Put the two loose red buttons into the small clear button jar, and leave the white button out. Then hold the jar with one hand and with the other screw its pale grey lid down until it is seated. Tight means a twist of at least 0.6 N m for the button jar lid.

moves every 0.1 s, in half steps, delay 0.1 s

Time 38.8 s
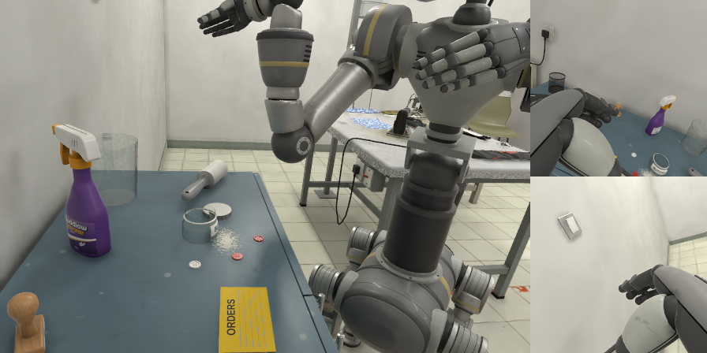C522 R464493464411543485484501599080t513490603i518589604m503590605r489590602l476588586e519553443 L558503375439555557569502572081t513510603i518411604m503411605r489410602l476412586e641549359

hold
Rm500499500
Ri498500500m500484499r500491501l500498501
Ri496500500m500463488r500464495l502480506
Ri496500500m501453468r502446473l505455497
Ri497500500m502464463r502456456l506448473
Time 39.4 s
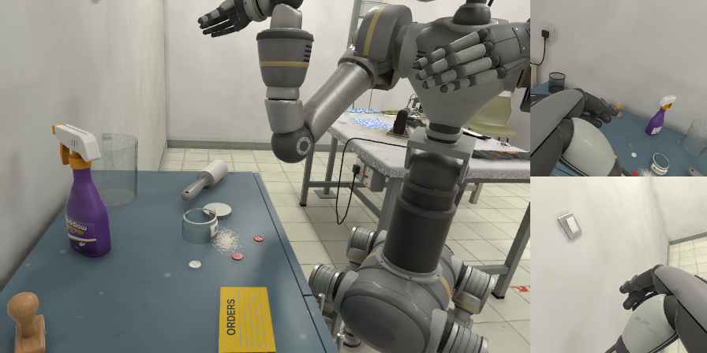C522 R464493464411543485484501599073t513490603i515589604m503562599r489566601l477576590e519553443 L558503375439555557569502572081t513510603i518411604m503411605r489410602l476412586e641549359

Rm501484473l504467460
Rm501496488l501489468
Rm500499494l500500488
Rm500500496r500501495l500501496
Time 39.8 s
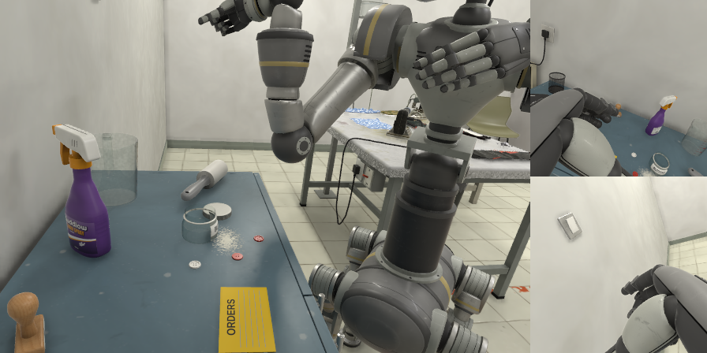C522 R464493464411543485484501599061t513489603i513589604m505537565r491533559l482532552e519553443 L558503375439555557569502572081t513510603i518411604m503411605r489410602l476412586e641549359

R501506493502498499500t500503501i500497501r500501496
R502516484504494498500t500507501i500493501
R505532470508488499500t500509499i500490498
R507548456512482497500t500511494i500490493
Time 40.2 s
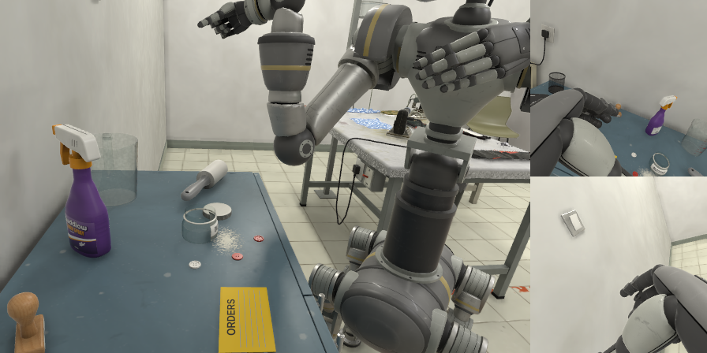C522 R464497460412544482479498598050t513496604i513581605m505537563r491534556l482533551e523557444 L558503375439555557569502572081t513510603i518411604m503411605r489410602l476412586e641549359

R507560440517474495500t500511489i500491489
R505570429523466492500t500511488i500491489e557554532
R506578426527462491500t500510491i500491493e558554545
R507584425528458490500t500509496i500491497e546550567
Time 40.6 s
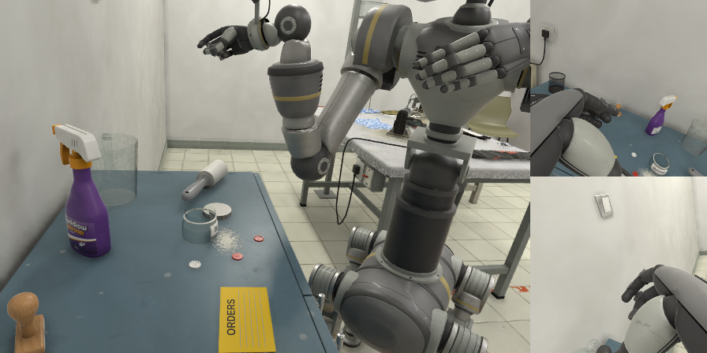C522 R466512445420552470456484589030t513510592i513568592m505537563r491534556l482533550e535568450 L558503375439555557569502572081t513510603i518411604m503411605r489410602l476412586e641549359

R513584429529456492500m500500499r500500499l501500499e518542603
R517584438529454492500t500502500i500499500r501500500e508532607
R520582446530454489500t500501499i500498499e520524583
R526576448530454489500t501510497i502488495m500500499r500500499l500500499e527518564
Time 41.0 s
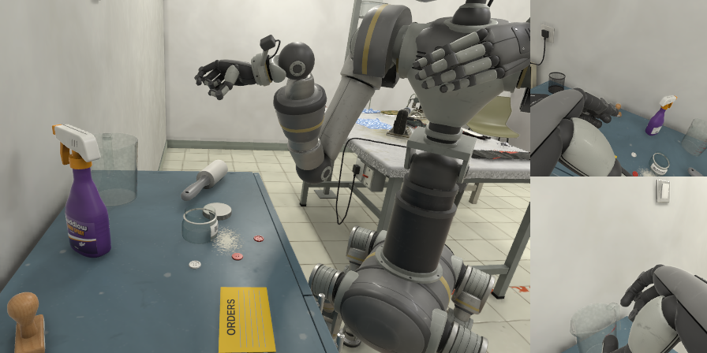C522 R470531431436565459429470563022t513515591i513563592m505537562r492534555l482533550e540576471 L558503375439555557569502572081t513510603i518411604m503411605r489410602l476412586e641549359

R531572454530454489500t500499500i500499500m500500501r499500500l500500501e523512560
R531568461530456489500t500499500i500500501l500500501e516508558
R535564464528456490500t500496501i499506502r500500501e508504555
R538558467529454492500
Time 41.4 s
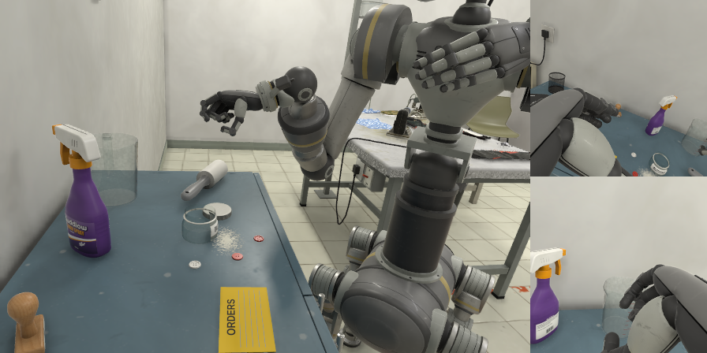C522 R478546421456579457411465528019t513517590i514560591m505537563r491534555l482533550e543578483 L558503375439555557569502572081t513510603i518411604m503411605r489410602l476412586e641549359

R540554472531454491500
R542550476530456489500
R544546477530456489500
R547544478528454490500
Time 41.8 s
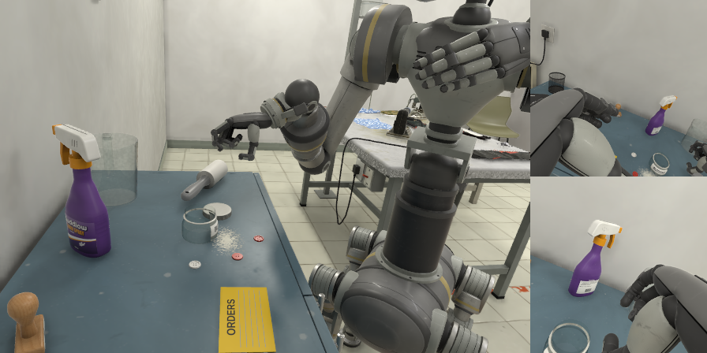C522 R487557417473589464405469494021t513516590i514562591m505537563r492534556l482533550e542577490 L558503375439555557569502572081t513510603i518411604m503411605r489410602l476412586e641549359

R545542479528454490500
R543542478530456489500
R537540475531458491500e464484507
R534542473529458492500
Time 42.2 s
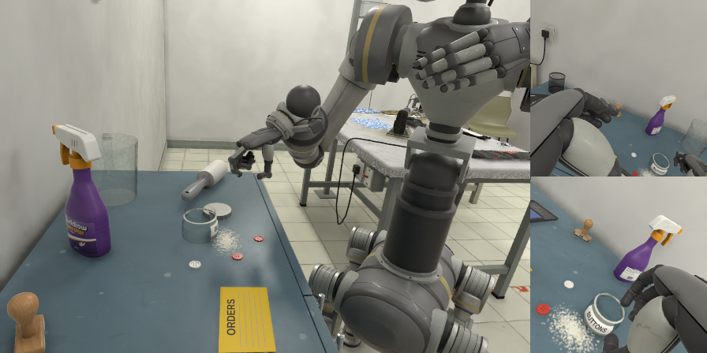C522 R499568412491598481414483452021t513516590i514562591m505537563r492534556l482533550e536574495 L558503375439555557569502572081t513510603i518411604m503411605r489410602l476412586e641549359

R526540474525462492500
R518534475520468491500
R513526479515476494500
R508518483511484495500
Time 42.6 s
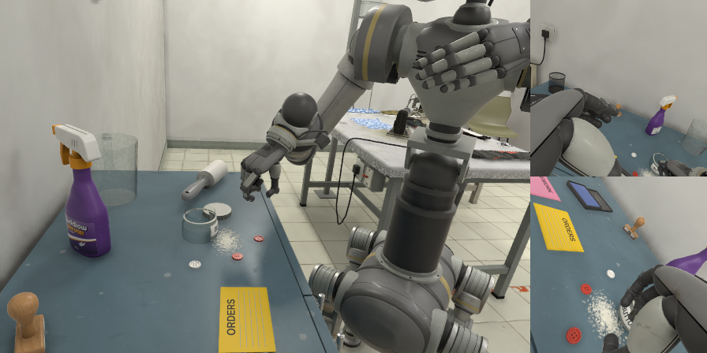C522 R503575407499600496428496431021t513516590i514562591m505537563r492534556l482533550e531572493 L558503375439555557569502572081t513510603i518411604m503411605r489410602l476412586e641549359

R506512489507490497500
R504508494504494498500
hold
R500500500500498500500
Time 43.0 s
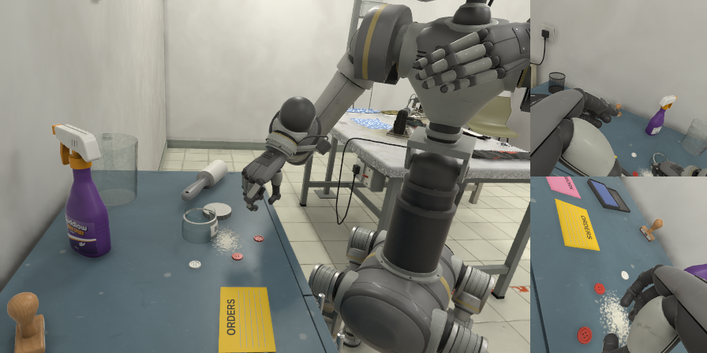C522 R504577405500600500432500427021t513516590i514562591m505537563r492534556l482533550e529571491 L558503375439555557569502572081t513510603i518411604m503411605r489410602l476412586e641549359

hold
hold
R500510500
R500522500
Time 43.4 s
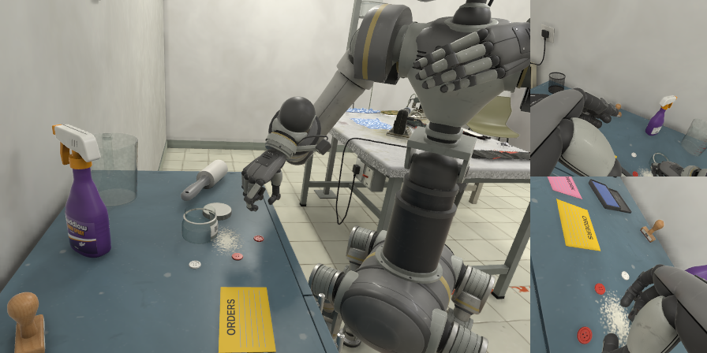C522 R504578405500600500432500426021t513516590i514562591m505537563r492534556l482533550e530571492 L558503375439555557569502572081t513510603i518411604m503411605r489410602l476412586e641549359

R498536501
R497546499
R497550499
R498552501
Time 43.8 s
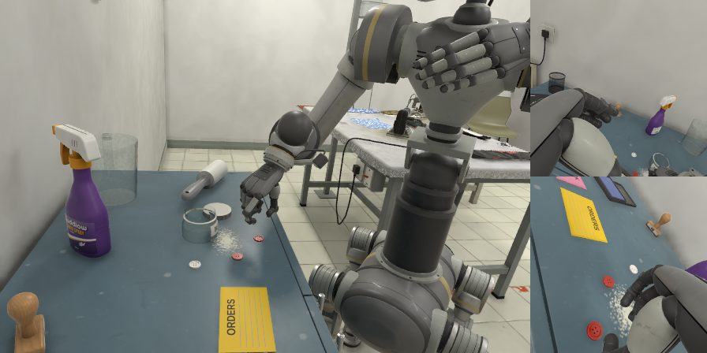C522 R504587405500600500432500426021t513516590i514562591m505537563r492534556l482533550e533573495 L558503375439555557569502572081t513510603i518411604m503411605r489410602l476412586e641549359

R498544501
R500532500
R502522499
R502516499
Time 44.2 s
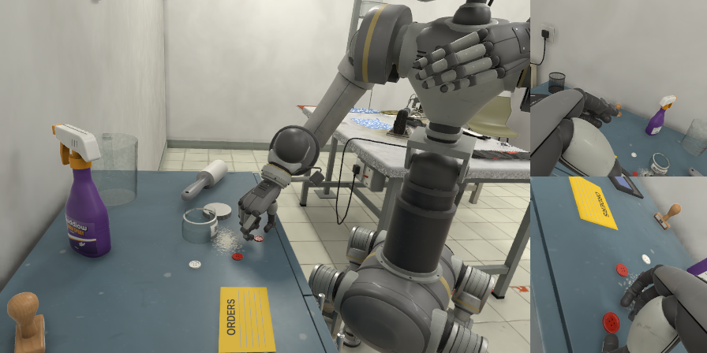C522 R504595405500600500432500426021t513516590i514562591m505537563r492534556l482533550e535573497 L558503375439555557569502572081t513510603i518411604m503411605r489410602l476412586e641549359

R500508500
hold
hold
R498504501
R498506501
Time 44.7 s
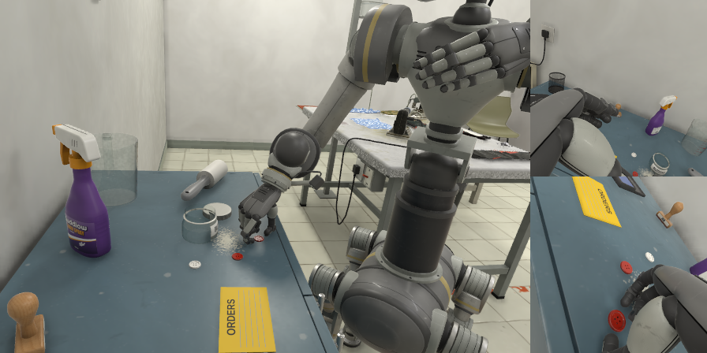C522 R504596405500600500432500426020t513516590i514562591m505537563r492534556l482533550e536573497 L558503375439555557569502572081t513510603i518411604m503411605r489410602l476412586e641549359

Ri500500501
R500504500
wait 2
Rt501503500i500497501
Rt501505500i500496501
Ri500496501
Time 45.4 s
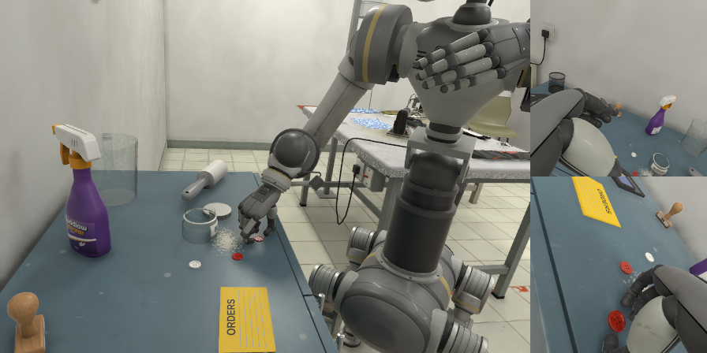C522 R504596405500600499432499427017t514518590i514560591m505537563r492534556l482533550e536574497 L558503375439555557569502572081t513510603i518411604m503411605r489410602l476412586e641549359

Ri500496500
Rt500502500i500496500
Rt500502500i500496500
Rt500502500i500496501
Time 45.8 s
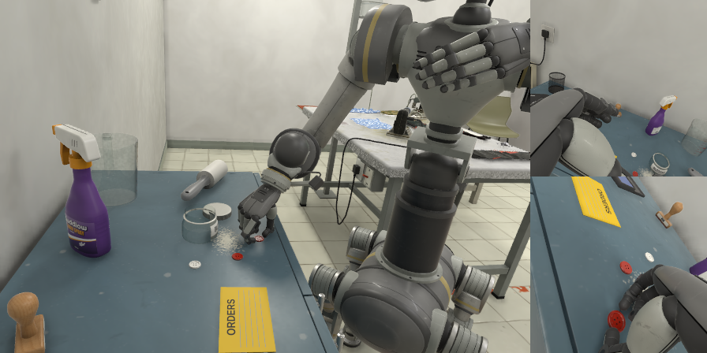C522 R504596405500600499432500427012t514522590i514556591m505537563r492534556l482533550e536574497 L558503375439555557569502572081t513510603i518411604m503411605r489410602l476412586e641549359

Rt500503500i500496501
Rt500503500i500496501
Rt500499500i500499500
Rt500502499i500498499m500500498r500500498l500500499
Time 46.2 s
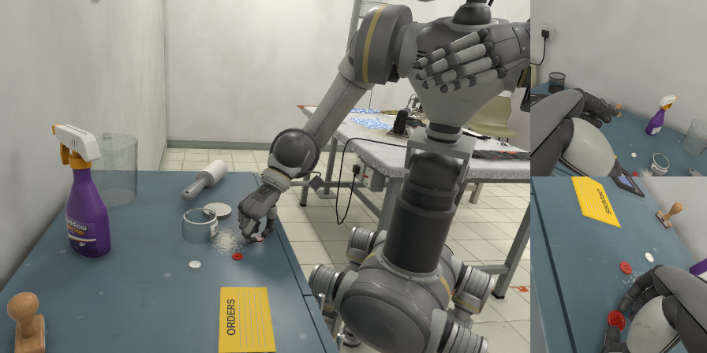C522 R504596405500600499432499427009t514523591i515554591m505537563r492534556l482533550e536574497 L558503375439555557569502572081t513510603i518411604m503411605r489410602l476412586e641549359

Rt500503498i500497498m500500497l500500498
R501500502t501504499i501496499r500500497
R500492500m500500497l501500498
R496478500r500500498l501500498
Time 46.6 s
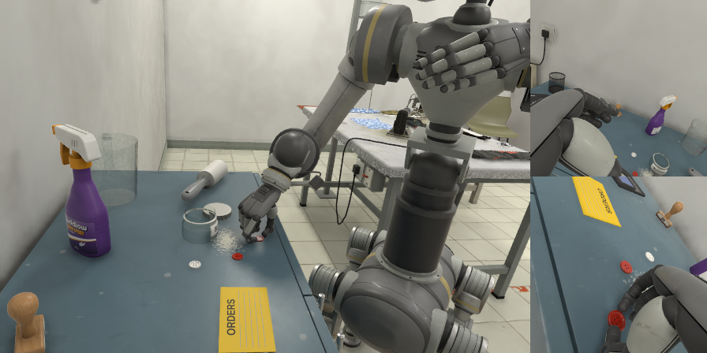C522 R504596405500600500432500427009t515524590i515553591m505537559r492534553l482533548e536573497 L558503375439555557569502572081t513510603i518411604m503411605r489410602l476412586e641549359

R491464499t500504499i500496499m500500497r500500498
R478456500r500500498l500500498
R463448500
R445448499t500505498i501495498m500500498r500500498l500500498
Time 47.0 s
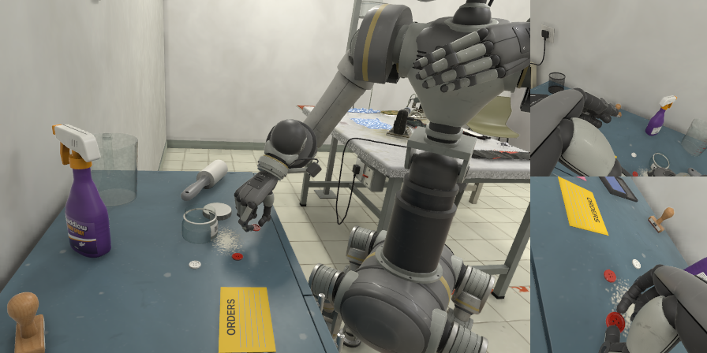C522 R499586405500600500432500426009t515524591i515553592m505537557r492534551l482533546e530571494 L558503375439555557569502572081t513510603i518411604m503411605r489410602l476412586e641549359

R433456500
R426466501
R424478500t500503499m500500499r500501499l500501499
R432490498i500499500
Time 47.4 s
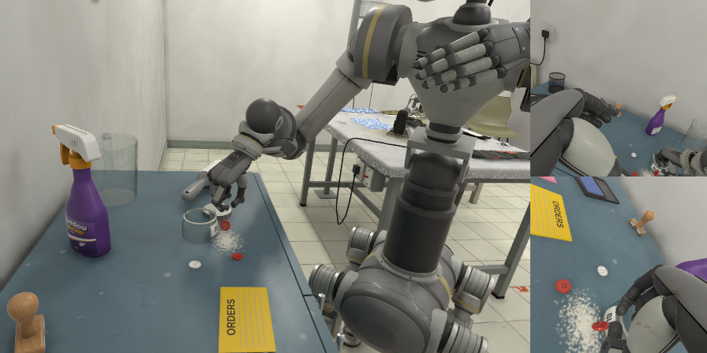C522 R484579405500600500432500426002t515528589i516549590m505537555r492534549l482534545e521566491 L558503375439555557569502572081t513510603i518411604m503411605r489410602l476412586e641549359

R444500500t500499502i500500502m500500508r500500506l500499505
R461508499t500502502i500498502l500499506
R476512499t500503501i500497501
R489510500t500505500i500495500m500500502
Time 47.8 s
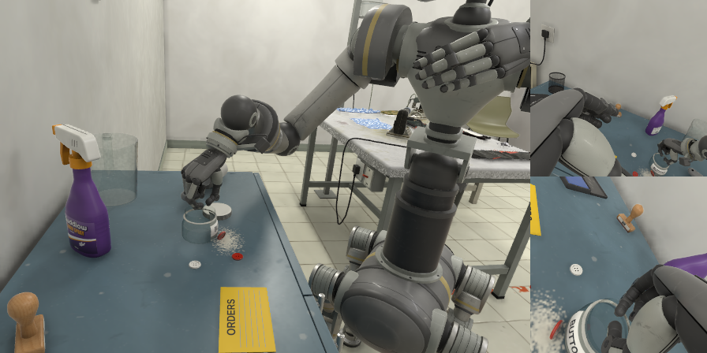C522 R474580405500600500432500426000t515530591i516547592m505537562r492534555l482533550e518564490 L558503375439555557569502572081t513510603i518411604m503411605r489410602l476412586e641549359

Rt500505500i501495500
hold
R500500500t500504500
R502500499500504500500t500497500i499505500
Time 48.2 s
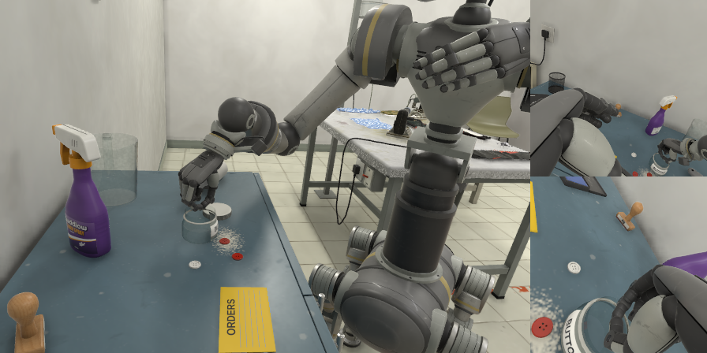C522 R474580405500600500432500426000t515534591i516544592m505536562r492534555l482533550e518564490 L558503375439555557569502572081t513510603i518411604m503411605r489410602l476412586e641549359

R504496498500514500500t500493499i499509499
R507494497500528500500t500489500i499511499
R511492495500540500500t499488500i498511500
R515492494500550500500t499488501i498511500
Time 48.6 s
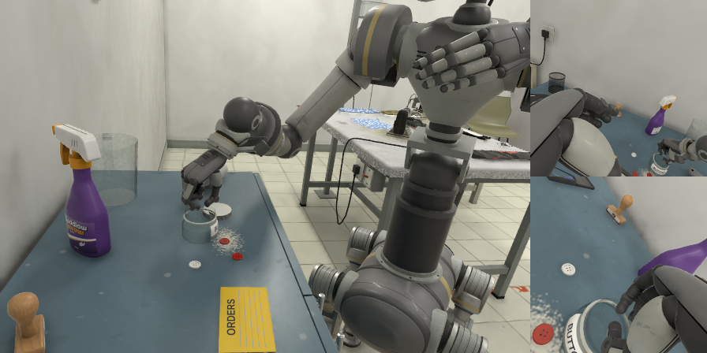C522 R475579404500600500419500441009t514524591i515555592m505536562r492534555l482533550e521567486 L558503375439555557569502572081t513510603i518411604m503411605r489410602l476412586e641549359

R518488492501560502500
R523488492501570502500t499496500
R525490492500576500500t500499499
R523492492500574500500
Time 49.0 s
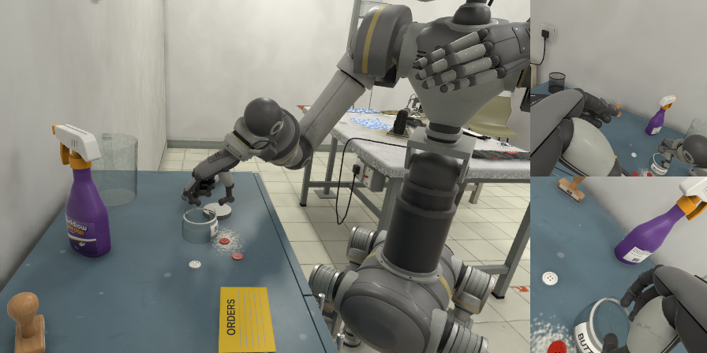C522 R480577403500600499401500488020t513517591i514562592m505536562r492534555l482533550e527570472 L558503375439555557569502572081t513510603i518411604m503411605r489410602l476412586e641549359

R520494491502566499500
R517496493500558500500e532500432
R517498493500562500500e579506404
R519502494500572500500e608498376
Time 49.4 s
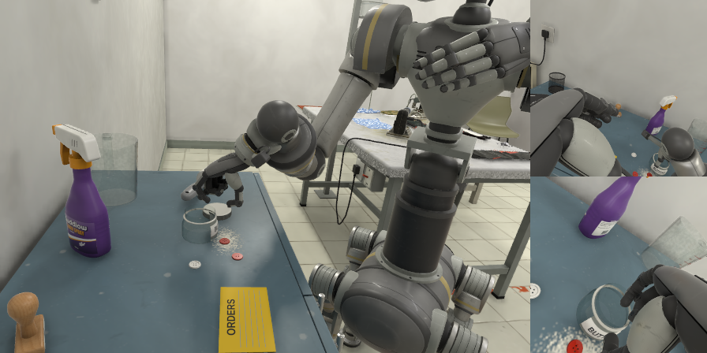C522 R484576401500600499407500536020t514517590i514562592m505536562r492534555l482533550e538571455 L558503375439555557569502572081t513510603i518411604m503411605r489410602l476412586e641549359

R523508492502576499500e603478378
R517512495503578501500e578460393
R512516497503578501500e556448407
R509522496501578502500e537442417
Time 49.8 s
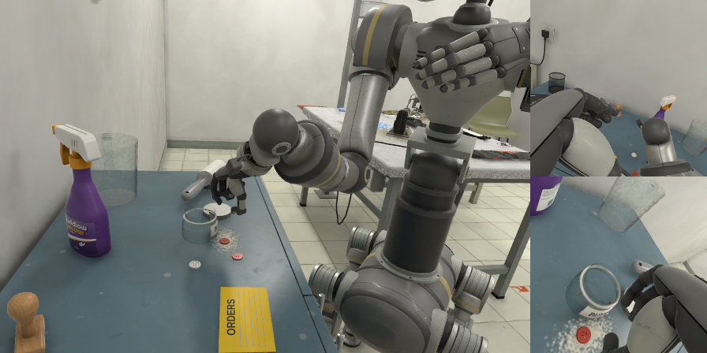C522 R488578400500600499443501582020t514517590i514562592m505536562r492534555l482533550e556563431 L558503375439555557569502572081t513510603i518411604m503411605r489410602l476412586e641549359

R507526497500574500500e518442429
R502528499500568500500e501446445
R498526501501558502500e489454459
R496524502501546502500e484464472
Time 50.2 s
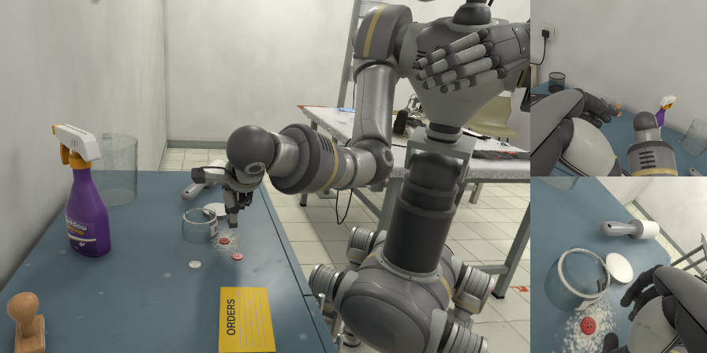C522 R489584400500600500490500600020t514517590i514562592m505536562r492534555l482533550e557552419 L558503375439555557569502572081t513510603i518411604m503411605r489410602l476412586e641549359

R496524502500534500500e483476485
R494522502500522500500
R495516504500512500500
hold
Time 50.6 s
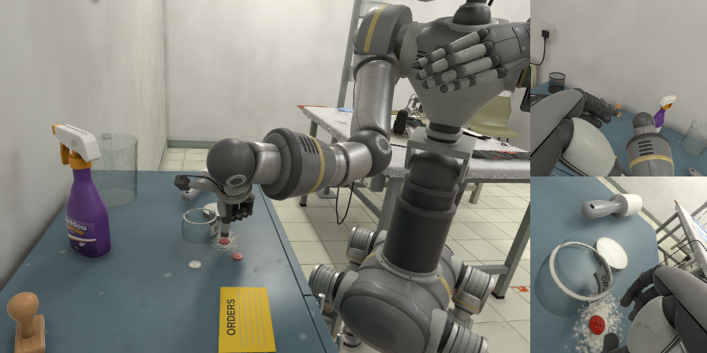C522 R488588400500600500509500600020t514517590i514562592m505536562r492534555l482533550e554548417 L558503375439555557569502572081t513510603i518411604m503411605r489410602l476412586e641549359

hold
R500502500500500500500
R497512499
R496520500
R496526502e488514514
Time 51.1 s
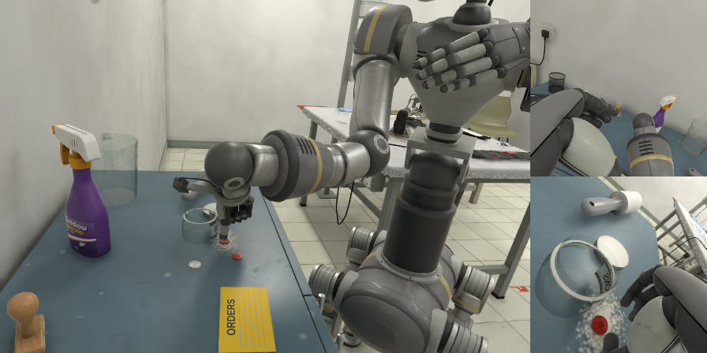C522 R487590400500600500509500600020t514517590i514562592m505536562r492534555l482533550e553549417 L558503375439555557569502572081t513510603i518411604m503411605r489410602l476412586e641549359

R498530501e486520519
R500526500e489516515
R500516500e493510509
R500508500e496504506
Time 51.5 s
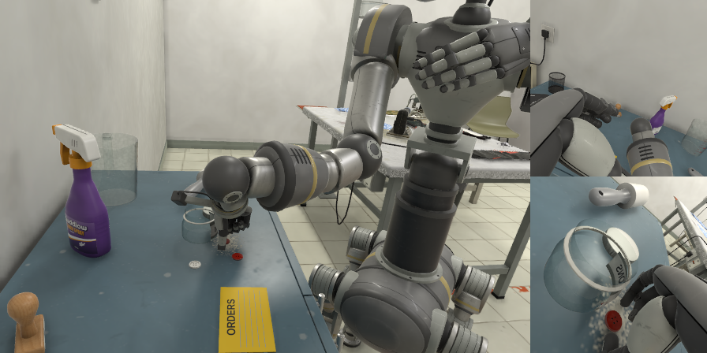C522 R487595400500600500509500600020t514517590i514562592m505536562r492534555l482533550e551552420 L558503375439555557569502572081t513510603i518411604m503411605r489410602l476412586e641549359

hold
hold
hold
R500504500
R500506500
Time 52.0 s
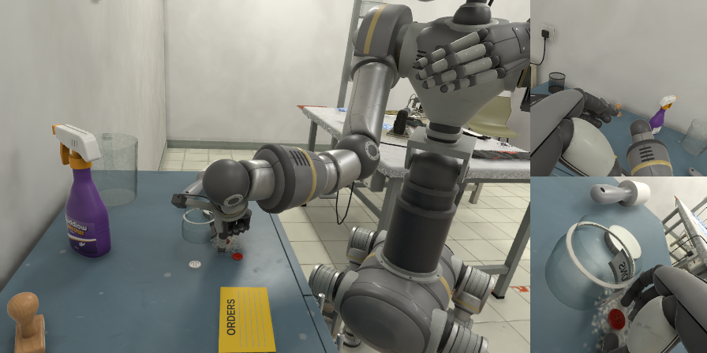C522 R487596400500600500510500600020t514517590i514562591m505536562r492534555l482533550e551552421 L558503375439555557569502572081t513510603i518411604m503411605r489410602l476412586e641549359

hold
Ri500500501
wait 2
Rt500503500i500497501
Rt500505500i500496501
hold
Rt501503500i501496501
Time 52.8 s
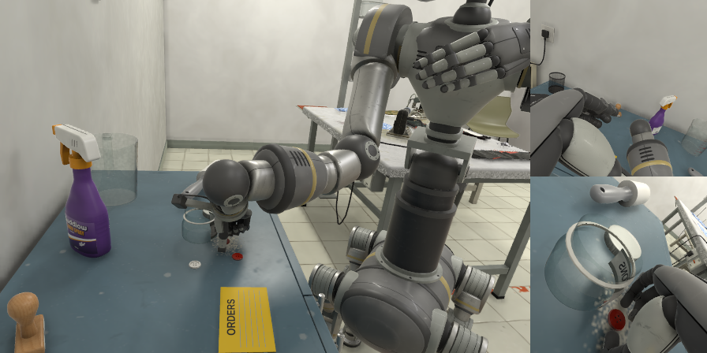C522 R487596401500600500510500600015t514520590i514560591m505536562r492534555l482533550e551552421 L558503375439555557569502572081t513510603i518411604m503411605r489410602l476412586e641549359

Ri501496501
Ri500496501
Rt500502500i500496501
Rt500503501i500496501
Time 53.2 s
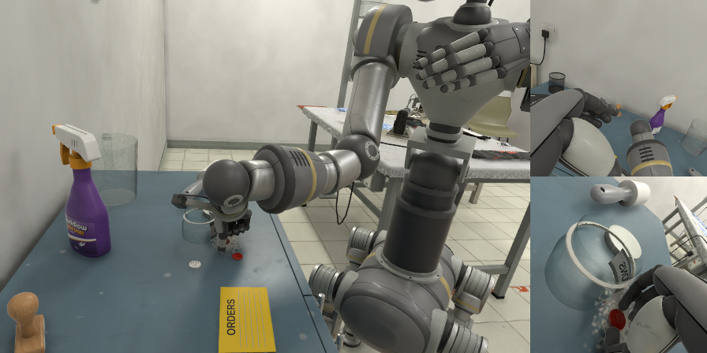C522 R487596401499600500510500600011t514522590i515555591m505536562r492534555l482533550e551552421 L558503375439555557569502572081t513510603i518411604m503411605r489410602l476412586e641549359

Ri500496501
Rt500499500i500500501
Rt500501499i500498499m500500499r500500499l500500499
Rt500503498i500497498m500500497r500500497l500500498
R500498500l501500498
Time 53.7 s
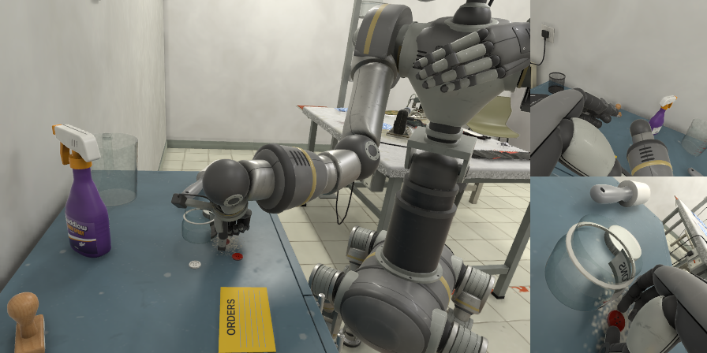C522 R487596400499600500510500600009t514523590i515554591m505536562r492534555l482533550e551552421 L558503375439555557569502572081t513510603i518411604m503411605r489410602l476412586e641549359

R500486500t500504499i500496499m500500497l501500498
R498466501500496500500m500500497r500500498l501500498e511486485
R496446500500492500500r500500498l500500498e516476476
R492436501500486500500e514480481
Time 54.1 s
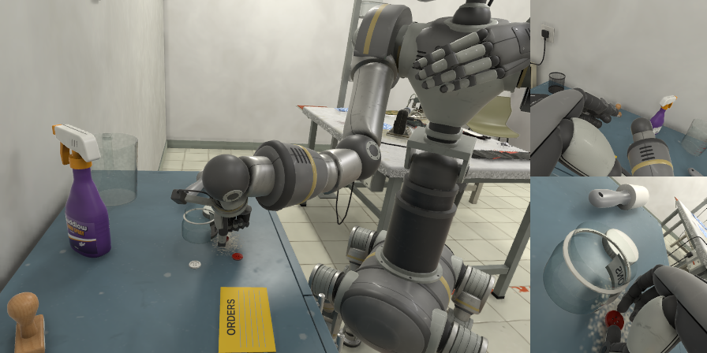C522 R487591400500600500507500600008t514524590i515553591m505536558r492534552l483533547e553549418 L558503375439555557569502572081t513510603i518411604m503411605r489410602l476412586e641549359

R485434506500476500500i501496499m500500497r500500498l500500498e509492492
R480442509500468500500e503504501
R480456509500464500500e495516513
R478470509502464499500e490524522
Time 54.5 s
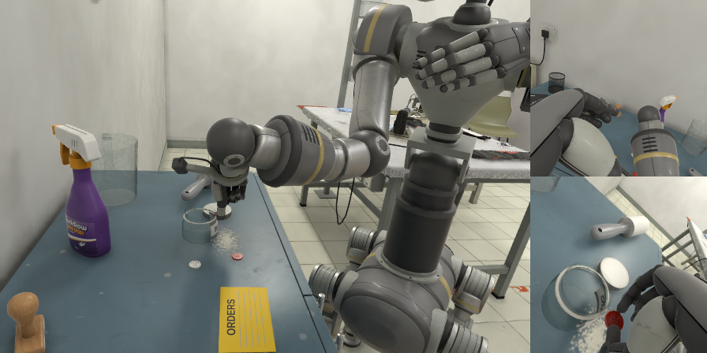C522 R483578402500600499488501599008t514524590i515553591m505536555r492533550l482533545e553550418 L558503375439555557569502572081t513510603i518411604m503411605r489410602l476412586e641549359

R477482508502464499500t501504498m500501499r499501499l500501499e489526524
R479490507500464500500e486528530
R480498509500464500500e486530534
R480504509500466500500e483530537
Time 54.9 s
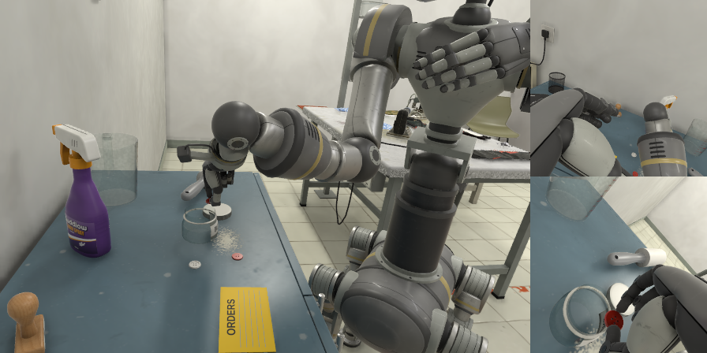C522 R479574403500600500461500592009t515524590i515553592m505537554r492534549l482534544e550556424 L558503375439555557569502572081t513510603i518411604m503411605r489410602l476412586e641549359

R479512507500468500500e482530540
R483516505500472500500e485528537
R487520505500478500500e490524533
R491522504498484501500e494518526
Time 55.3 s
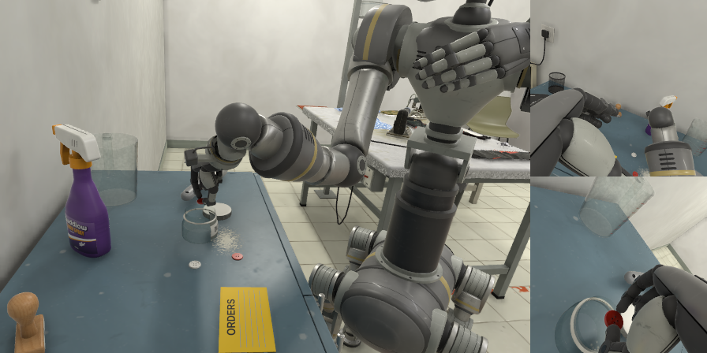C522 R475577405500600500441500581009t515524590i515553592m505537554r491534549l482534544e547562432 L558503375439555557569502572081t513510603i518411604m503411605r489410602l476412586e641549359

R494522502498492501500e494512522
R498518501500496500500e495508515
hold
hold
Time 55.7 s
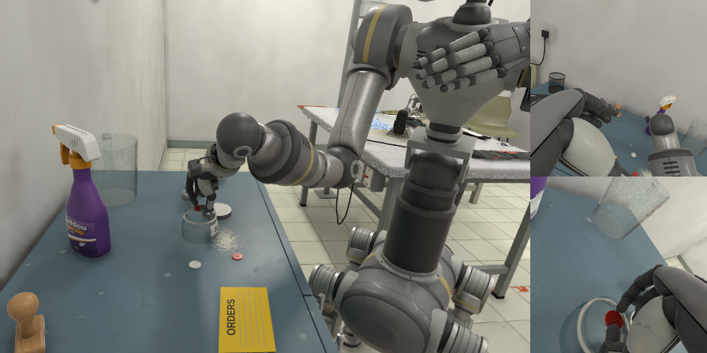C522 R473581405500600500436500577009t515524590i515553592m505537554r491534549l482534544e546564435 L558503375439555557569502572081t513510603i518411604m503411605r489410602l476412586e641549359

hold
hold
Rt500502500i500498499r500501500
Rt501500500i500499500r500500499
Rt500499500i500501500r500499500
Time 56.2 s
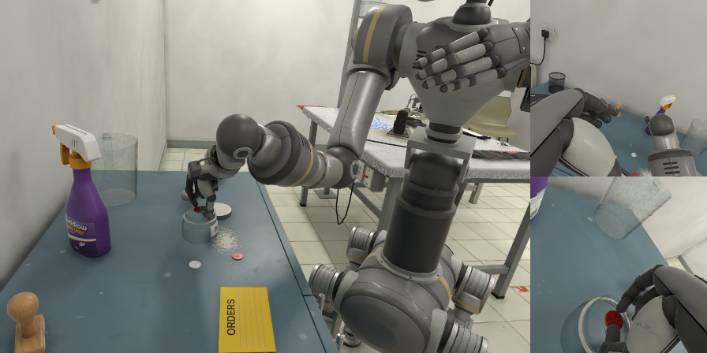C522 R473581405500600500436500577009t515524591i515553592m505537554r492535549l482534544e546564435 L558503375439555557569502572081t513510603i518411604m503411605r489410602l476412586e641549359

Rr500499500
Rt499498500i500502500
Rt499495500i499505500m500499504r500500503l500500502
Rt499493501i499508500m500500505l500499503
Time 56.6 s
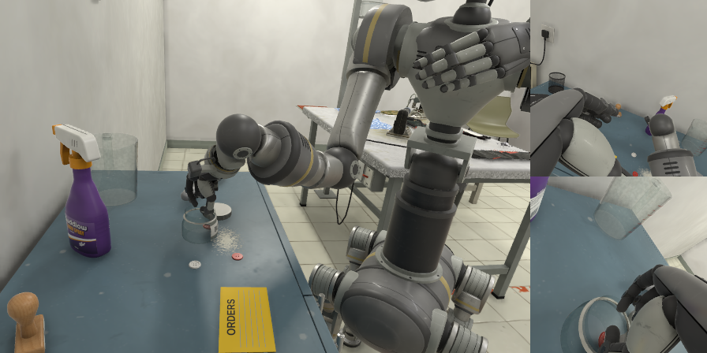C522 R473581405500600500436500577010t515523590i515554592m505537554r492534548l482534544e546564435 L558503375439555557569502572081t513510603i518411604m503411605r489410602l476412586e641549359

Rt499495500m500500505r500499503l500499502
Rm500500505r500501503l500500501
Rr500501503l500500501
R502496499500498500500r500501503
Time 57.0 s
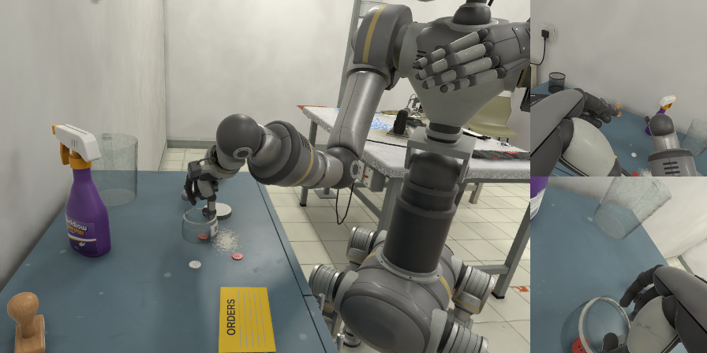C522 R473581405500600500436500577020t514517590i514562592m505537560r492534553l482533547e546564435 L558503375439555557569502572081t513510603i518411604m503411605r489410602l476412586e641549359

R507490495500494500500m500500501l500500501e496504506
R513488490500488500500l500500501e493508514
R518490486500482500500l500500501e493512520
R522492480500476500500l501499502e493512525
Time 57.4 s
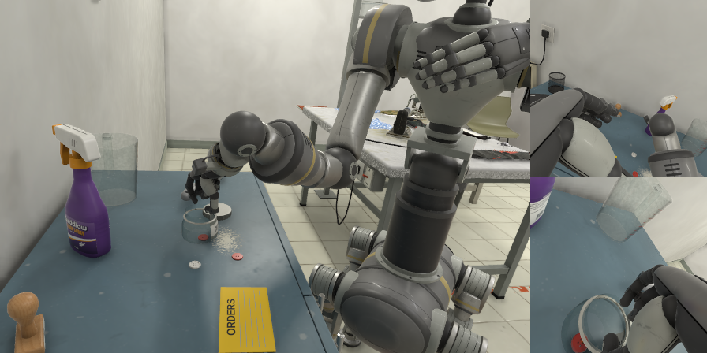C522 R475579404500600500432500573020t514517590i514562592m505537562r492534555l481533548e545565438 L558503375439555557569502572081t513510603i518411604m503411605r489410602l476412586e641549359

R528494475500472500500e494514526
R532498473500468500500l501500501e496516528
R535502470499466498500e501514523
R535506470499466498500e510512518
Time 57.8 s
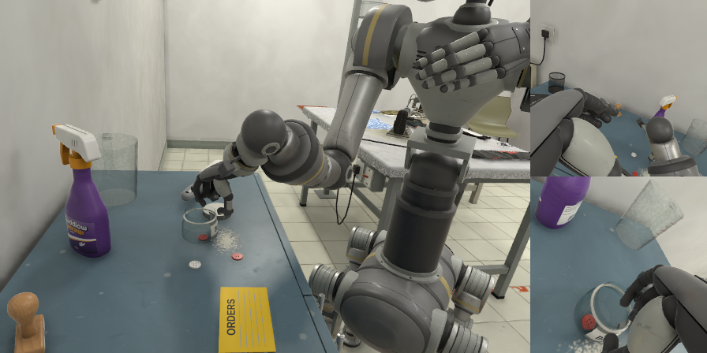C522 R482578398500600500417500556020t514517590i514562592m505537562r492534555l482533550e545569444 L558503375439555557569502572081t513510603i518411604m503411605r489410602l476412586e641549359

R535508470500466500500
R534512473500468500500
R530516474500470500500e510512518
R527522478500472500500e496512526
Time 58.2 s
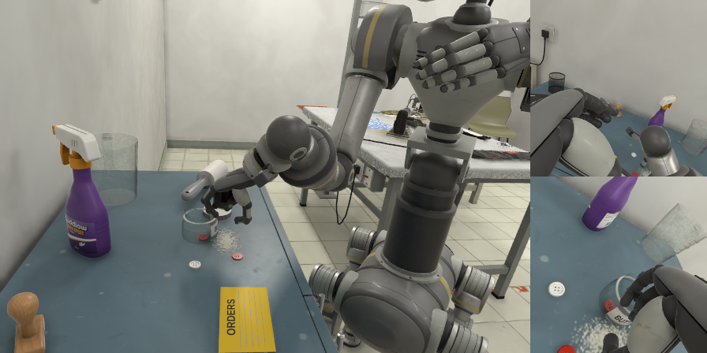C522 R490580392500600500406500534020t514517590i514562592m505537562r492534555l482533550e548571447 L558503375439555557569502572081t513510603i518411604m503411605r489410602l476412586e641549359

R523524482500478500500e493510525
R514526487500486500500e501508517
R508522492499492498500e505504511
R503516497499496498500
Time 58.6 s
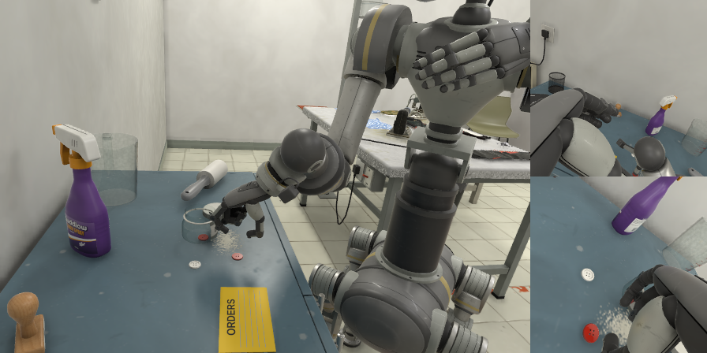C522 R494585388500600500402500519020t514517590i514562592m505537562r492534555l482533550e547573451 L558503375439555557569502572081t513510603i518411604m503411605r489410602l476412586e641549359

hold
hold
R500500500
hold
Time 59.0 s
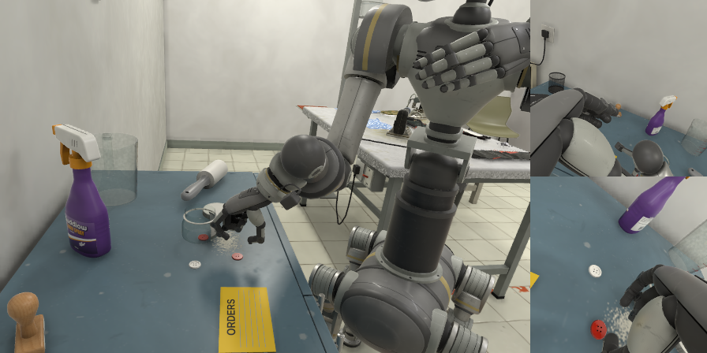C522 R494587388501600500402501518020t514517590i514562592m505537562r492534555l482533550e547573451 L558503375439555557569502572081t513510603i518411604m503411605r489410602l476412586e641549359

R501506502
R499520503
R499532503
R498536501
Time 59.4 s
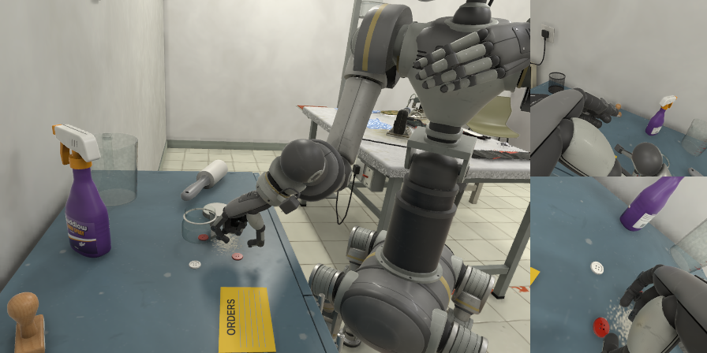C522 R494591388501600500402501518020t514517590i514562592m505537562r492534555l482533550e548574453 L558503375439555557569502572081t513510603i518411604m503411605r489410602l476412586e641549359

R500534500
R500526500
R500516500
R500506500
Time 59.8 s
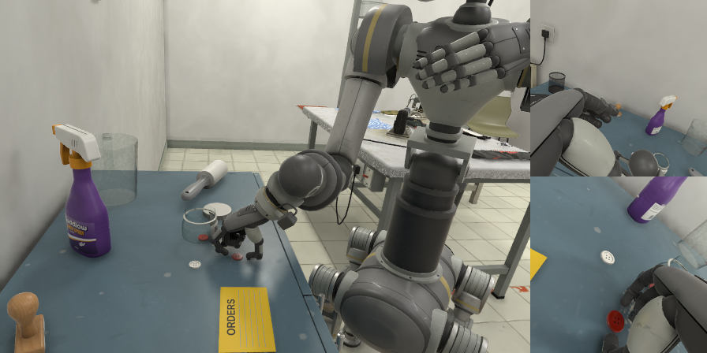C522 R494596388500600500402500519020t514517590i514562591m505537562r492534555l482533550e549574454 L558503375439555557569502572081t513510603i518411604m503411605r489410602l476412586e641549359

hold
Ri499500500
R502504499500500500500
Ri499500501
hold
Rt500503500i500497501
Rt501505500i501496501
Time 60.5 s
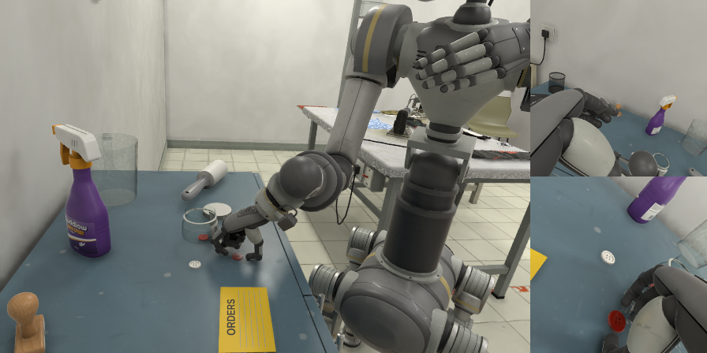C522 R494596388500600500402500519020t513517590i514562591m505537562r492534555l482533550e550574454 L558503375439555557569502572081t513510603i518411604m503411605r489410602l476412586e641549359

Ri501495500
Ri501495500
hold
Rt500501500i500496501
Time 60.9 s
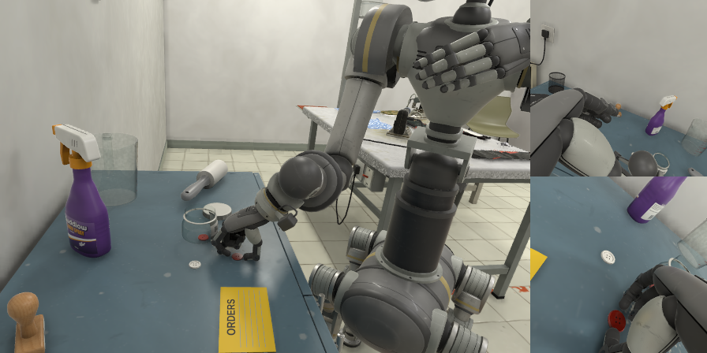C522 R494596388500600500402500519012t514521590i515556591m505537562r492534555l482533550e550575454 L558503375439555557569502572081t513510603i518411604m503411605r489410602l476412586e641549359

Rt500502500i500496501
Ri500496501
Rt500503500i500496500
Rt500501500i500499500
Rt500503499i500497499m500500498r500500498l500500499
Rm500500497l500500498
R500496500t501504499i501496499r500500498
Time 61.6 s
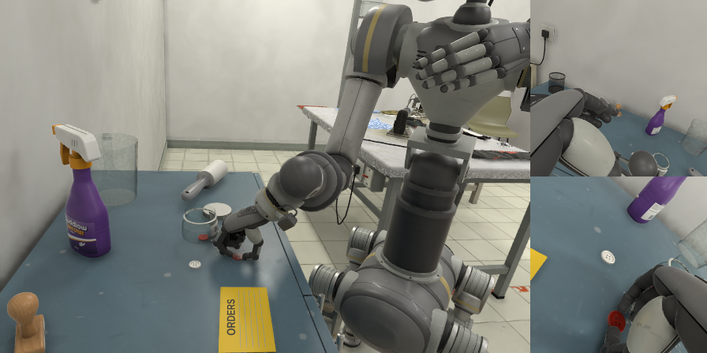C522 R494596388500600500402500519009t514523590i515553591m505537561r492534554l482533549e550575454 L558503375439555557569502572081t513510603i518411604m503411605r489410602l476412586e641549359

R499484503m500500497r500500498l500500498
R495464504500494500500
R491448508500490500500t500505498i500495498m500500497r500500498l500500498
R482442514500482500500
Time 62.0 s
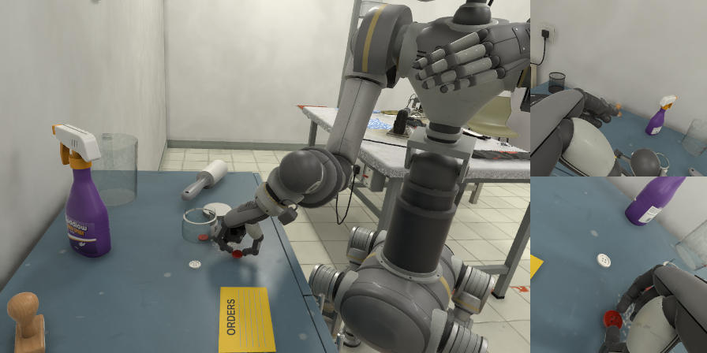C522 R493591389500600500401500516008t515524591i515553591m505537558r492534552l482533547e548574454 L558503375439555557569502572081t513510603i518411604m503411605r489410602l476412586e641549359

R473446522500472500500t500504499i500496499m500500498r500500498l500501498
R466456527500468500500t500503499i500497499r500501498
R465468530500466500500r500501499l500501500e451496544
R465478530500464500500m500500501e447494555
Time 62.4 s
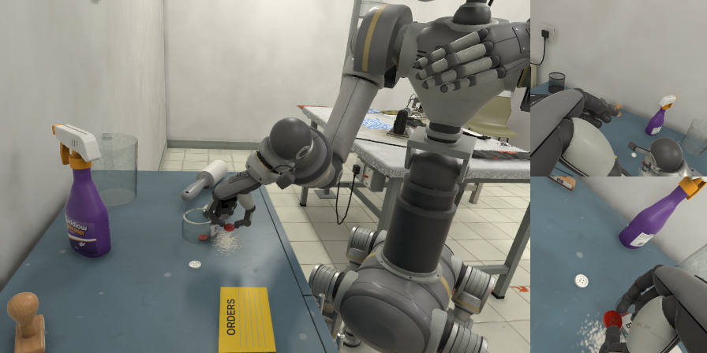C522 R487580394500600499400500495008t514524591i515553592m505537555r492535550l482534545e539573460 L558503375439555557569502572081t513510603i518411604m503411605r489410602l476412586e641549359

R463488531500464500500r500500501
R464494528500464500500
R466500527500466500500
R470506526500470500500
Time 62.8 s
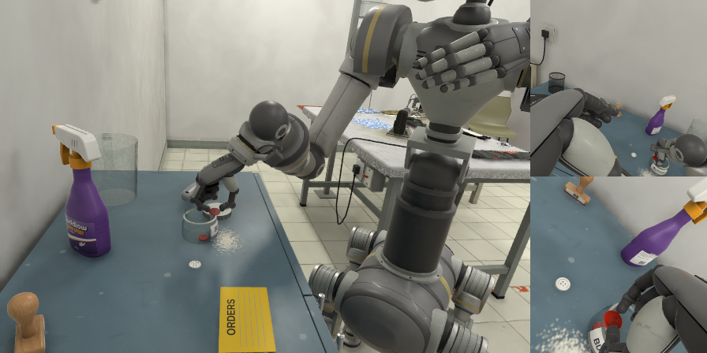C522 R479578400500600500405500468008t514524591i515553592m505537556r492535550l482534545e531572471 L558503375439555557569502572081t513510603i518411604m503411605r489410602l476412586e641549359

R474508522500476500500
R481512517500482500500
R487516510500488500500
R493514505500494500500
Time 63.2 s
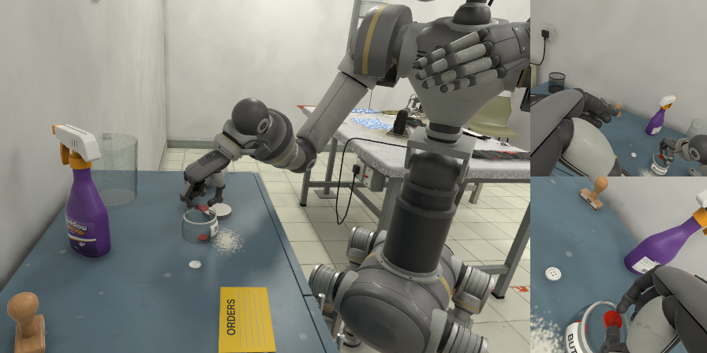C522 R474580404500600500412500453008t514524591i515553592m505537556r492535550l482534545e529571478 L558503375439555557569502572081t513510603i518411604m503411605r489410602l476412586e641549359

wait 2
R500500500
hold
Rt500501499i500498499
Rt501500500i500499500
Rt500499500i500501500
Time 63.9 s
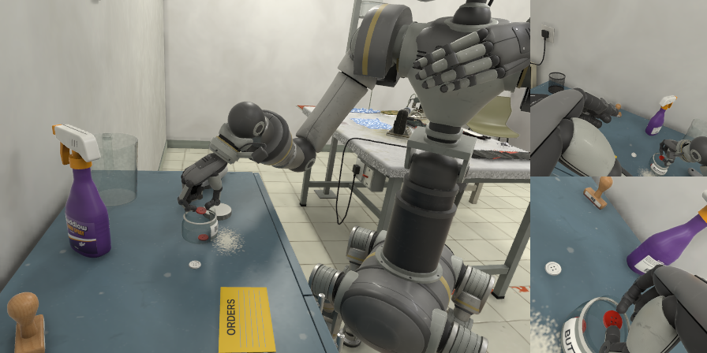C522 R473581405500600500413500451008t514524591i515553592m505537556r492535550l482534545e529572478 L558503375439555557569502572081t513510603i518411604m503411605r489410602l476412586e641549359

hold
Rt500498500i500502500
Rt499496500i499506500m500500503r500500502l500499502
Rt499493500i499509499m500500504r500499504
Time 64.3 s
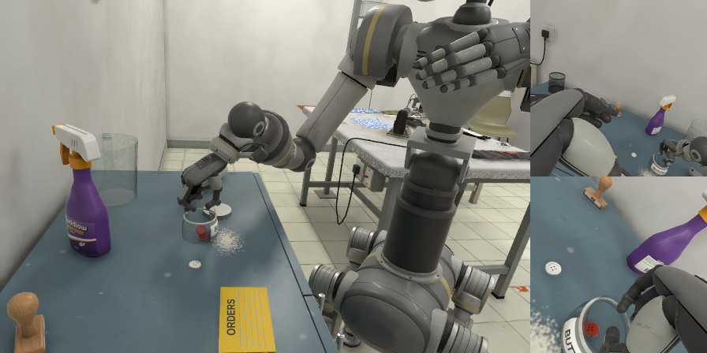C522 R473581405500600500413500451011t515522591i515554592m505537556r492535551l482534546e529572478 L558503375439555557569502572081t513510603i518411604m503411605r489410602l476412586e641549359

Rt499495500i499507500m500500504l500499503
Rm500500503l501499502
Ri500501500m500500502r500500502l501500502
R502496504500496500500
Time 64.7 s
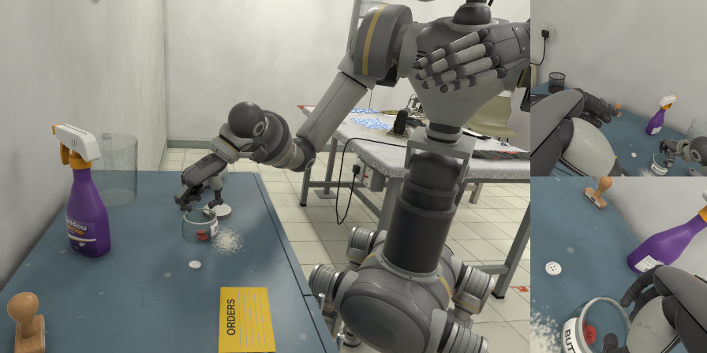C522 R473581405500600500413500451020t514516591i514562592m505536561r492534555l482533549e529572478 L558503375439555557569502572081t513510603i518411604m503411605r489410602l476412586e641549359

R503488512500492500500m500500501l500500501
R505484522500488500500
R508488534500482500500
R511494545500476500500
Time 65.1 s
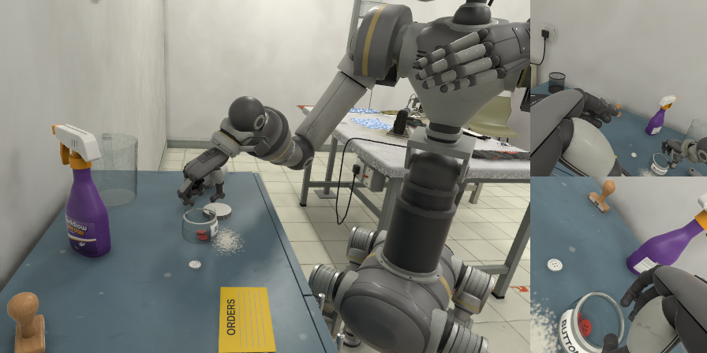C522 R475578409500600500418500443020t514516591i514562591m505536562r492534556l482533550e528571484 L558503375439555557569502572081t513510603i518411604m503411605r489410602l476412586e641549359

R514496553500470500500
R515500557500466500500
R515506557500466500500
R513510551500470500500
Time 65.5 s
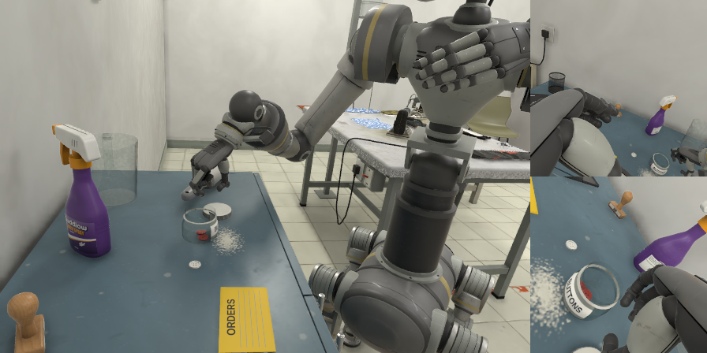C522 R478578421499600500434499425020t514516591i514562591m505536562r492534556l482533550e529570499 L558503375439555557569502572081t513510603i518411604m503411605r489410602l476412586e641549359

R512514543502476499500
R510516533502482499500
R505518522499488498500
R502514510
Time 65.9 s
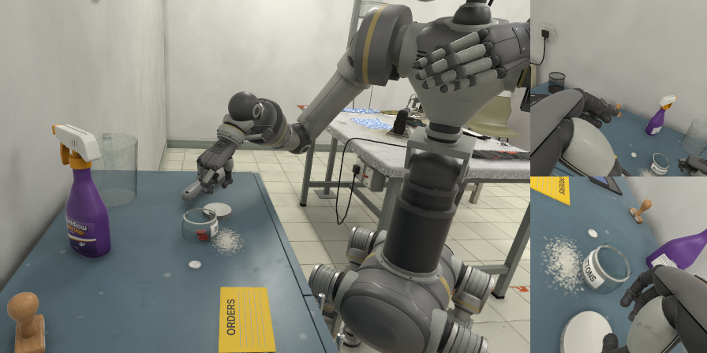C522 R479582429500600500445500416020t514516591i514562591m505536562r492534556l482533550e531568509 L558503375439555557569502572081t513510603i518411604m503411605r489410602l476412586e641549359

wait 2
R500500500
hold
Ri500501502m500500501
Rt501496506i500507508m499501509
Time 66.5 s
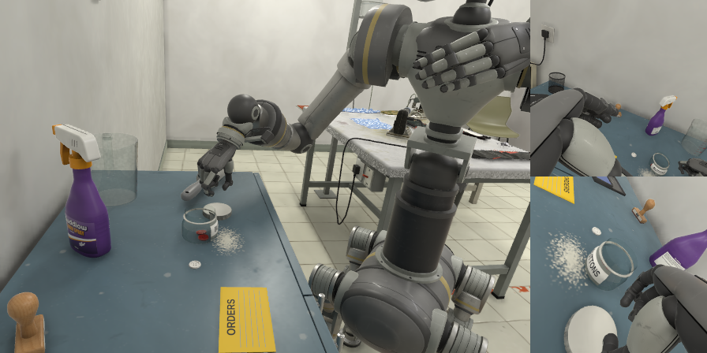C522 R480582429500600500445500416020t514516591i514562592m505536563r492534556l482533550e532568509 L558503375439555557569502572081t513510603i518411604m503411605r489410602l476412586e641549359

Rt501487512i501517513m499512529
Rt500478512i503522510m499537540
Rt500478507i506518505m501549532
Rt499486501i503507501m501540514
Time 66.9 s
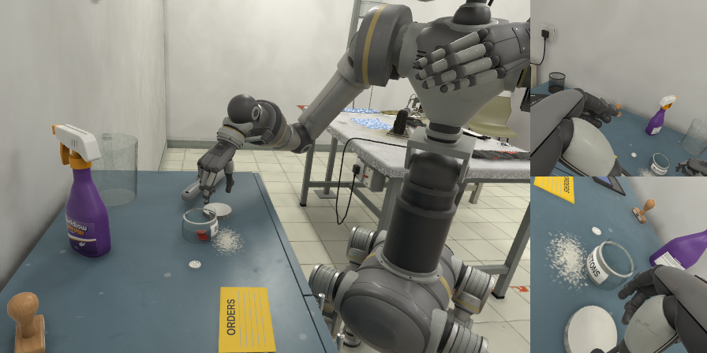C522 R480582429500600500445500416068t514496604i516586605m504567604r492534556l482533550e532568509 L558503375439555557569502572081t513510603i518411604m503411605r489410602l476412586e641549359

Rt499493499i503504500m501523502
hold
hold
R500514500t499505501i501497500m500496499
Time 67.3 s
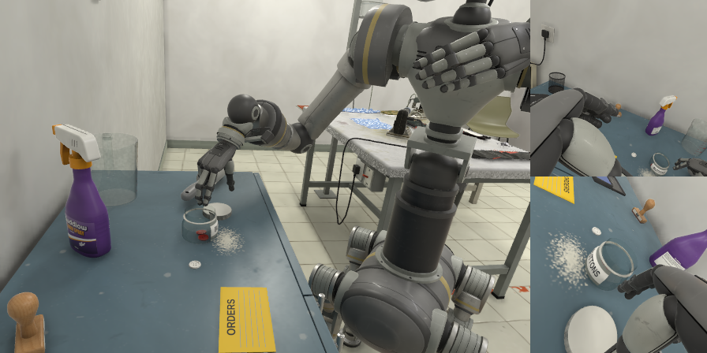C522 R480582429500600500445500416080t513489603i519588605m505590606r492534556l482533550e532568509 L558503375439555557569502572081t513510603i518411604m503411605r489410602l476412586e641549359

R501526502t500505501i501495500
R501536502i501496500
R501538502t500504500i500499499m500496500
R500532500i500502498
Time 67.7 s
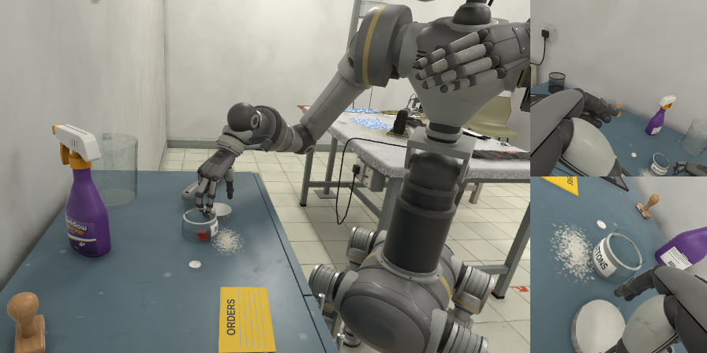C522 R480589430500600500445500416074t513495604i520580607m505584605r492534556l482533550e535569510 L558503375439555557569502572081t513510603i518411604m503411605r489410602l476412586e641549359

R500522500i500503498
R500512500i500505498
hold
Ri501505497
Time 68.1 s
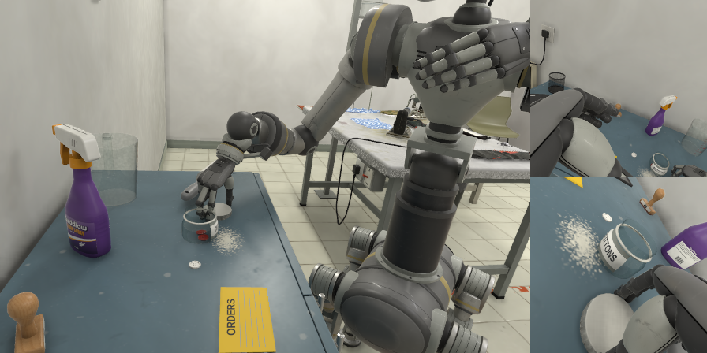C522 R480592429500600500445500416071t513497604i519580607m505582605r492534556l482533550e536570510 L558503375439555557569502572081t513510603i518411604m503411605r489410602l476412586e641549359

Ri501506497
Rt500503500i501506498m500498500 L498502501
Rt500506500i500500499m500495500 L490510502
Rt500506500i500494500m500495500 L480520504
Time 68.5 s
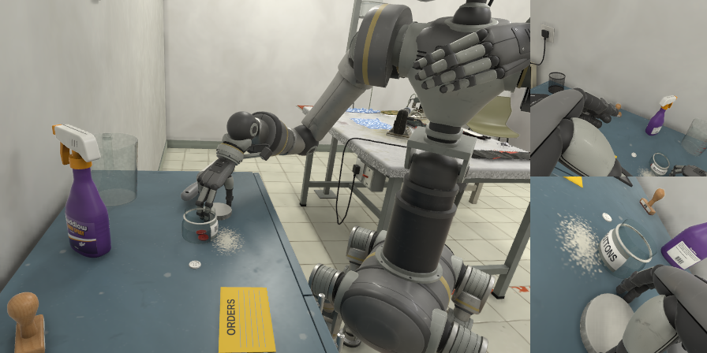C522 R480592429500600500445500416070t513500604i520586605m505580605r492534556l482533550e536570510 L557504375439555557569502572081t513510603i518411604m503411605r489410602l476412586e641549360

Rt500506500m500495500 L468534507
Rt500501500i500493500m500499500 L457548512
Ri500493500 L443562515503498501500
Ri500492500 L435572517e479542544
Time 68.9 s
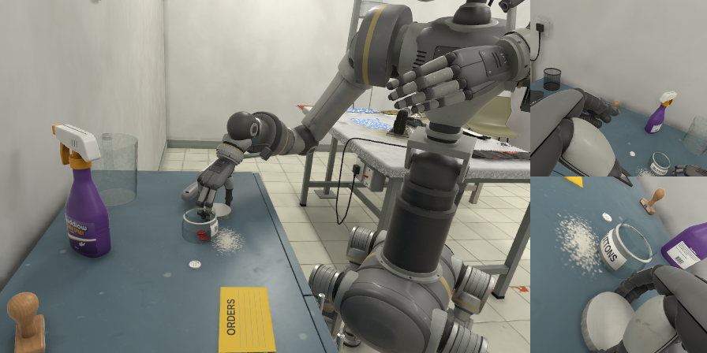C522 R480592429500600500445500416063t513502604i520577605m505578605r492534556l482533550e536570510 L548514377439554557569502572081t513510603i518411604m503411605r489410602l476412586e639555365

Rt500512500i500495501m500496500 L429576517e476542547
R500498500t501532497i499487501m500486499r500500498l500500498 L427578518500498500500e478536546
R500488500500498500500t504548487i498478498m500478496 L429578517e478532546
R500474500500496500500t505550484i498473497m500475495r500500497l501500498 L430580519501498502500e480526539
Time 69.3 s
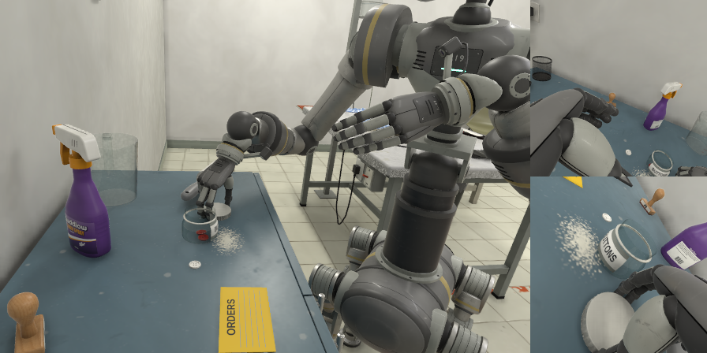C522 R480591429500600500446500416058t513505605i521576605m505577605r492534554l482533548e535569510 L532531381438554557568501573081t513510603i518411604m503411605r489410602l476412586e633563375

R498456496500492500500t505549483i497472496m500474494l501501498 L427580518503498501500e486512519
R497444493500488500500i497471496r500500498 L427578518e486498502
R496438486500478500500r500500498l500500498 L429576517501498502500e480494500
R497442482502470499500r500500498l500500498 L429580517e476492499
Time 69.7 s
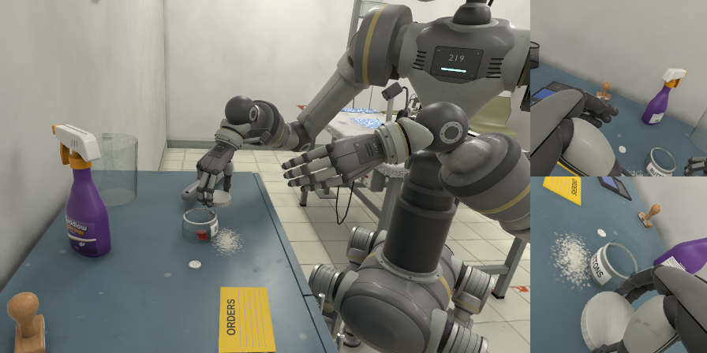C522 R479580428500600500455500411058t513506605i521576605m505577605r492534552l483534546e528566509 L516548385437553557568501574081t513510603i518411604m503410605r489410602l476412586e630564377

R494452481500466500500 L429580517502498499500e466498512
R494464481500466500500r500500498l500500498 L431578516502496499500e458504529
R496472480500466500500 L432574518e453508537
R494478481500464500500r500500498l500501499 L435568517501498502500
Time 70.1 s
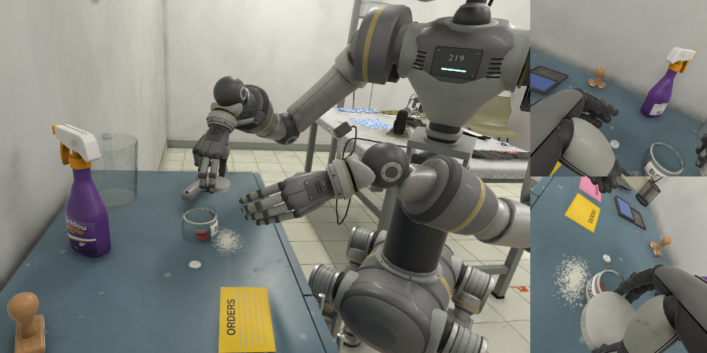C522 R478571423500600500479500402058t513506605i521576605m505577605r492534550l482533544e518560506 L500565388436552557567500575081t513510603i518411604m503410605r489410602l476412586e621564382

R494484481499464498500 L446560512
R496486480499466498500 L458546509
R496488480500466500500r499501499l500501499 L473530507
R493492479500464500500 L484518504
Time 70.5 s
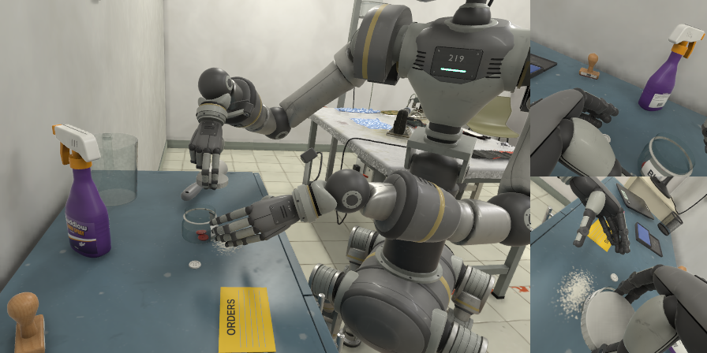C522 R477568420500600500502500400058t513506605i521576605m505577605r492534548l482534544e513556503 L491575391436552557566500575081t513510603i518411604m503410605r489410602l476412586e614564386

R493494479500464500500 L492508501
R496496480500466500500
R496498480500466500500t506548483r500501499
R496500480500466500500
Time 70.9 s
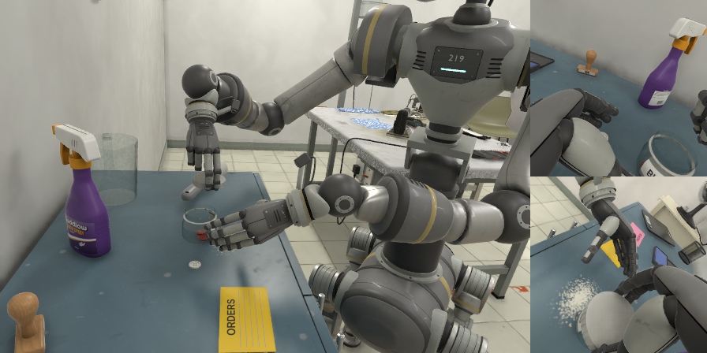C522 R476567415500600500532500405058t513506605i521576605m505577605r491535548l482535543e506552495 L490577391436552557566500575081t513510603i518411604m503410605r489410602l476412586e612563387

R496502480500464500500
R494504481500464500500
R494504481500466500500
R496506480500466500500
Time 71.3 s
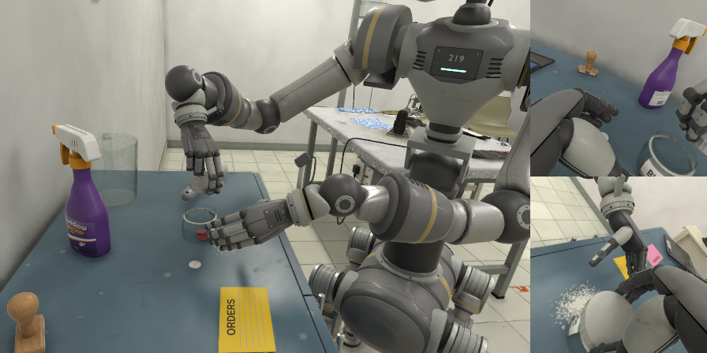C522 R475568411500600500554500416057t515506605i521576605m505576605r491535547l482535543e503549489 L490577391436552557566500575081t513510603i518411604m503410605r489410602l476412586e612563387

R494510481500466500500
R494512481500468500500
R496512484500474500500
R497512488500480500500t503549483r500501500
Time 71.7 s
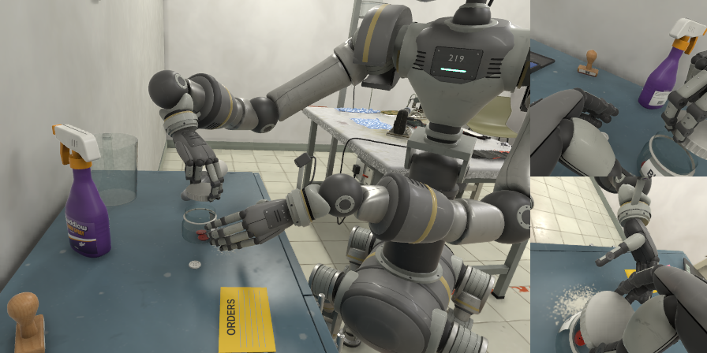C522 R474570406500600500573500431057t515506605i521576605m505576605r491535547l482535543e501546480 L490577391436552557566500575081t513510603i518411604m503410605r489410602l476412586e612563387

R499514492500484500500
R498514494500490500500
R499508498
R500502500
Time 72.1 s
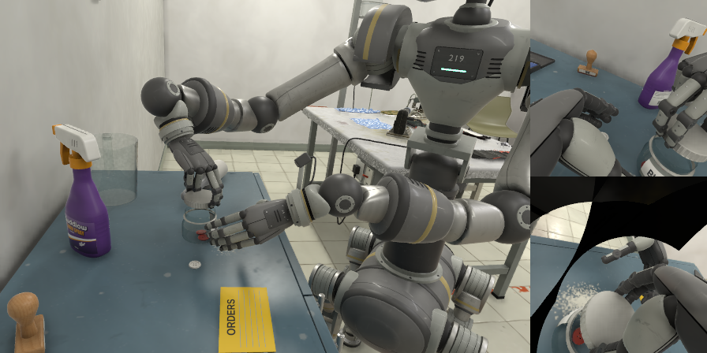C522 R474573405500600500580500439057t514506605i521576605m505576605r492536547l482535543e500545475 L490577391436552557566500575081t513510603i518411604m503410605r489410602l476412586e612563387

hold
hold
hold
Rt502549483m500475495 Lr500501500
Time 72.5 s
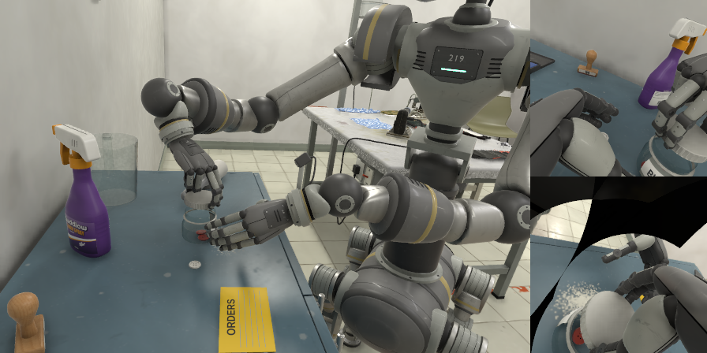C522 R474573405500600500579500439057t514506605i521576605m505576605r492536547l482535543e500545475 L490577391436552557566500575081t513510603i518411604m503410605r489410602l476412586e612563387

Li501500500m501500500r500517501l501507503
Li502500500r501544490l503531505
Lm502500500r502553464l506551489
Lr502537456l505546465
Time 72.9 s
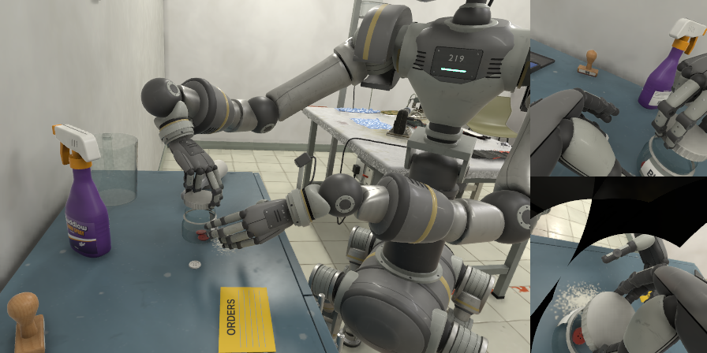C522 R474573405500600500579500439057t512506605i521576605m505577605r492536547l482535543e500545475 L490577391436552557566500575081t513510603i519411604m504411605r490442599l478432591e612563387

Ll505523460
Ll501504475
Lr500500498l500499493
Rt506548483 Lr500500496l500500497
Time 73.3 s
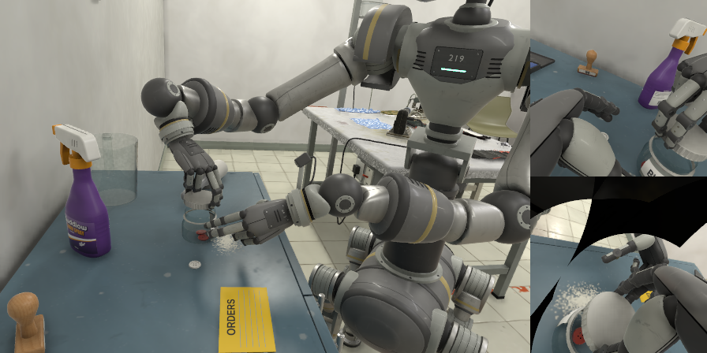C522 R474573405500600500579500439057t511506605i521576605m505577605r492536547l482535543e500545476 L490577391436552557566500575081t513511603i520411604m505411605r492467559l482467552e612563387

R498504501497500499500 Lr500500498l500500498
R495506504494500496500 Lr500500498
R492510508491500493500 Lr500500499
R489514509487500490500
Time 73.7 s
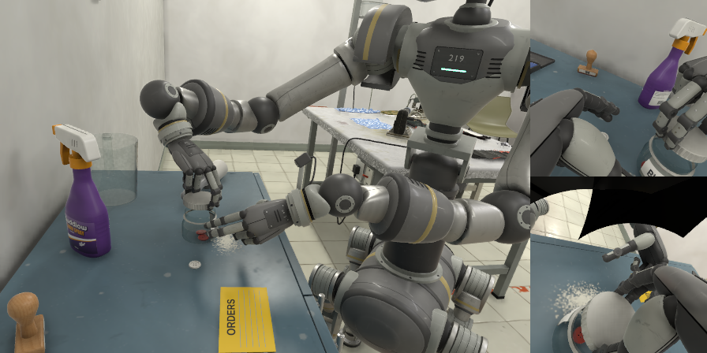C522 R473574406503600496579495439057t512506605i521576605m505577605r492536547l482535543e501546476 L490577391436552557566500575081t513511603i520411604m505411605r492467556l482467550e612563387

R491516508489500489500
R492512506490500491500
R497510503
R500510500
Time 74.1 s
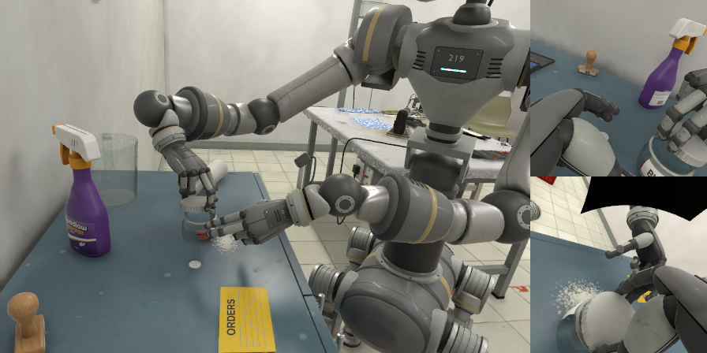C522 R471577407509599489579486440057t512506605i521576605m505577605r492536547l482535543e501547477 L490577391436552557566500575081t513511603i520411604m505411605r492467556l482467550e612563387

R503506497
R505504496
R507502495t506548483i496471496
R508502494503500503500
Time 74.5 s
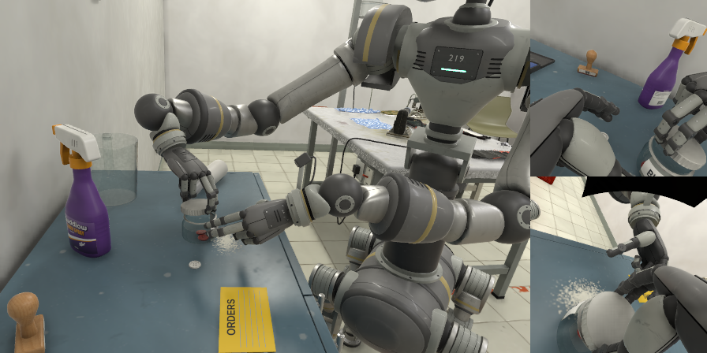C522 R472578406509599489579486440058t513506605i520576605m505577605r492536547l482535543e502548477 L490577391436552557566500575081t513511603i520411604m505411605r492467556l482467550e612563387

R506504493508500508500
R505506496511500511500
R503508497509500511500
R501512497508500509500
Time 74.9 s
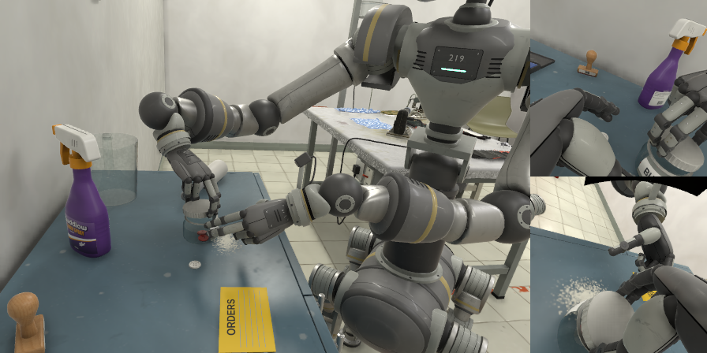C522 R473578405503600495579494439058t515506605i519576605m504576605r492536547l482535543e502548476 L490576391436552557566500575081t513511603i520411604m505411605r492467556l482467550e612563387

R502514499
R500516500503500503500
R500516500
hold
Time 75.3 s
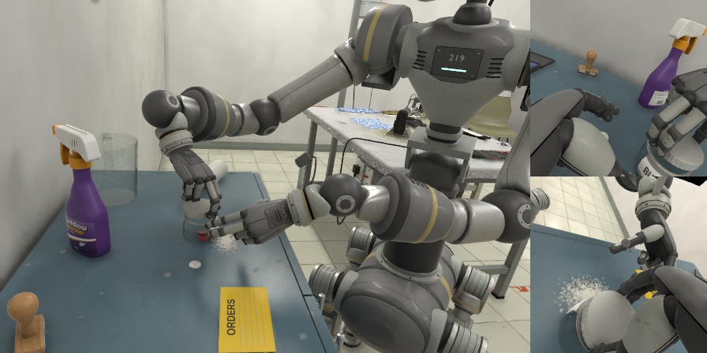C522 R473578405500600497579498439057t515506605i519576605m504576605r492536547l482535543e502547476 L490577391436552557566500575081t513511603i520411604m505411605r492467556l482467550e612563387

Rt502549483i499471496
hold
R500514500
R500508500
R500502500
R500496500
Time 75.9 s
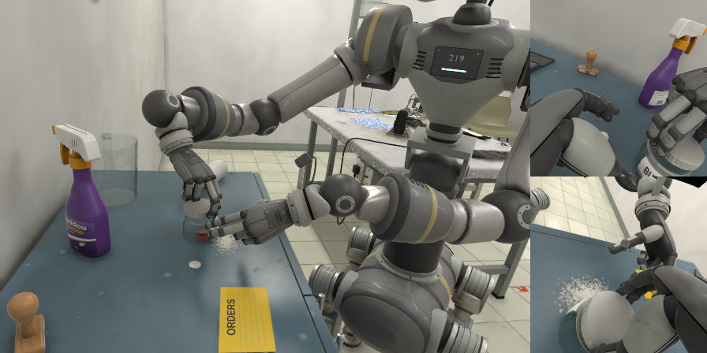C522 R473578405500600497579499439057t514506605i520576605m504576605r492536547l482535543e501547476 L490577391436552557566500575081t513511603i520411604m505411605r492467556l482467550e612563387

R500490500t501549483m502475495
R500488500
R500490500
hold
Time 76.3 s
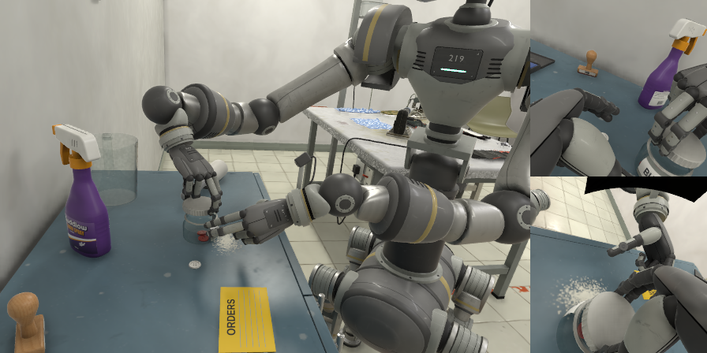C522 R473576405499600498579499439057t509506604i521576605m506577606r492536547l482535543e501547476 L490576391436552556566500575081t513511603i520411604m505411605r492467556l482467550e612563387

hold
Rt508548483
hold
hold
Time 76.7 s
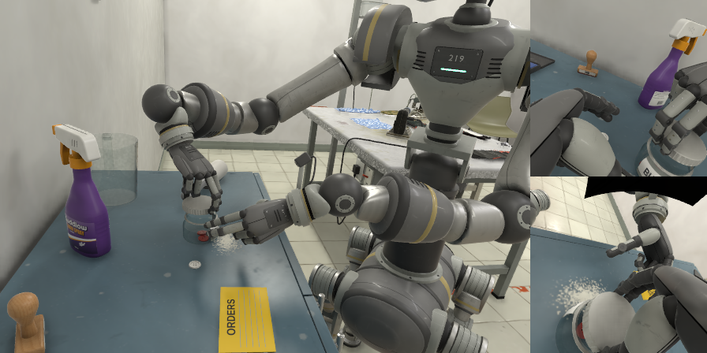C522 R473576405499600498579499439057t509506604i521576605m506577606r492536547l482535543e501547476 L490576391436552557566500575081t513511603i520411604m505411605r492467556l482467550e612563387

R499502503498500496500t509548483m499474494
R499502503498500494500
R498502505494500492500
R496502506493500488500
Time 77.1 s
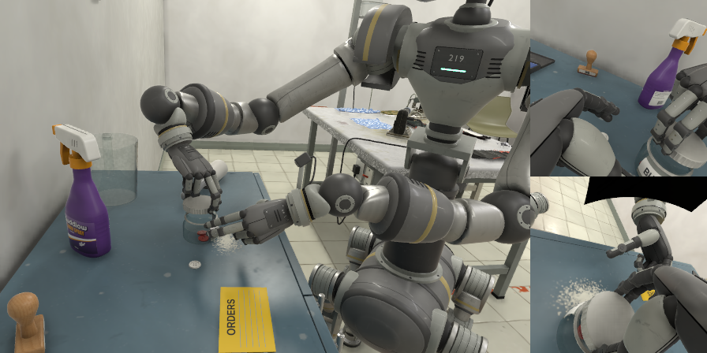C522 R473576406503600495579495439058t513506605i521576605m506576605r492536547l482535543e501547477 L490577391436552557566500575081t513511603i520411604m505411605r492467556l482467550e612563387

R496504506493500490500
R497504503494500492500
R501506502498500494500
R500508500
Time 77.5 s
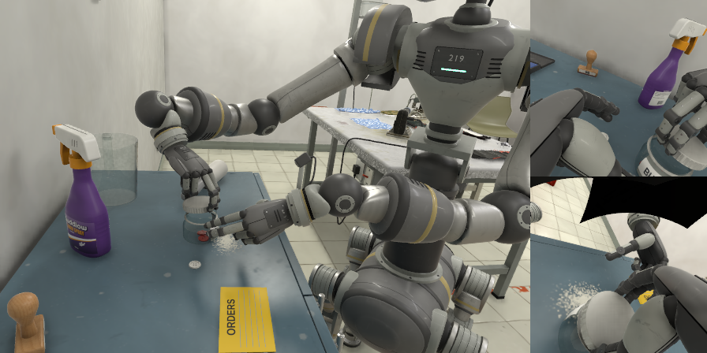C522 R473577406510599492579487440058t514506605i521576605m506576605r492536547l482535543e501547476 L490577391436552557566500575081t513511603i520411604m505411605r492467556l482467550e612563387

R503506497
R505504496
R507502495501500502500
R506502493503500503500
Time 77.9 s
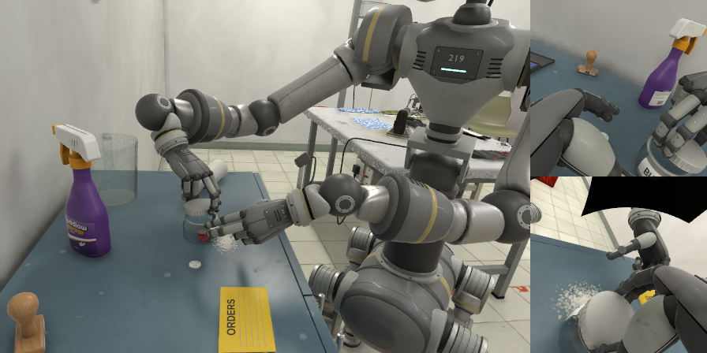C522 R474578406509599492579488440058t514506605i521576605m506576605r492536547l482535543e502548476 L490577391436552557566500575081t513511603i520411604m505411605r492467556l482467550e612563387

R506506493508500508500
R505506496509500511500
R504508498509500511500
R504510498508500509500
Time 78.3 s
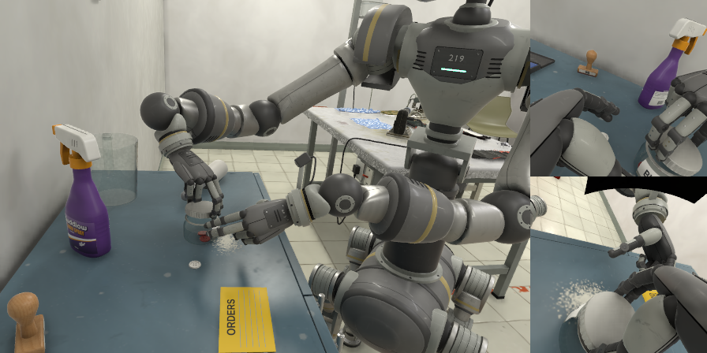C522 R474579405503600497579495439058t514506605i521576605m506576605r492536547l482535543e502548476 L490577391436552557566500575081t513511603i520411604m505411605r492467556l482467550e612563387

R502510499
R500512500504500500500
hold
hold
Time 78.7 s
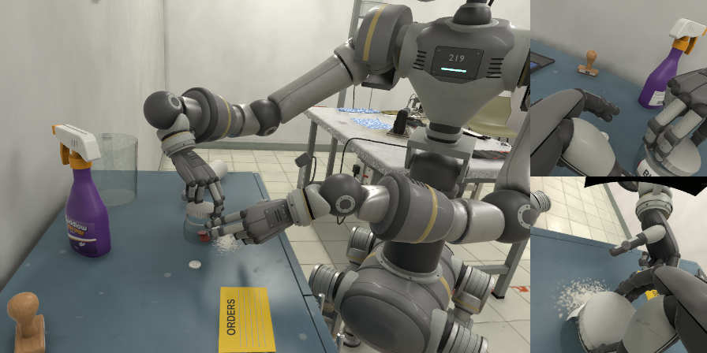C522 R475579405501600499579499439058t514505605i521576605m506576605r492536547l482535543e502548476 L490577391436552557566500575081t513511603i520411604m505411605r492467556l482467550e612563387

R498508501 L493508503503500501500
R498504501 L485518511506500504500e491496504
R498502501 L475528519508498508500e484490503
R499502498 L467534525509498511500e475486502
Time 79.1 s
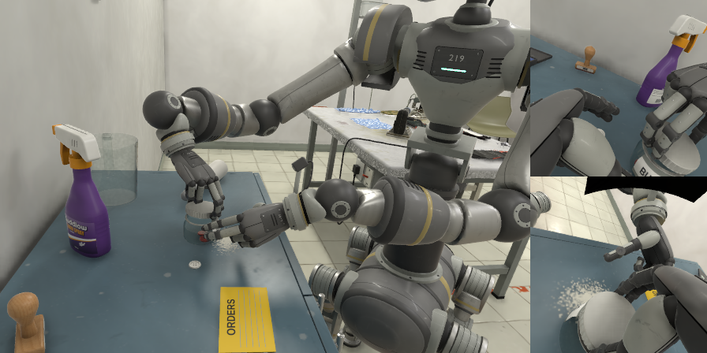C522 R475578404501600500579499439058t514505605i521576605m506576605r492536547l482535543e502547475 L487580393434547558566500575081t513511603i520411604m505411605r492467556l482467550e610562387

L461536532509500511500e465482509
R498504496 L460532534510500509500e458480518
R498506496 L463522535507500506500e458480524
R499508498 L469516528503500503500e463486526
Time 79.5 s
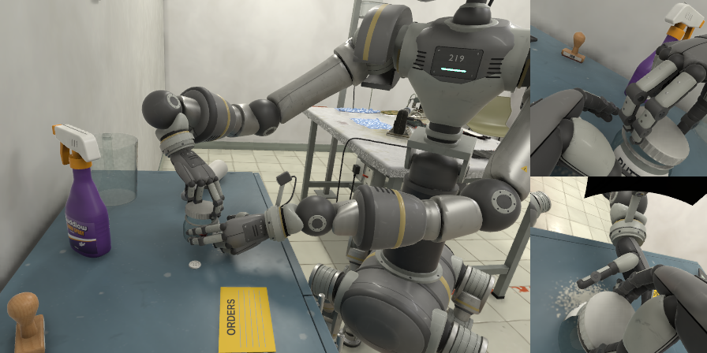C522 R474578404501600500579499439058t514505605i521576605m506576605r492536547l482535543e502547475 L479586400431539561566499575081t513511603i520411604m505411605r492467556l482467550e604559389

R498510501 L475510519501500502500e473490522
R498512501 L483506511501500502500
R498512501
R500514500i497472496m499476496 L497502503
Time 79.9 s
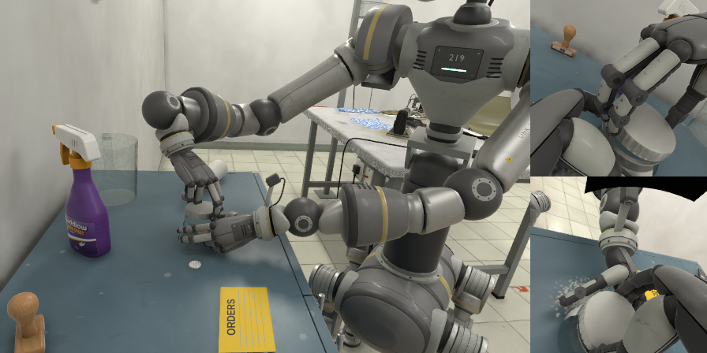C522 R474579404500600500579499439058t515505605i521575605m506576605r492536547l482535543e502547474 L475588403430537561566500575081t513511603i520411604m505411605r492467555l482467550e598556394

hold
Lr500499501
hold
hold
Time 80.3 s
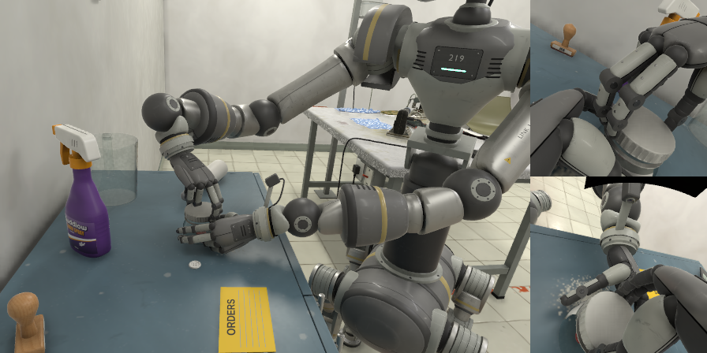C522 R474580404500600500579500439057t515505605i520575605m504575605r492536547l482535543e502547475 L475588403430538561566500575081t513511603i520411604m505411605r492466555l482467550e598557394

L497500503t500498500i500504501m500502500
Rt502550483i498473496m501478495 L496500506t500495501i500508501m500505500
Re493492509
Re484480518 Lt500494501i500505500m500505500r500500501
Re483474520 Lt500493501i500505500m500505500
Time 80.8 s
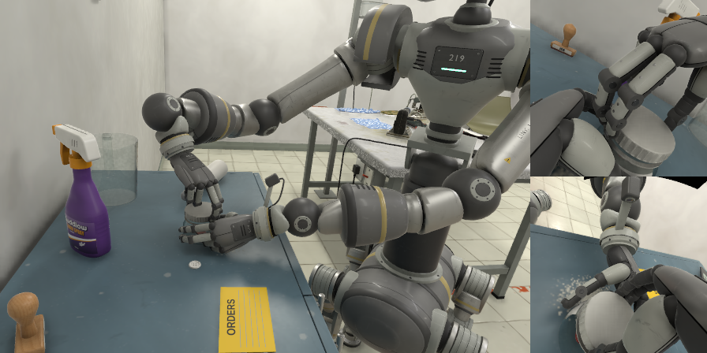C522 R474580404500600501579500439058t515504605i520575605m505575605r492536547l482535543e500545476 L475588403430538561566500575077t513506604i520419605m505415605r492466555l482467550e597557394

Re482472519 Lt500494500i500505500m500505500
Re481470517 Lt500495500i500505500m500505500
Rt501550482i497474496e483470516 Lt500501500i501500500m500505500
R500504500500514500500 Li500499500m500505500
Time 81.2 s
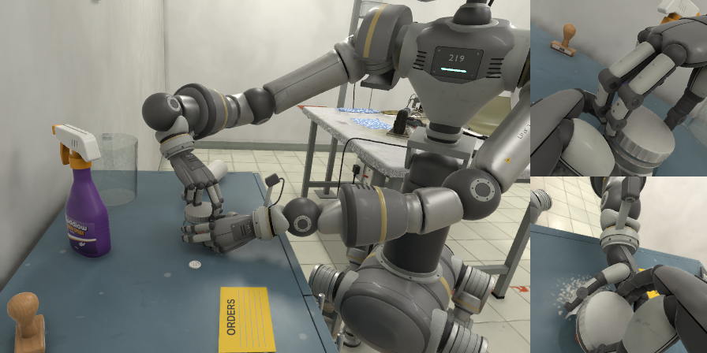C522 R474580404500600501579500439057t515505605i520575605m505575605r492536547l482535543e496538480 L475588403430538561566500575067t513502604i520423605m505421605r492466555l482467550e597557394

R501504502500532500500 Lm500505500
R503504501498556501500 Lt500484501i499508501m500506500r500501500
R502506499498576501500e508500570 Lt501465497i499518500m500515498r500500498l500500498
R500506500499588498500 Lt503449489i499526498m499524495
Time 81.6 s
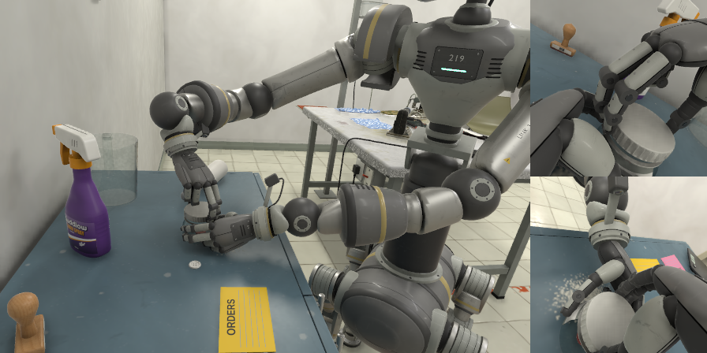C522 R474580404499600501557501418057t511505604i520575605m505575605r492536547l482535543e496538491 L475588403430538561566500575065t513501605i520424606m505423605r492466555l482467550e597557394

R502506499499592498500 Lt503449487i498527497m499526494r500500498l501500498
R502506499500590500500t507550483m500476495 Lr500500498l501499498
R502506499500588500500 Lt504451487i498527496r500500498
R502506499498590501500 Lr500500498l500500498
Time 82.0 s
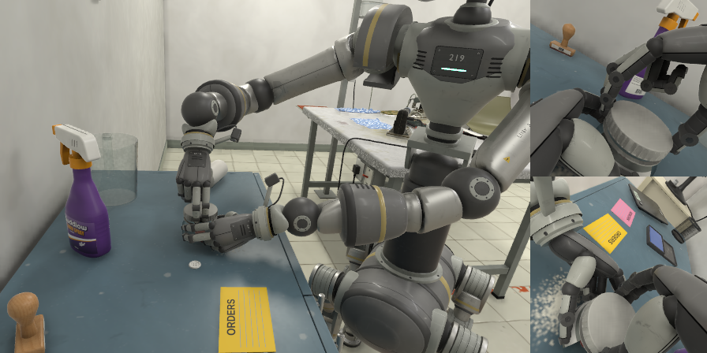C522 R475580404500600501502501400057t509505604i520575605m505576605r492536547l482535543e497537500 L475588404430537561566500575062t512498605i520424606m505423605r492466552l483467547e597556394

R503506501498594501500 Lr500500498l500500498
R504506498500598500500t509550483
R504506498500602500500 Lr500500498l500500498
R504506498500606500500
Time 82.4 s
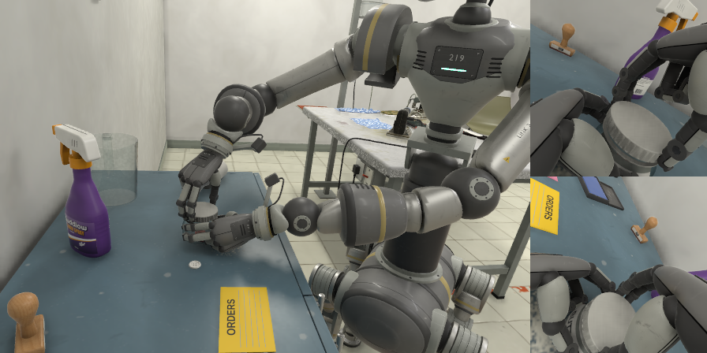C522 R475580404500600500431500428058t510505604i520575605m505576605r492536547l482535543e502546498 L475588404430537561566500575062t512498605i520424605m505423605r492466550l482467545e597556394

R504506498500608500500
R503506497500606500500 Lt506451487r500499498l500499499
R503506497502598499500
R505506496502590499500e523522412
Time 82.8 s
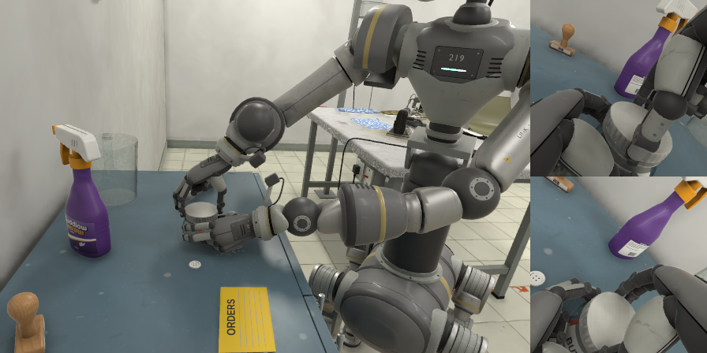C522 R475580404500600499400500498058t511505604i520575605m505576605r492536547l482535543e509556480 L475588404430537561566500575062t512498605i520424605m505423605r492465548l482466543e597556394

R508502488500572500500t509550483i497473496e477470440
R507504491500546500500e430414479
R501506502501530497500t509547483i497471496m500473494e436416497
R500506506500526496500e465446493
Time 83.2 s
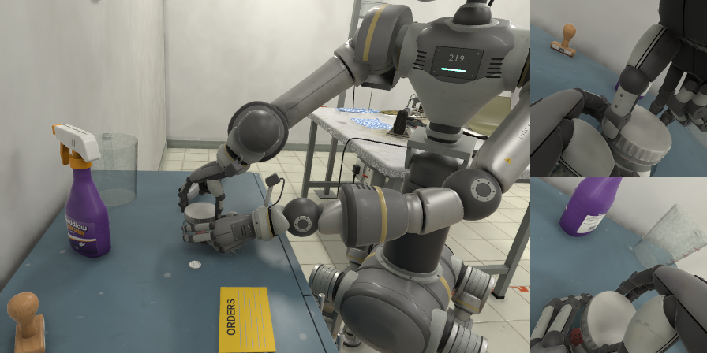C522 R475580403499600500409499542058t513507604i520577605m505577605r492536547l482535543e500544472 L475588403430537561566500575062t513498605i520424605m505423605r492465547l482466543e597557394

R500506500499524498500e477460486
R499506498499522498500e480462484
R500506500499522498500e484464483
R500504500500522500500e488468481
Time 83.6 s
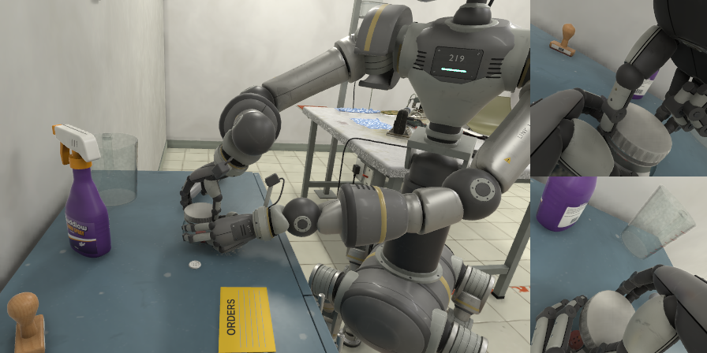C522 R475580403500600500417500556058t514507604i520577605m505577605r492536547l482535543e495536469 L475588404430538561566500575062t512498604i520424605m505423605r492465547l482466543e597556394

R500504500502524499500e490472481
R499506498501524497500e491474480
R498506496499538498500e491466469
R498504496500558500500t505548483m500474495e494458455
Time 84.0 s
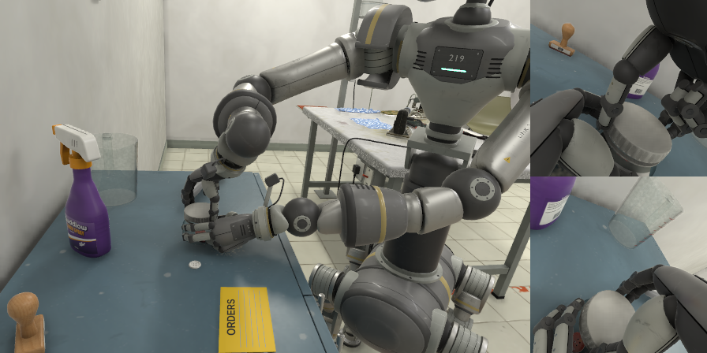C522 R475580403500600500428500570058t513507604i520577605m505577605r492536547l482535543e493529465 L475588404431538561566500575062t511498604i520424605m505423605r492465547l482466543e597556394

R497504497500560500500e498464455 Lt508451488i497527497m500527494r499499499l500499500
R497504499500550500500t514547483m498472494e501476467
R500504500500532500500t520547484m497471494
Rt524547484i495472496m496470494
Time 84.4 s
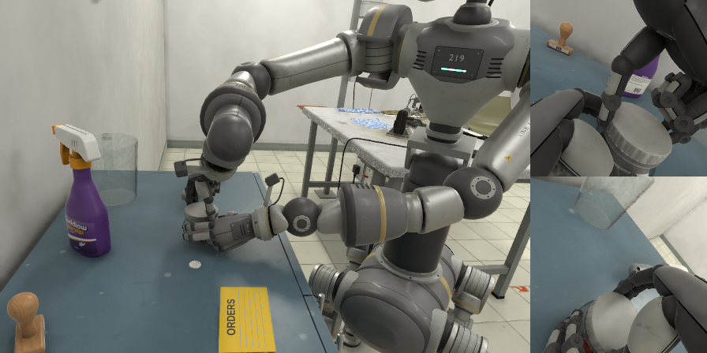C522 R474581403499600500458499591055t499509602i523575605m509579605r492536547l482535543e493523458 L475588404431538562567500574062t510498604i520425606m506423606r491464547l482465543e597555393

Rt526547483i494472496 Lt510450487
hold
Rt524546485i494473496m496472494 Lt509455491i497524497m499524494
Rt512521499i496488500m497487499 Lt504479500i498511500m499511499
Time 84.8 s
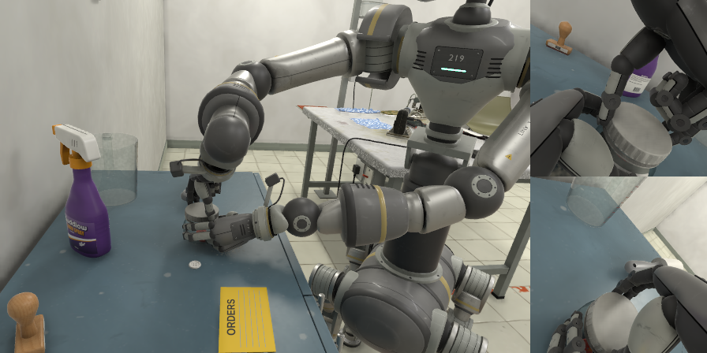C522 R474581403499600501458499591056t500509603i523575605m509579605r492536547l482535543e493523458 L475588404432538563568499574062t510498604i520425606m506423606r491464547l482465543e597555392

Rt499500500i500500501m500500501 Lt499500500i500499500m500500501
Ri500501500m500501500 Lt500501500m500499500
Rt501500500i500501500 Li500499500
Rt502500500i499501500m499500500 Lt501499500i500499500m500499499
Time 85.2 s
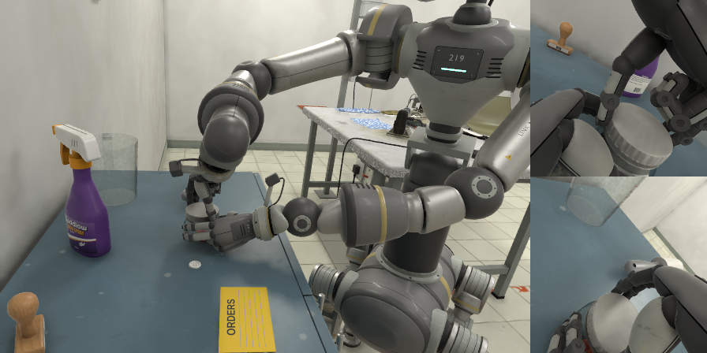C522 R474581403499600501460499592059t497507602i524577605m509581605r492536547l482535543e493523458 L475588404431538562567500574067t510502604i520423606m506422606r491464547l482465543e597556393

Rt502498500i499501500m500501500 Lt501500500i500498500m500498500
Rt505495500i499505500m499505500r500499501l500499501 Lt501504500i500494500m500495500r500501501l500500501
Rt509492501i497508500m498509500r500500503 Lt502507500i500492500m500491500l500500502
Rt510490501i496511499m497508500r500500504l500498504 Lt503509498i499492499m500491499r500502505l500502504
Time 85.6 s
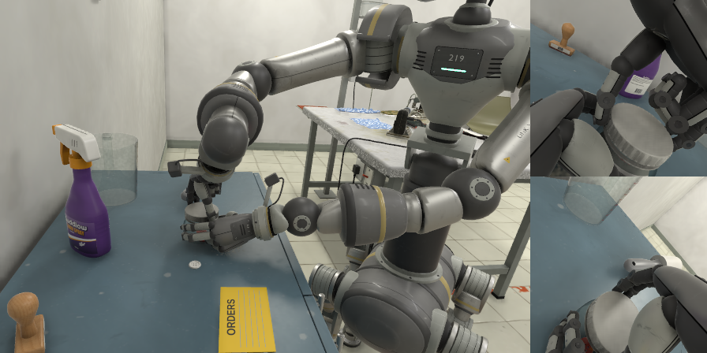C522 R474581403500600500461499592063t499505602i524579605m509583605r492536547l482535543e493523457 L474588404430537561566500575071t510504604i520421606m506420606r491464547l482465543e597556394

Rt509490501i497507499m497504500r500499502 Lt502505499i500494498r500501504l501503504
Rt506494501r500498504l501498503 Li500497499l501502504
Rt507495501l501500504 L500500500i500497499r500500504l501500503
R499492498t507495500i500498501r500499504l500501503e497488499 L507498495i500497499r500500504l500500501
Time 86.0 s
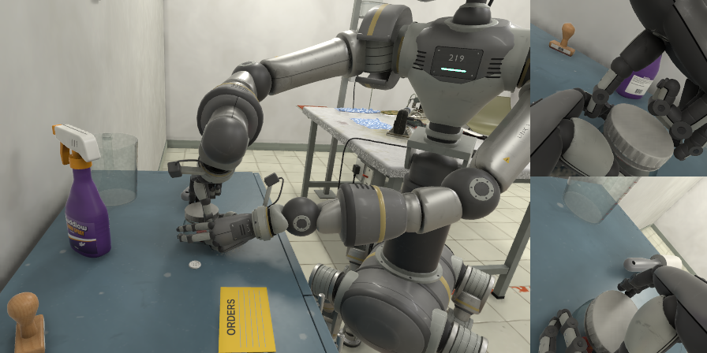C522 R474581403500600500461500592080t508496604i520590604m505590605r492534552l482532547e493523458 L474588404430537561566500575081t513511603i520412605m506411605r491466552l482467548e597556394

R499482498t508496500r500500502l500501502e493478499 L516496487499500498500i500498499m499500500r500501502l500500501
R497464499t508496500i500497501r500500502l500500501e489464500 L532492473497500497500r500500501l500500501
R497450499t507497500r500500501e487452501 L543486464496500495500r500500501
R500438500t502499500i500498501e487440501 L550470455492500492500e553502445
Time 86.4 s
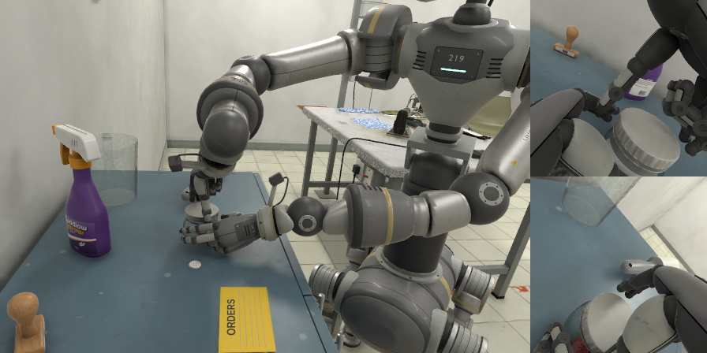C522 R474576403500600500461500592080t515492604i520587605m505590605r492534555l482533550e491516458 L479586400431540561566500575081t512511603i520412605m505411605r491466555l482467550e604559388

R501432502t498501500m500499500e489434500 L553456451488500488500i500498499e551490435
R500436500t497502500m500498500e492438501 L547452456488500488500e544484440
R500448500t497502500m500498500e496450500 L538458467491500489500e532482452
R498464501m500497500e498466501 L525470476492500491500t500499500i500497499
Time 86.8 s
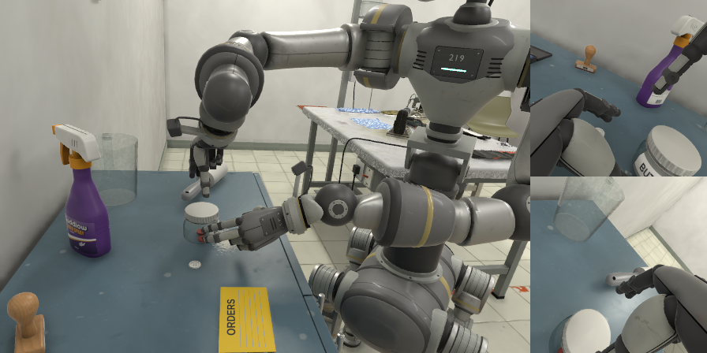C522 R474562403500600500461500592080t514493604i520585606m505589605r492534556l482533550e489503458 L490578390435550557566500575081t512511603i520414605m505411605r491466556l482467550e614556376

R498476501m500497500e498480501 L515480485495500493500
R500488500e500490500 L508490494
hold
Rm500499500 L500500500
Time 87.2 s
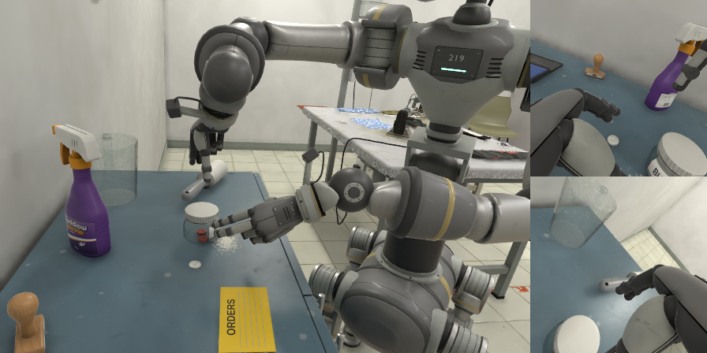C522 R474557403500600500461500592079t513494604i520584606m505586605r492534556l482533550e489500458 L493574387437554555566499576081t513510603i520412605m505411605r491466556l482467550e615554373

hold
hold
hold
hold
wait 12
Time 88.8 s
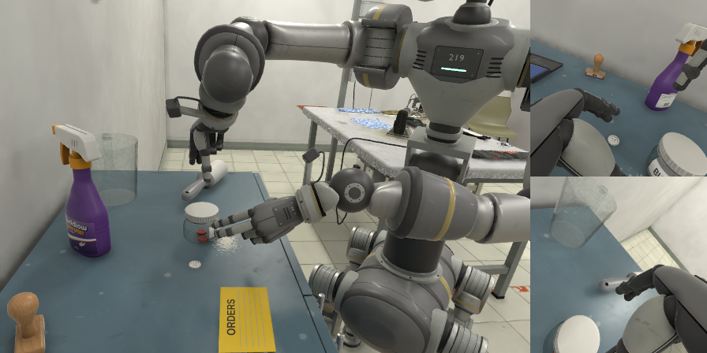C522 R474557403500600500461500592078t512494604i520584606m505585605r492534556l482533550e489500458 L493574387437554556566499575081t512510603i520412605m505411605r491466556l482467550e615554373

hold
hold
hold
hold
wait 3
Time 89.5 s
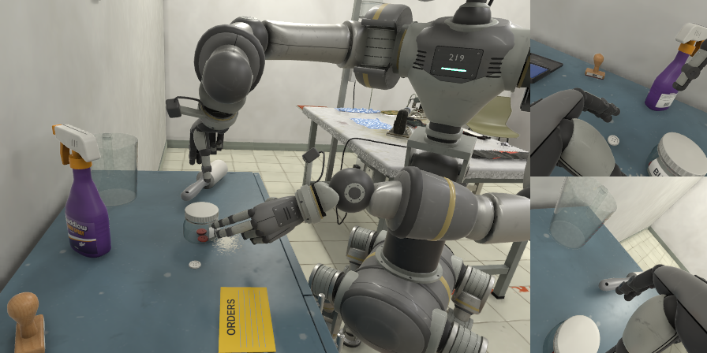C522 R474557403500600500461500592078t512494604i520584606m505585605r492534556l482533550e489500458 L493574387437554556566499575081t512510603i520412605m505411605r491466556l482467550e615554373

hold
hold
hold
hold
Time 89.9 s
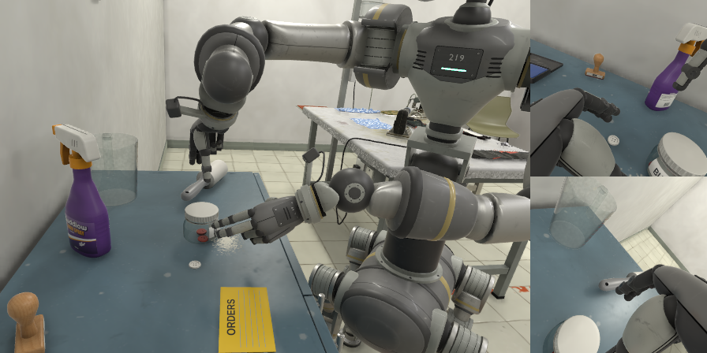C522 R474557403500600500461500592078t512494604i520584606m505585605r492534556l482533550e489500458 L493574387437554556566499575081t512510603i520412605m505411605r491466556l482467550e615554373

done
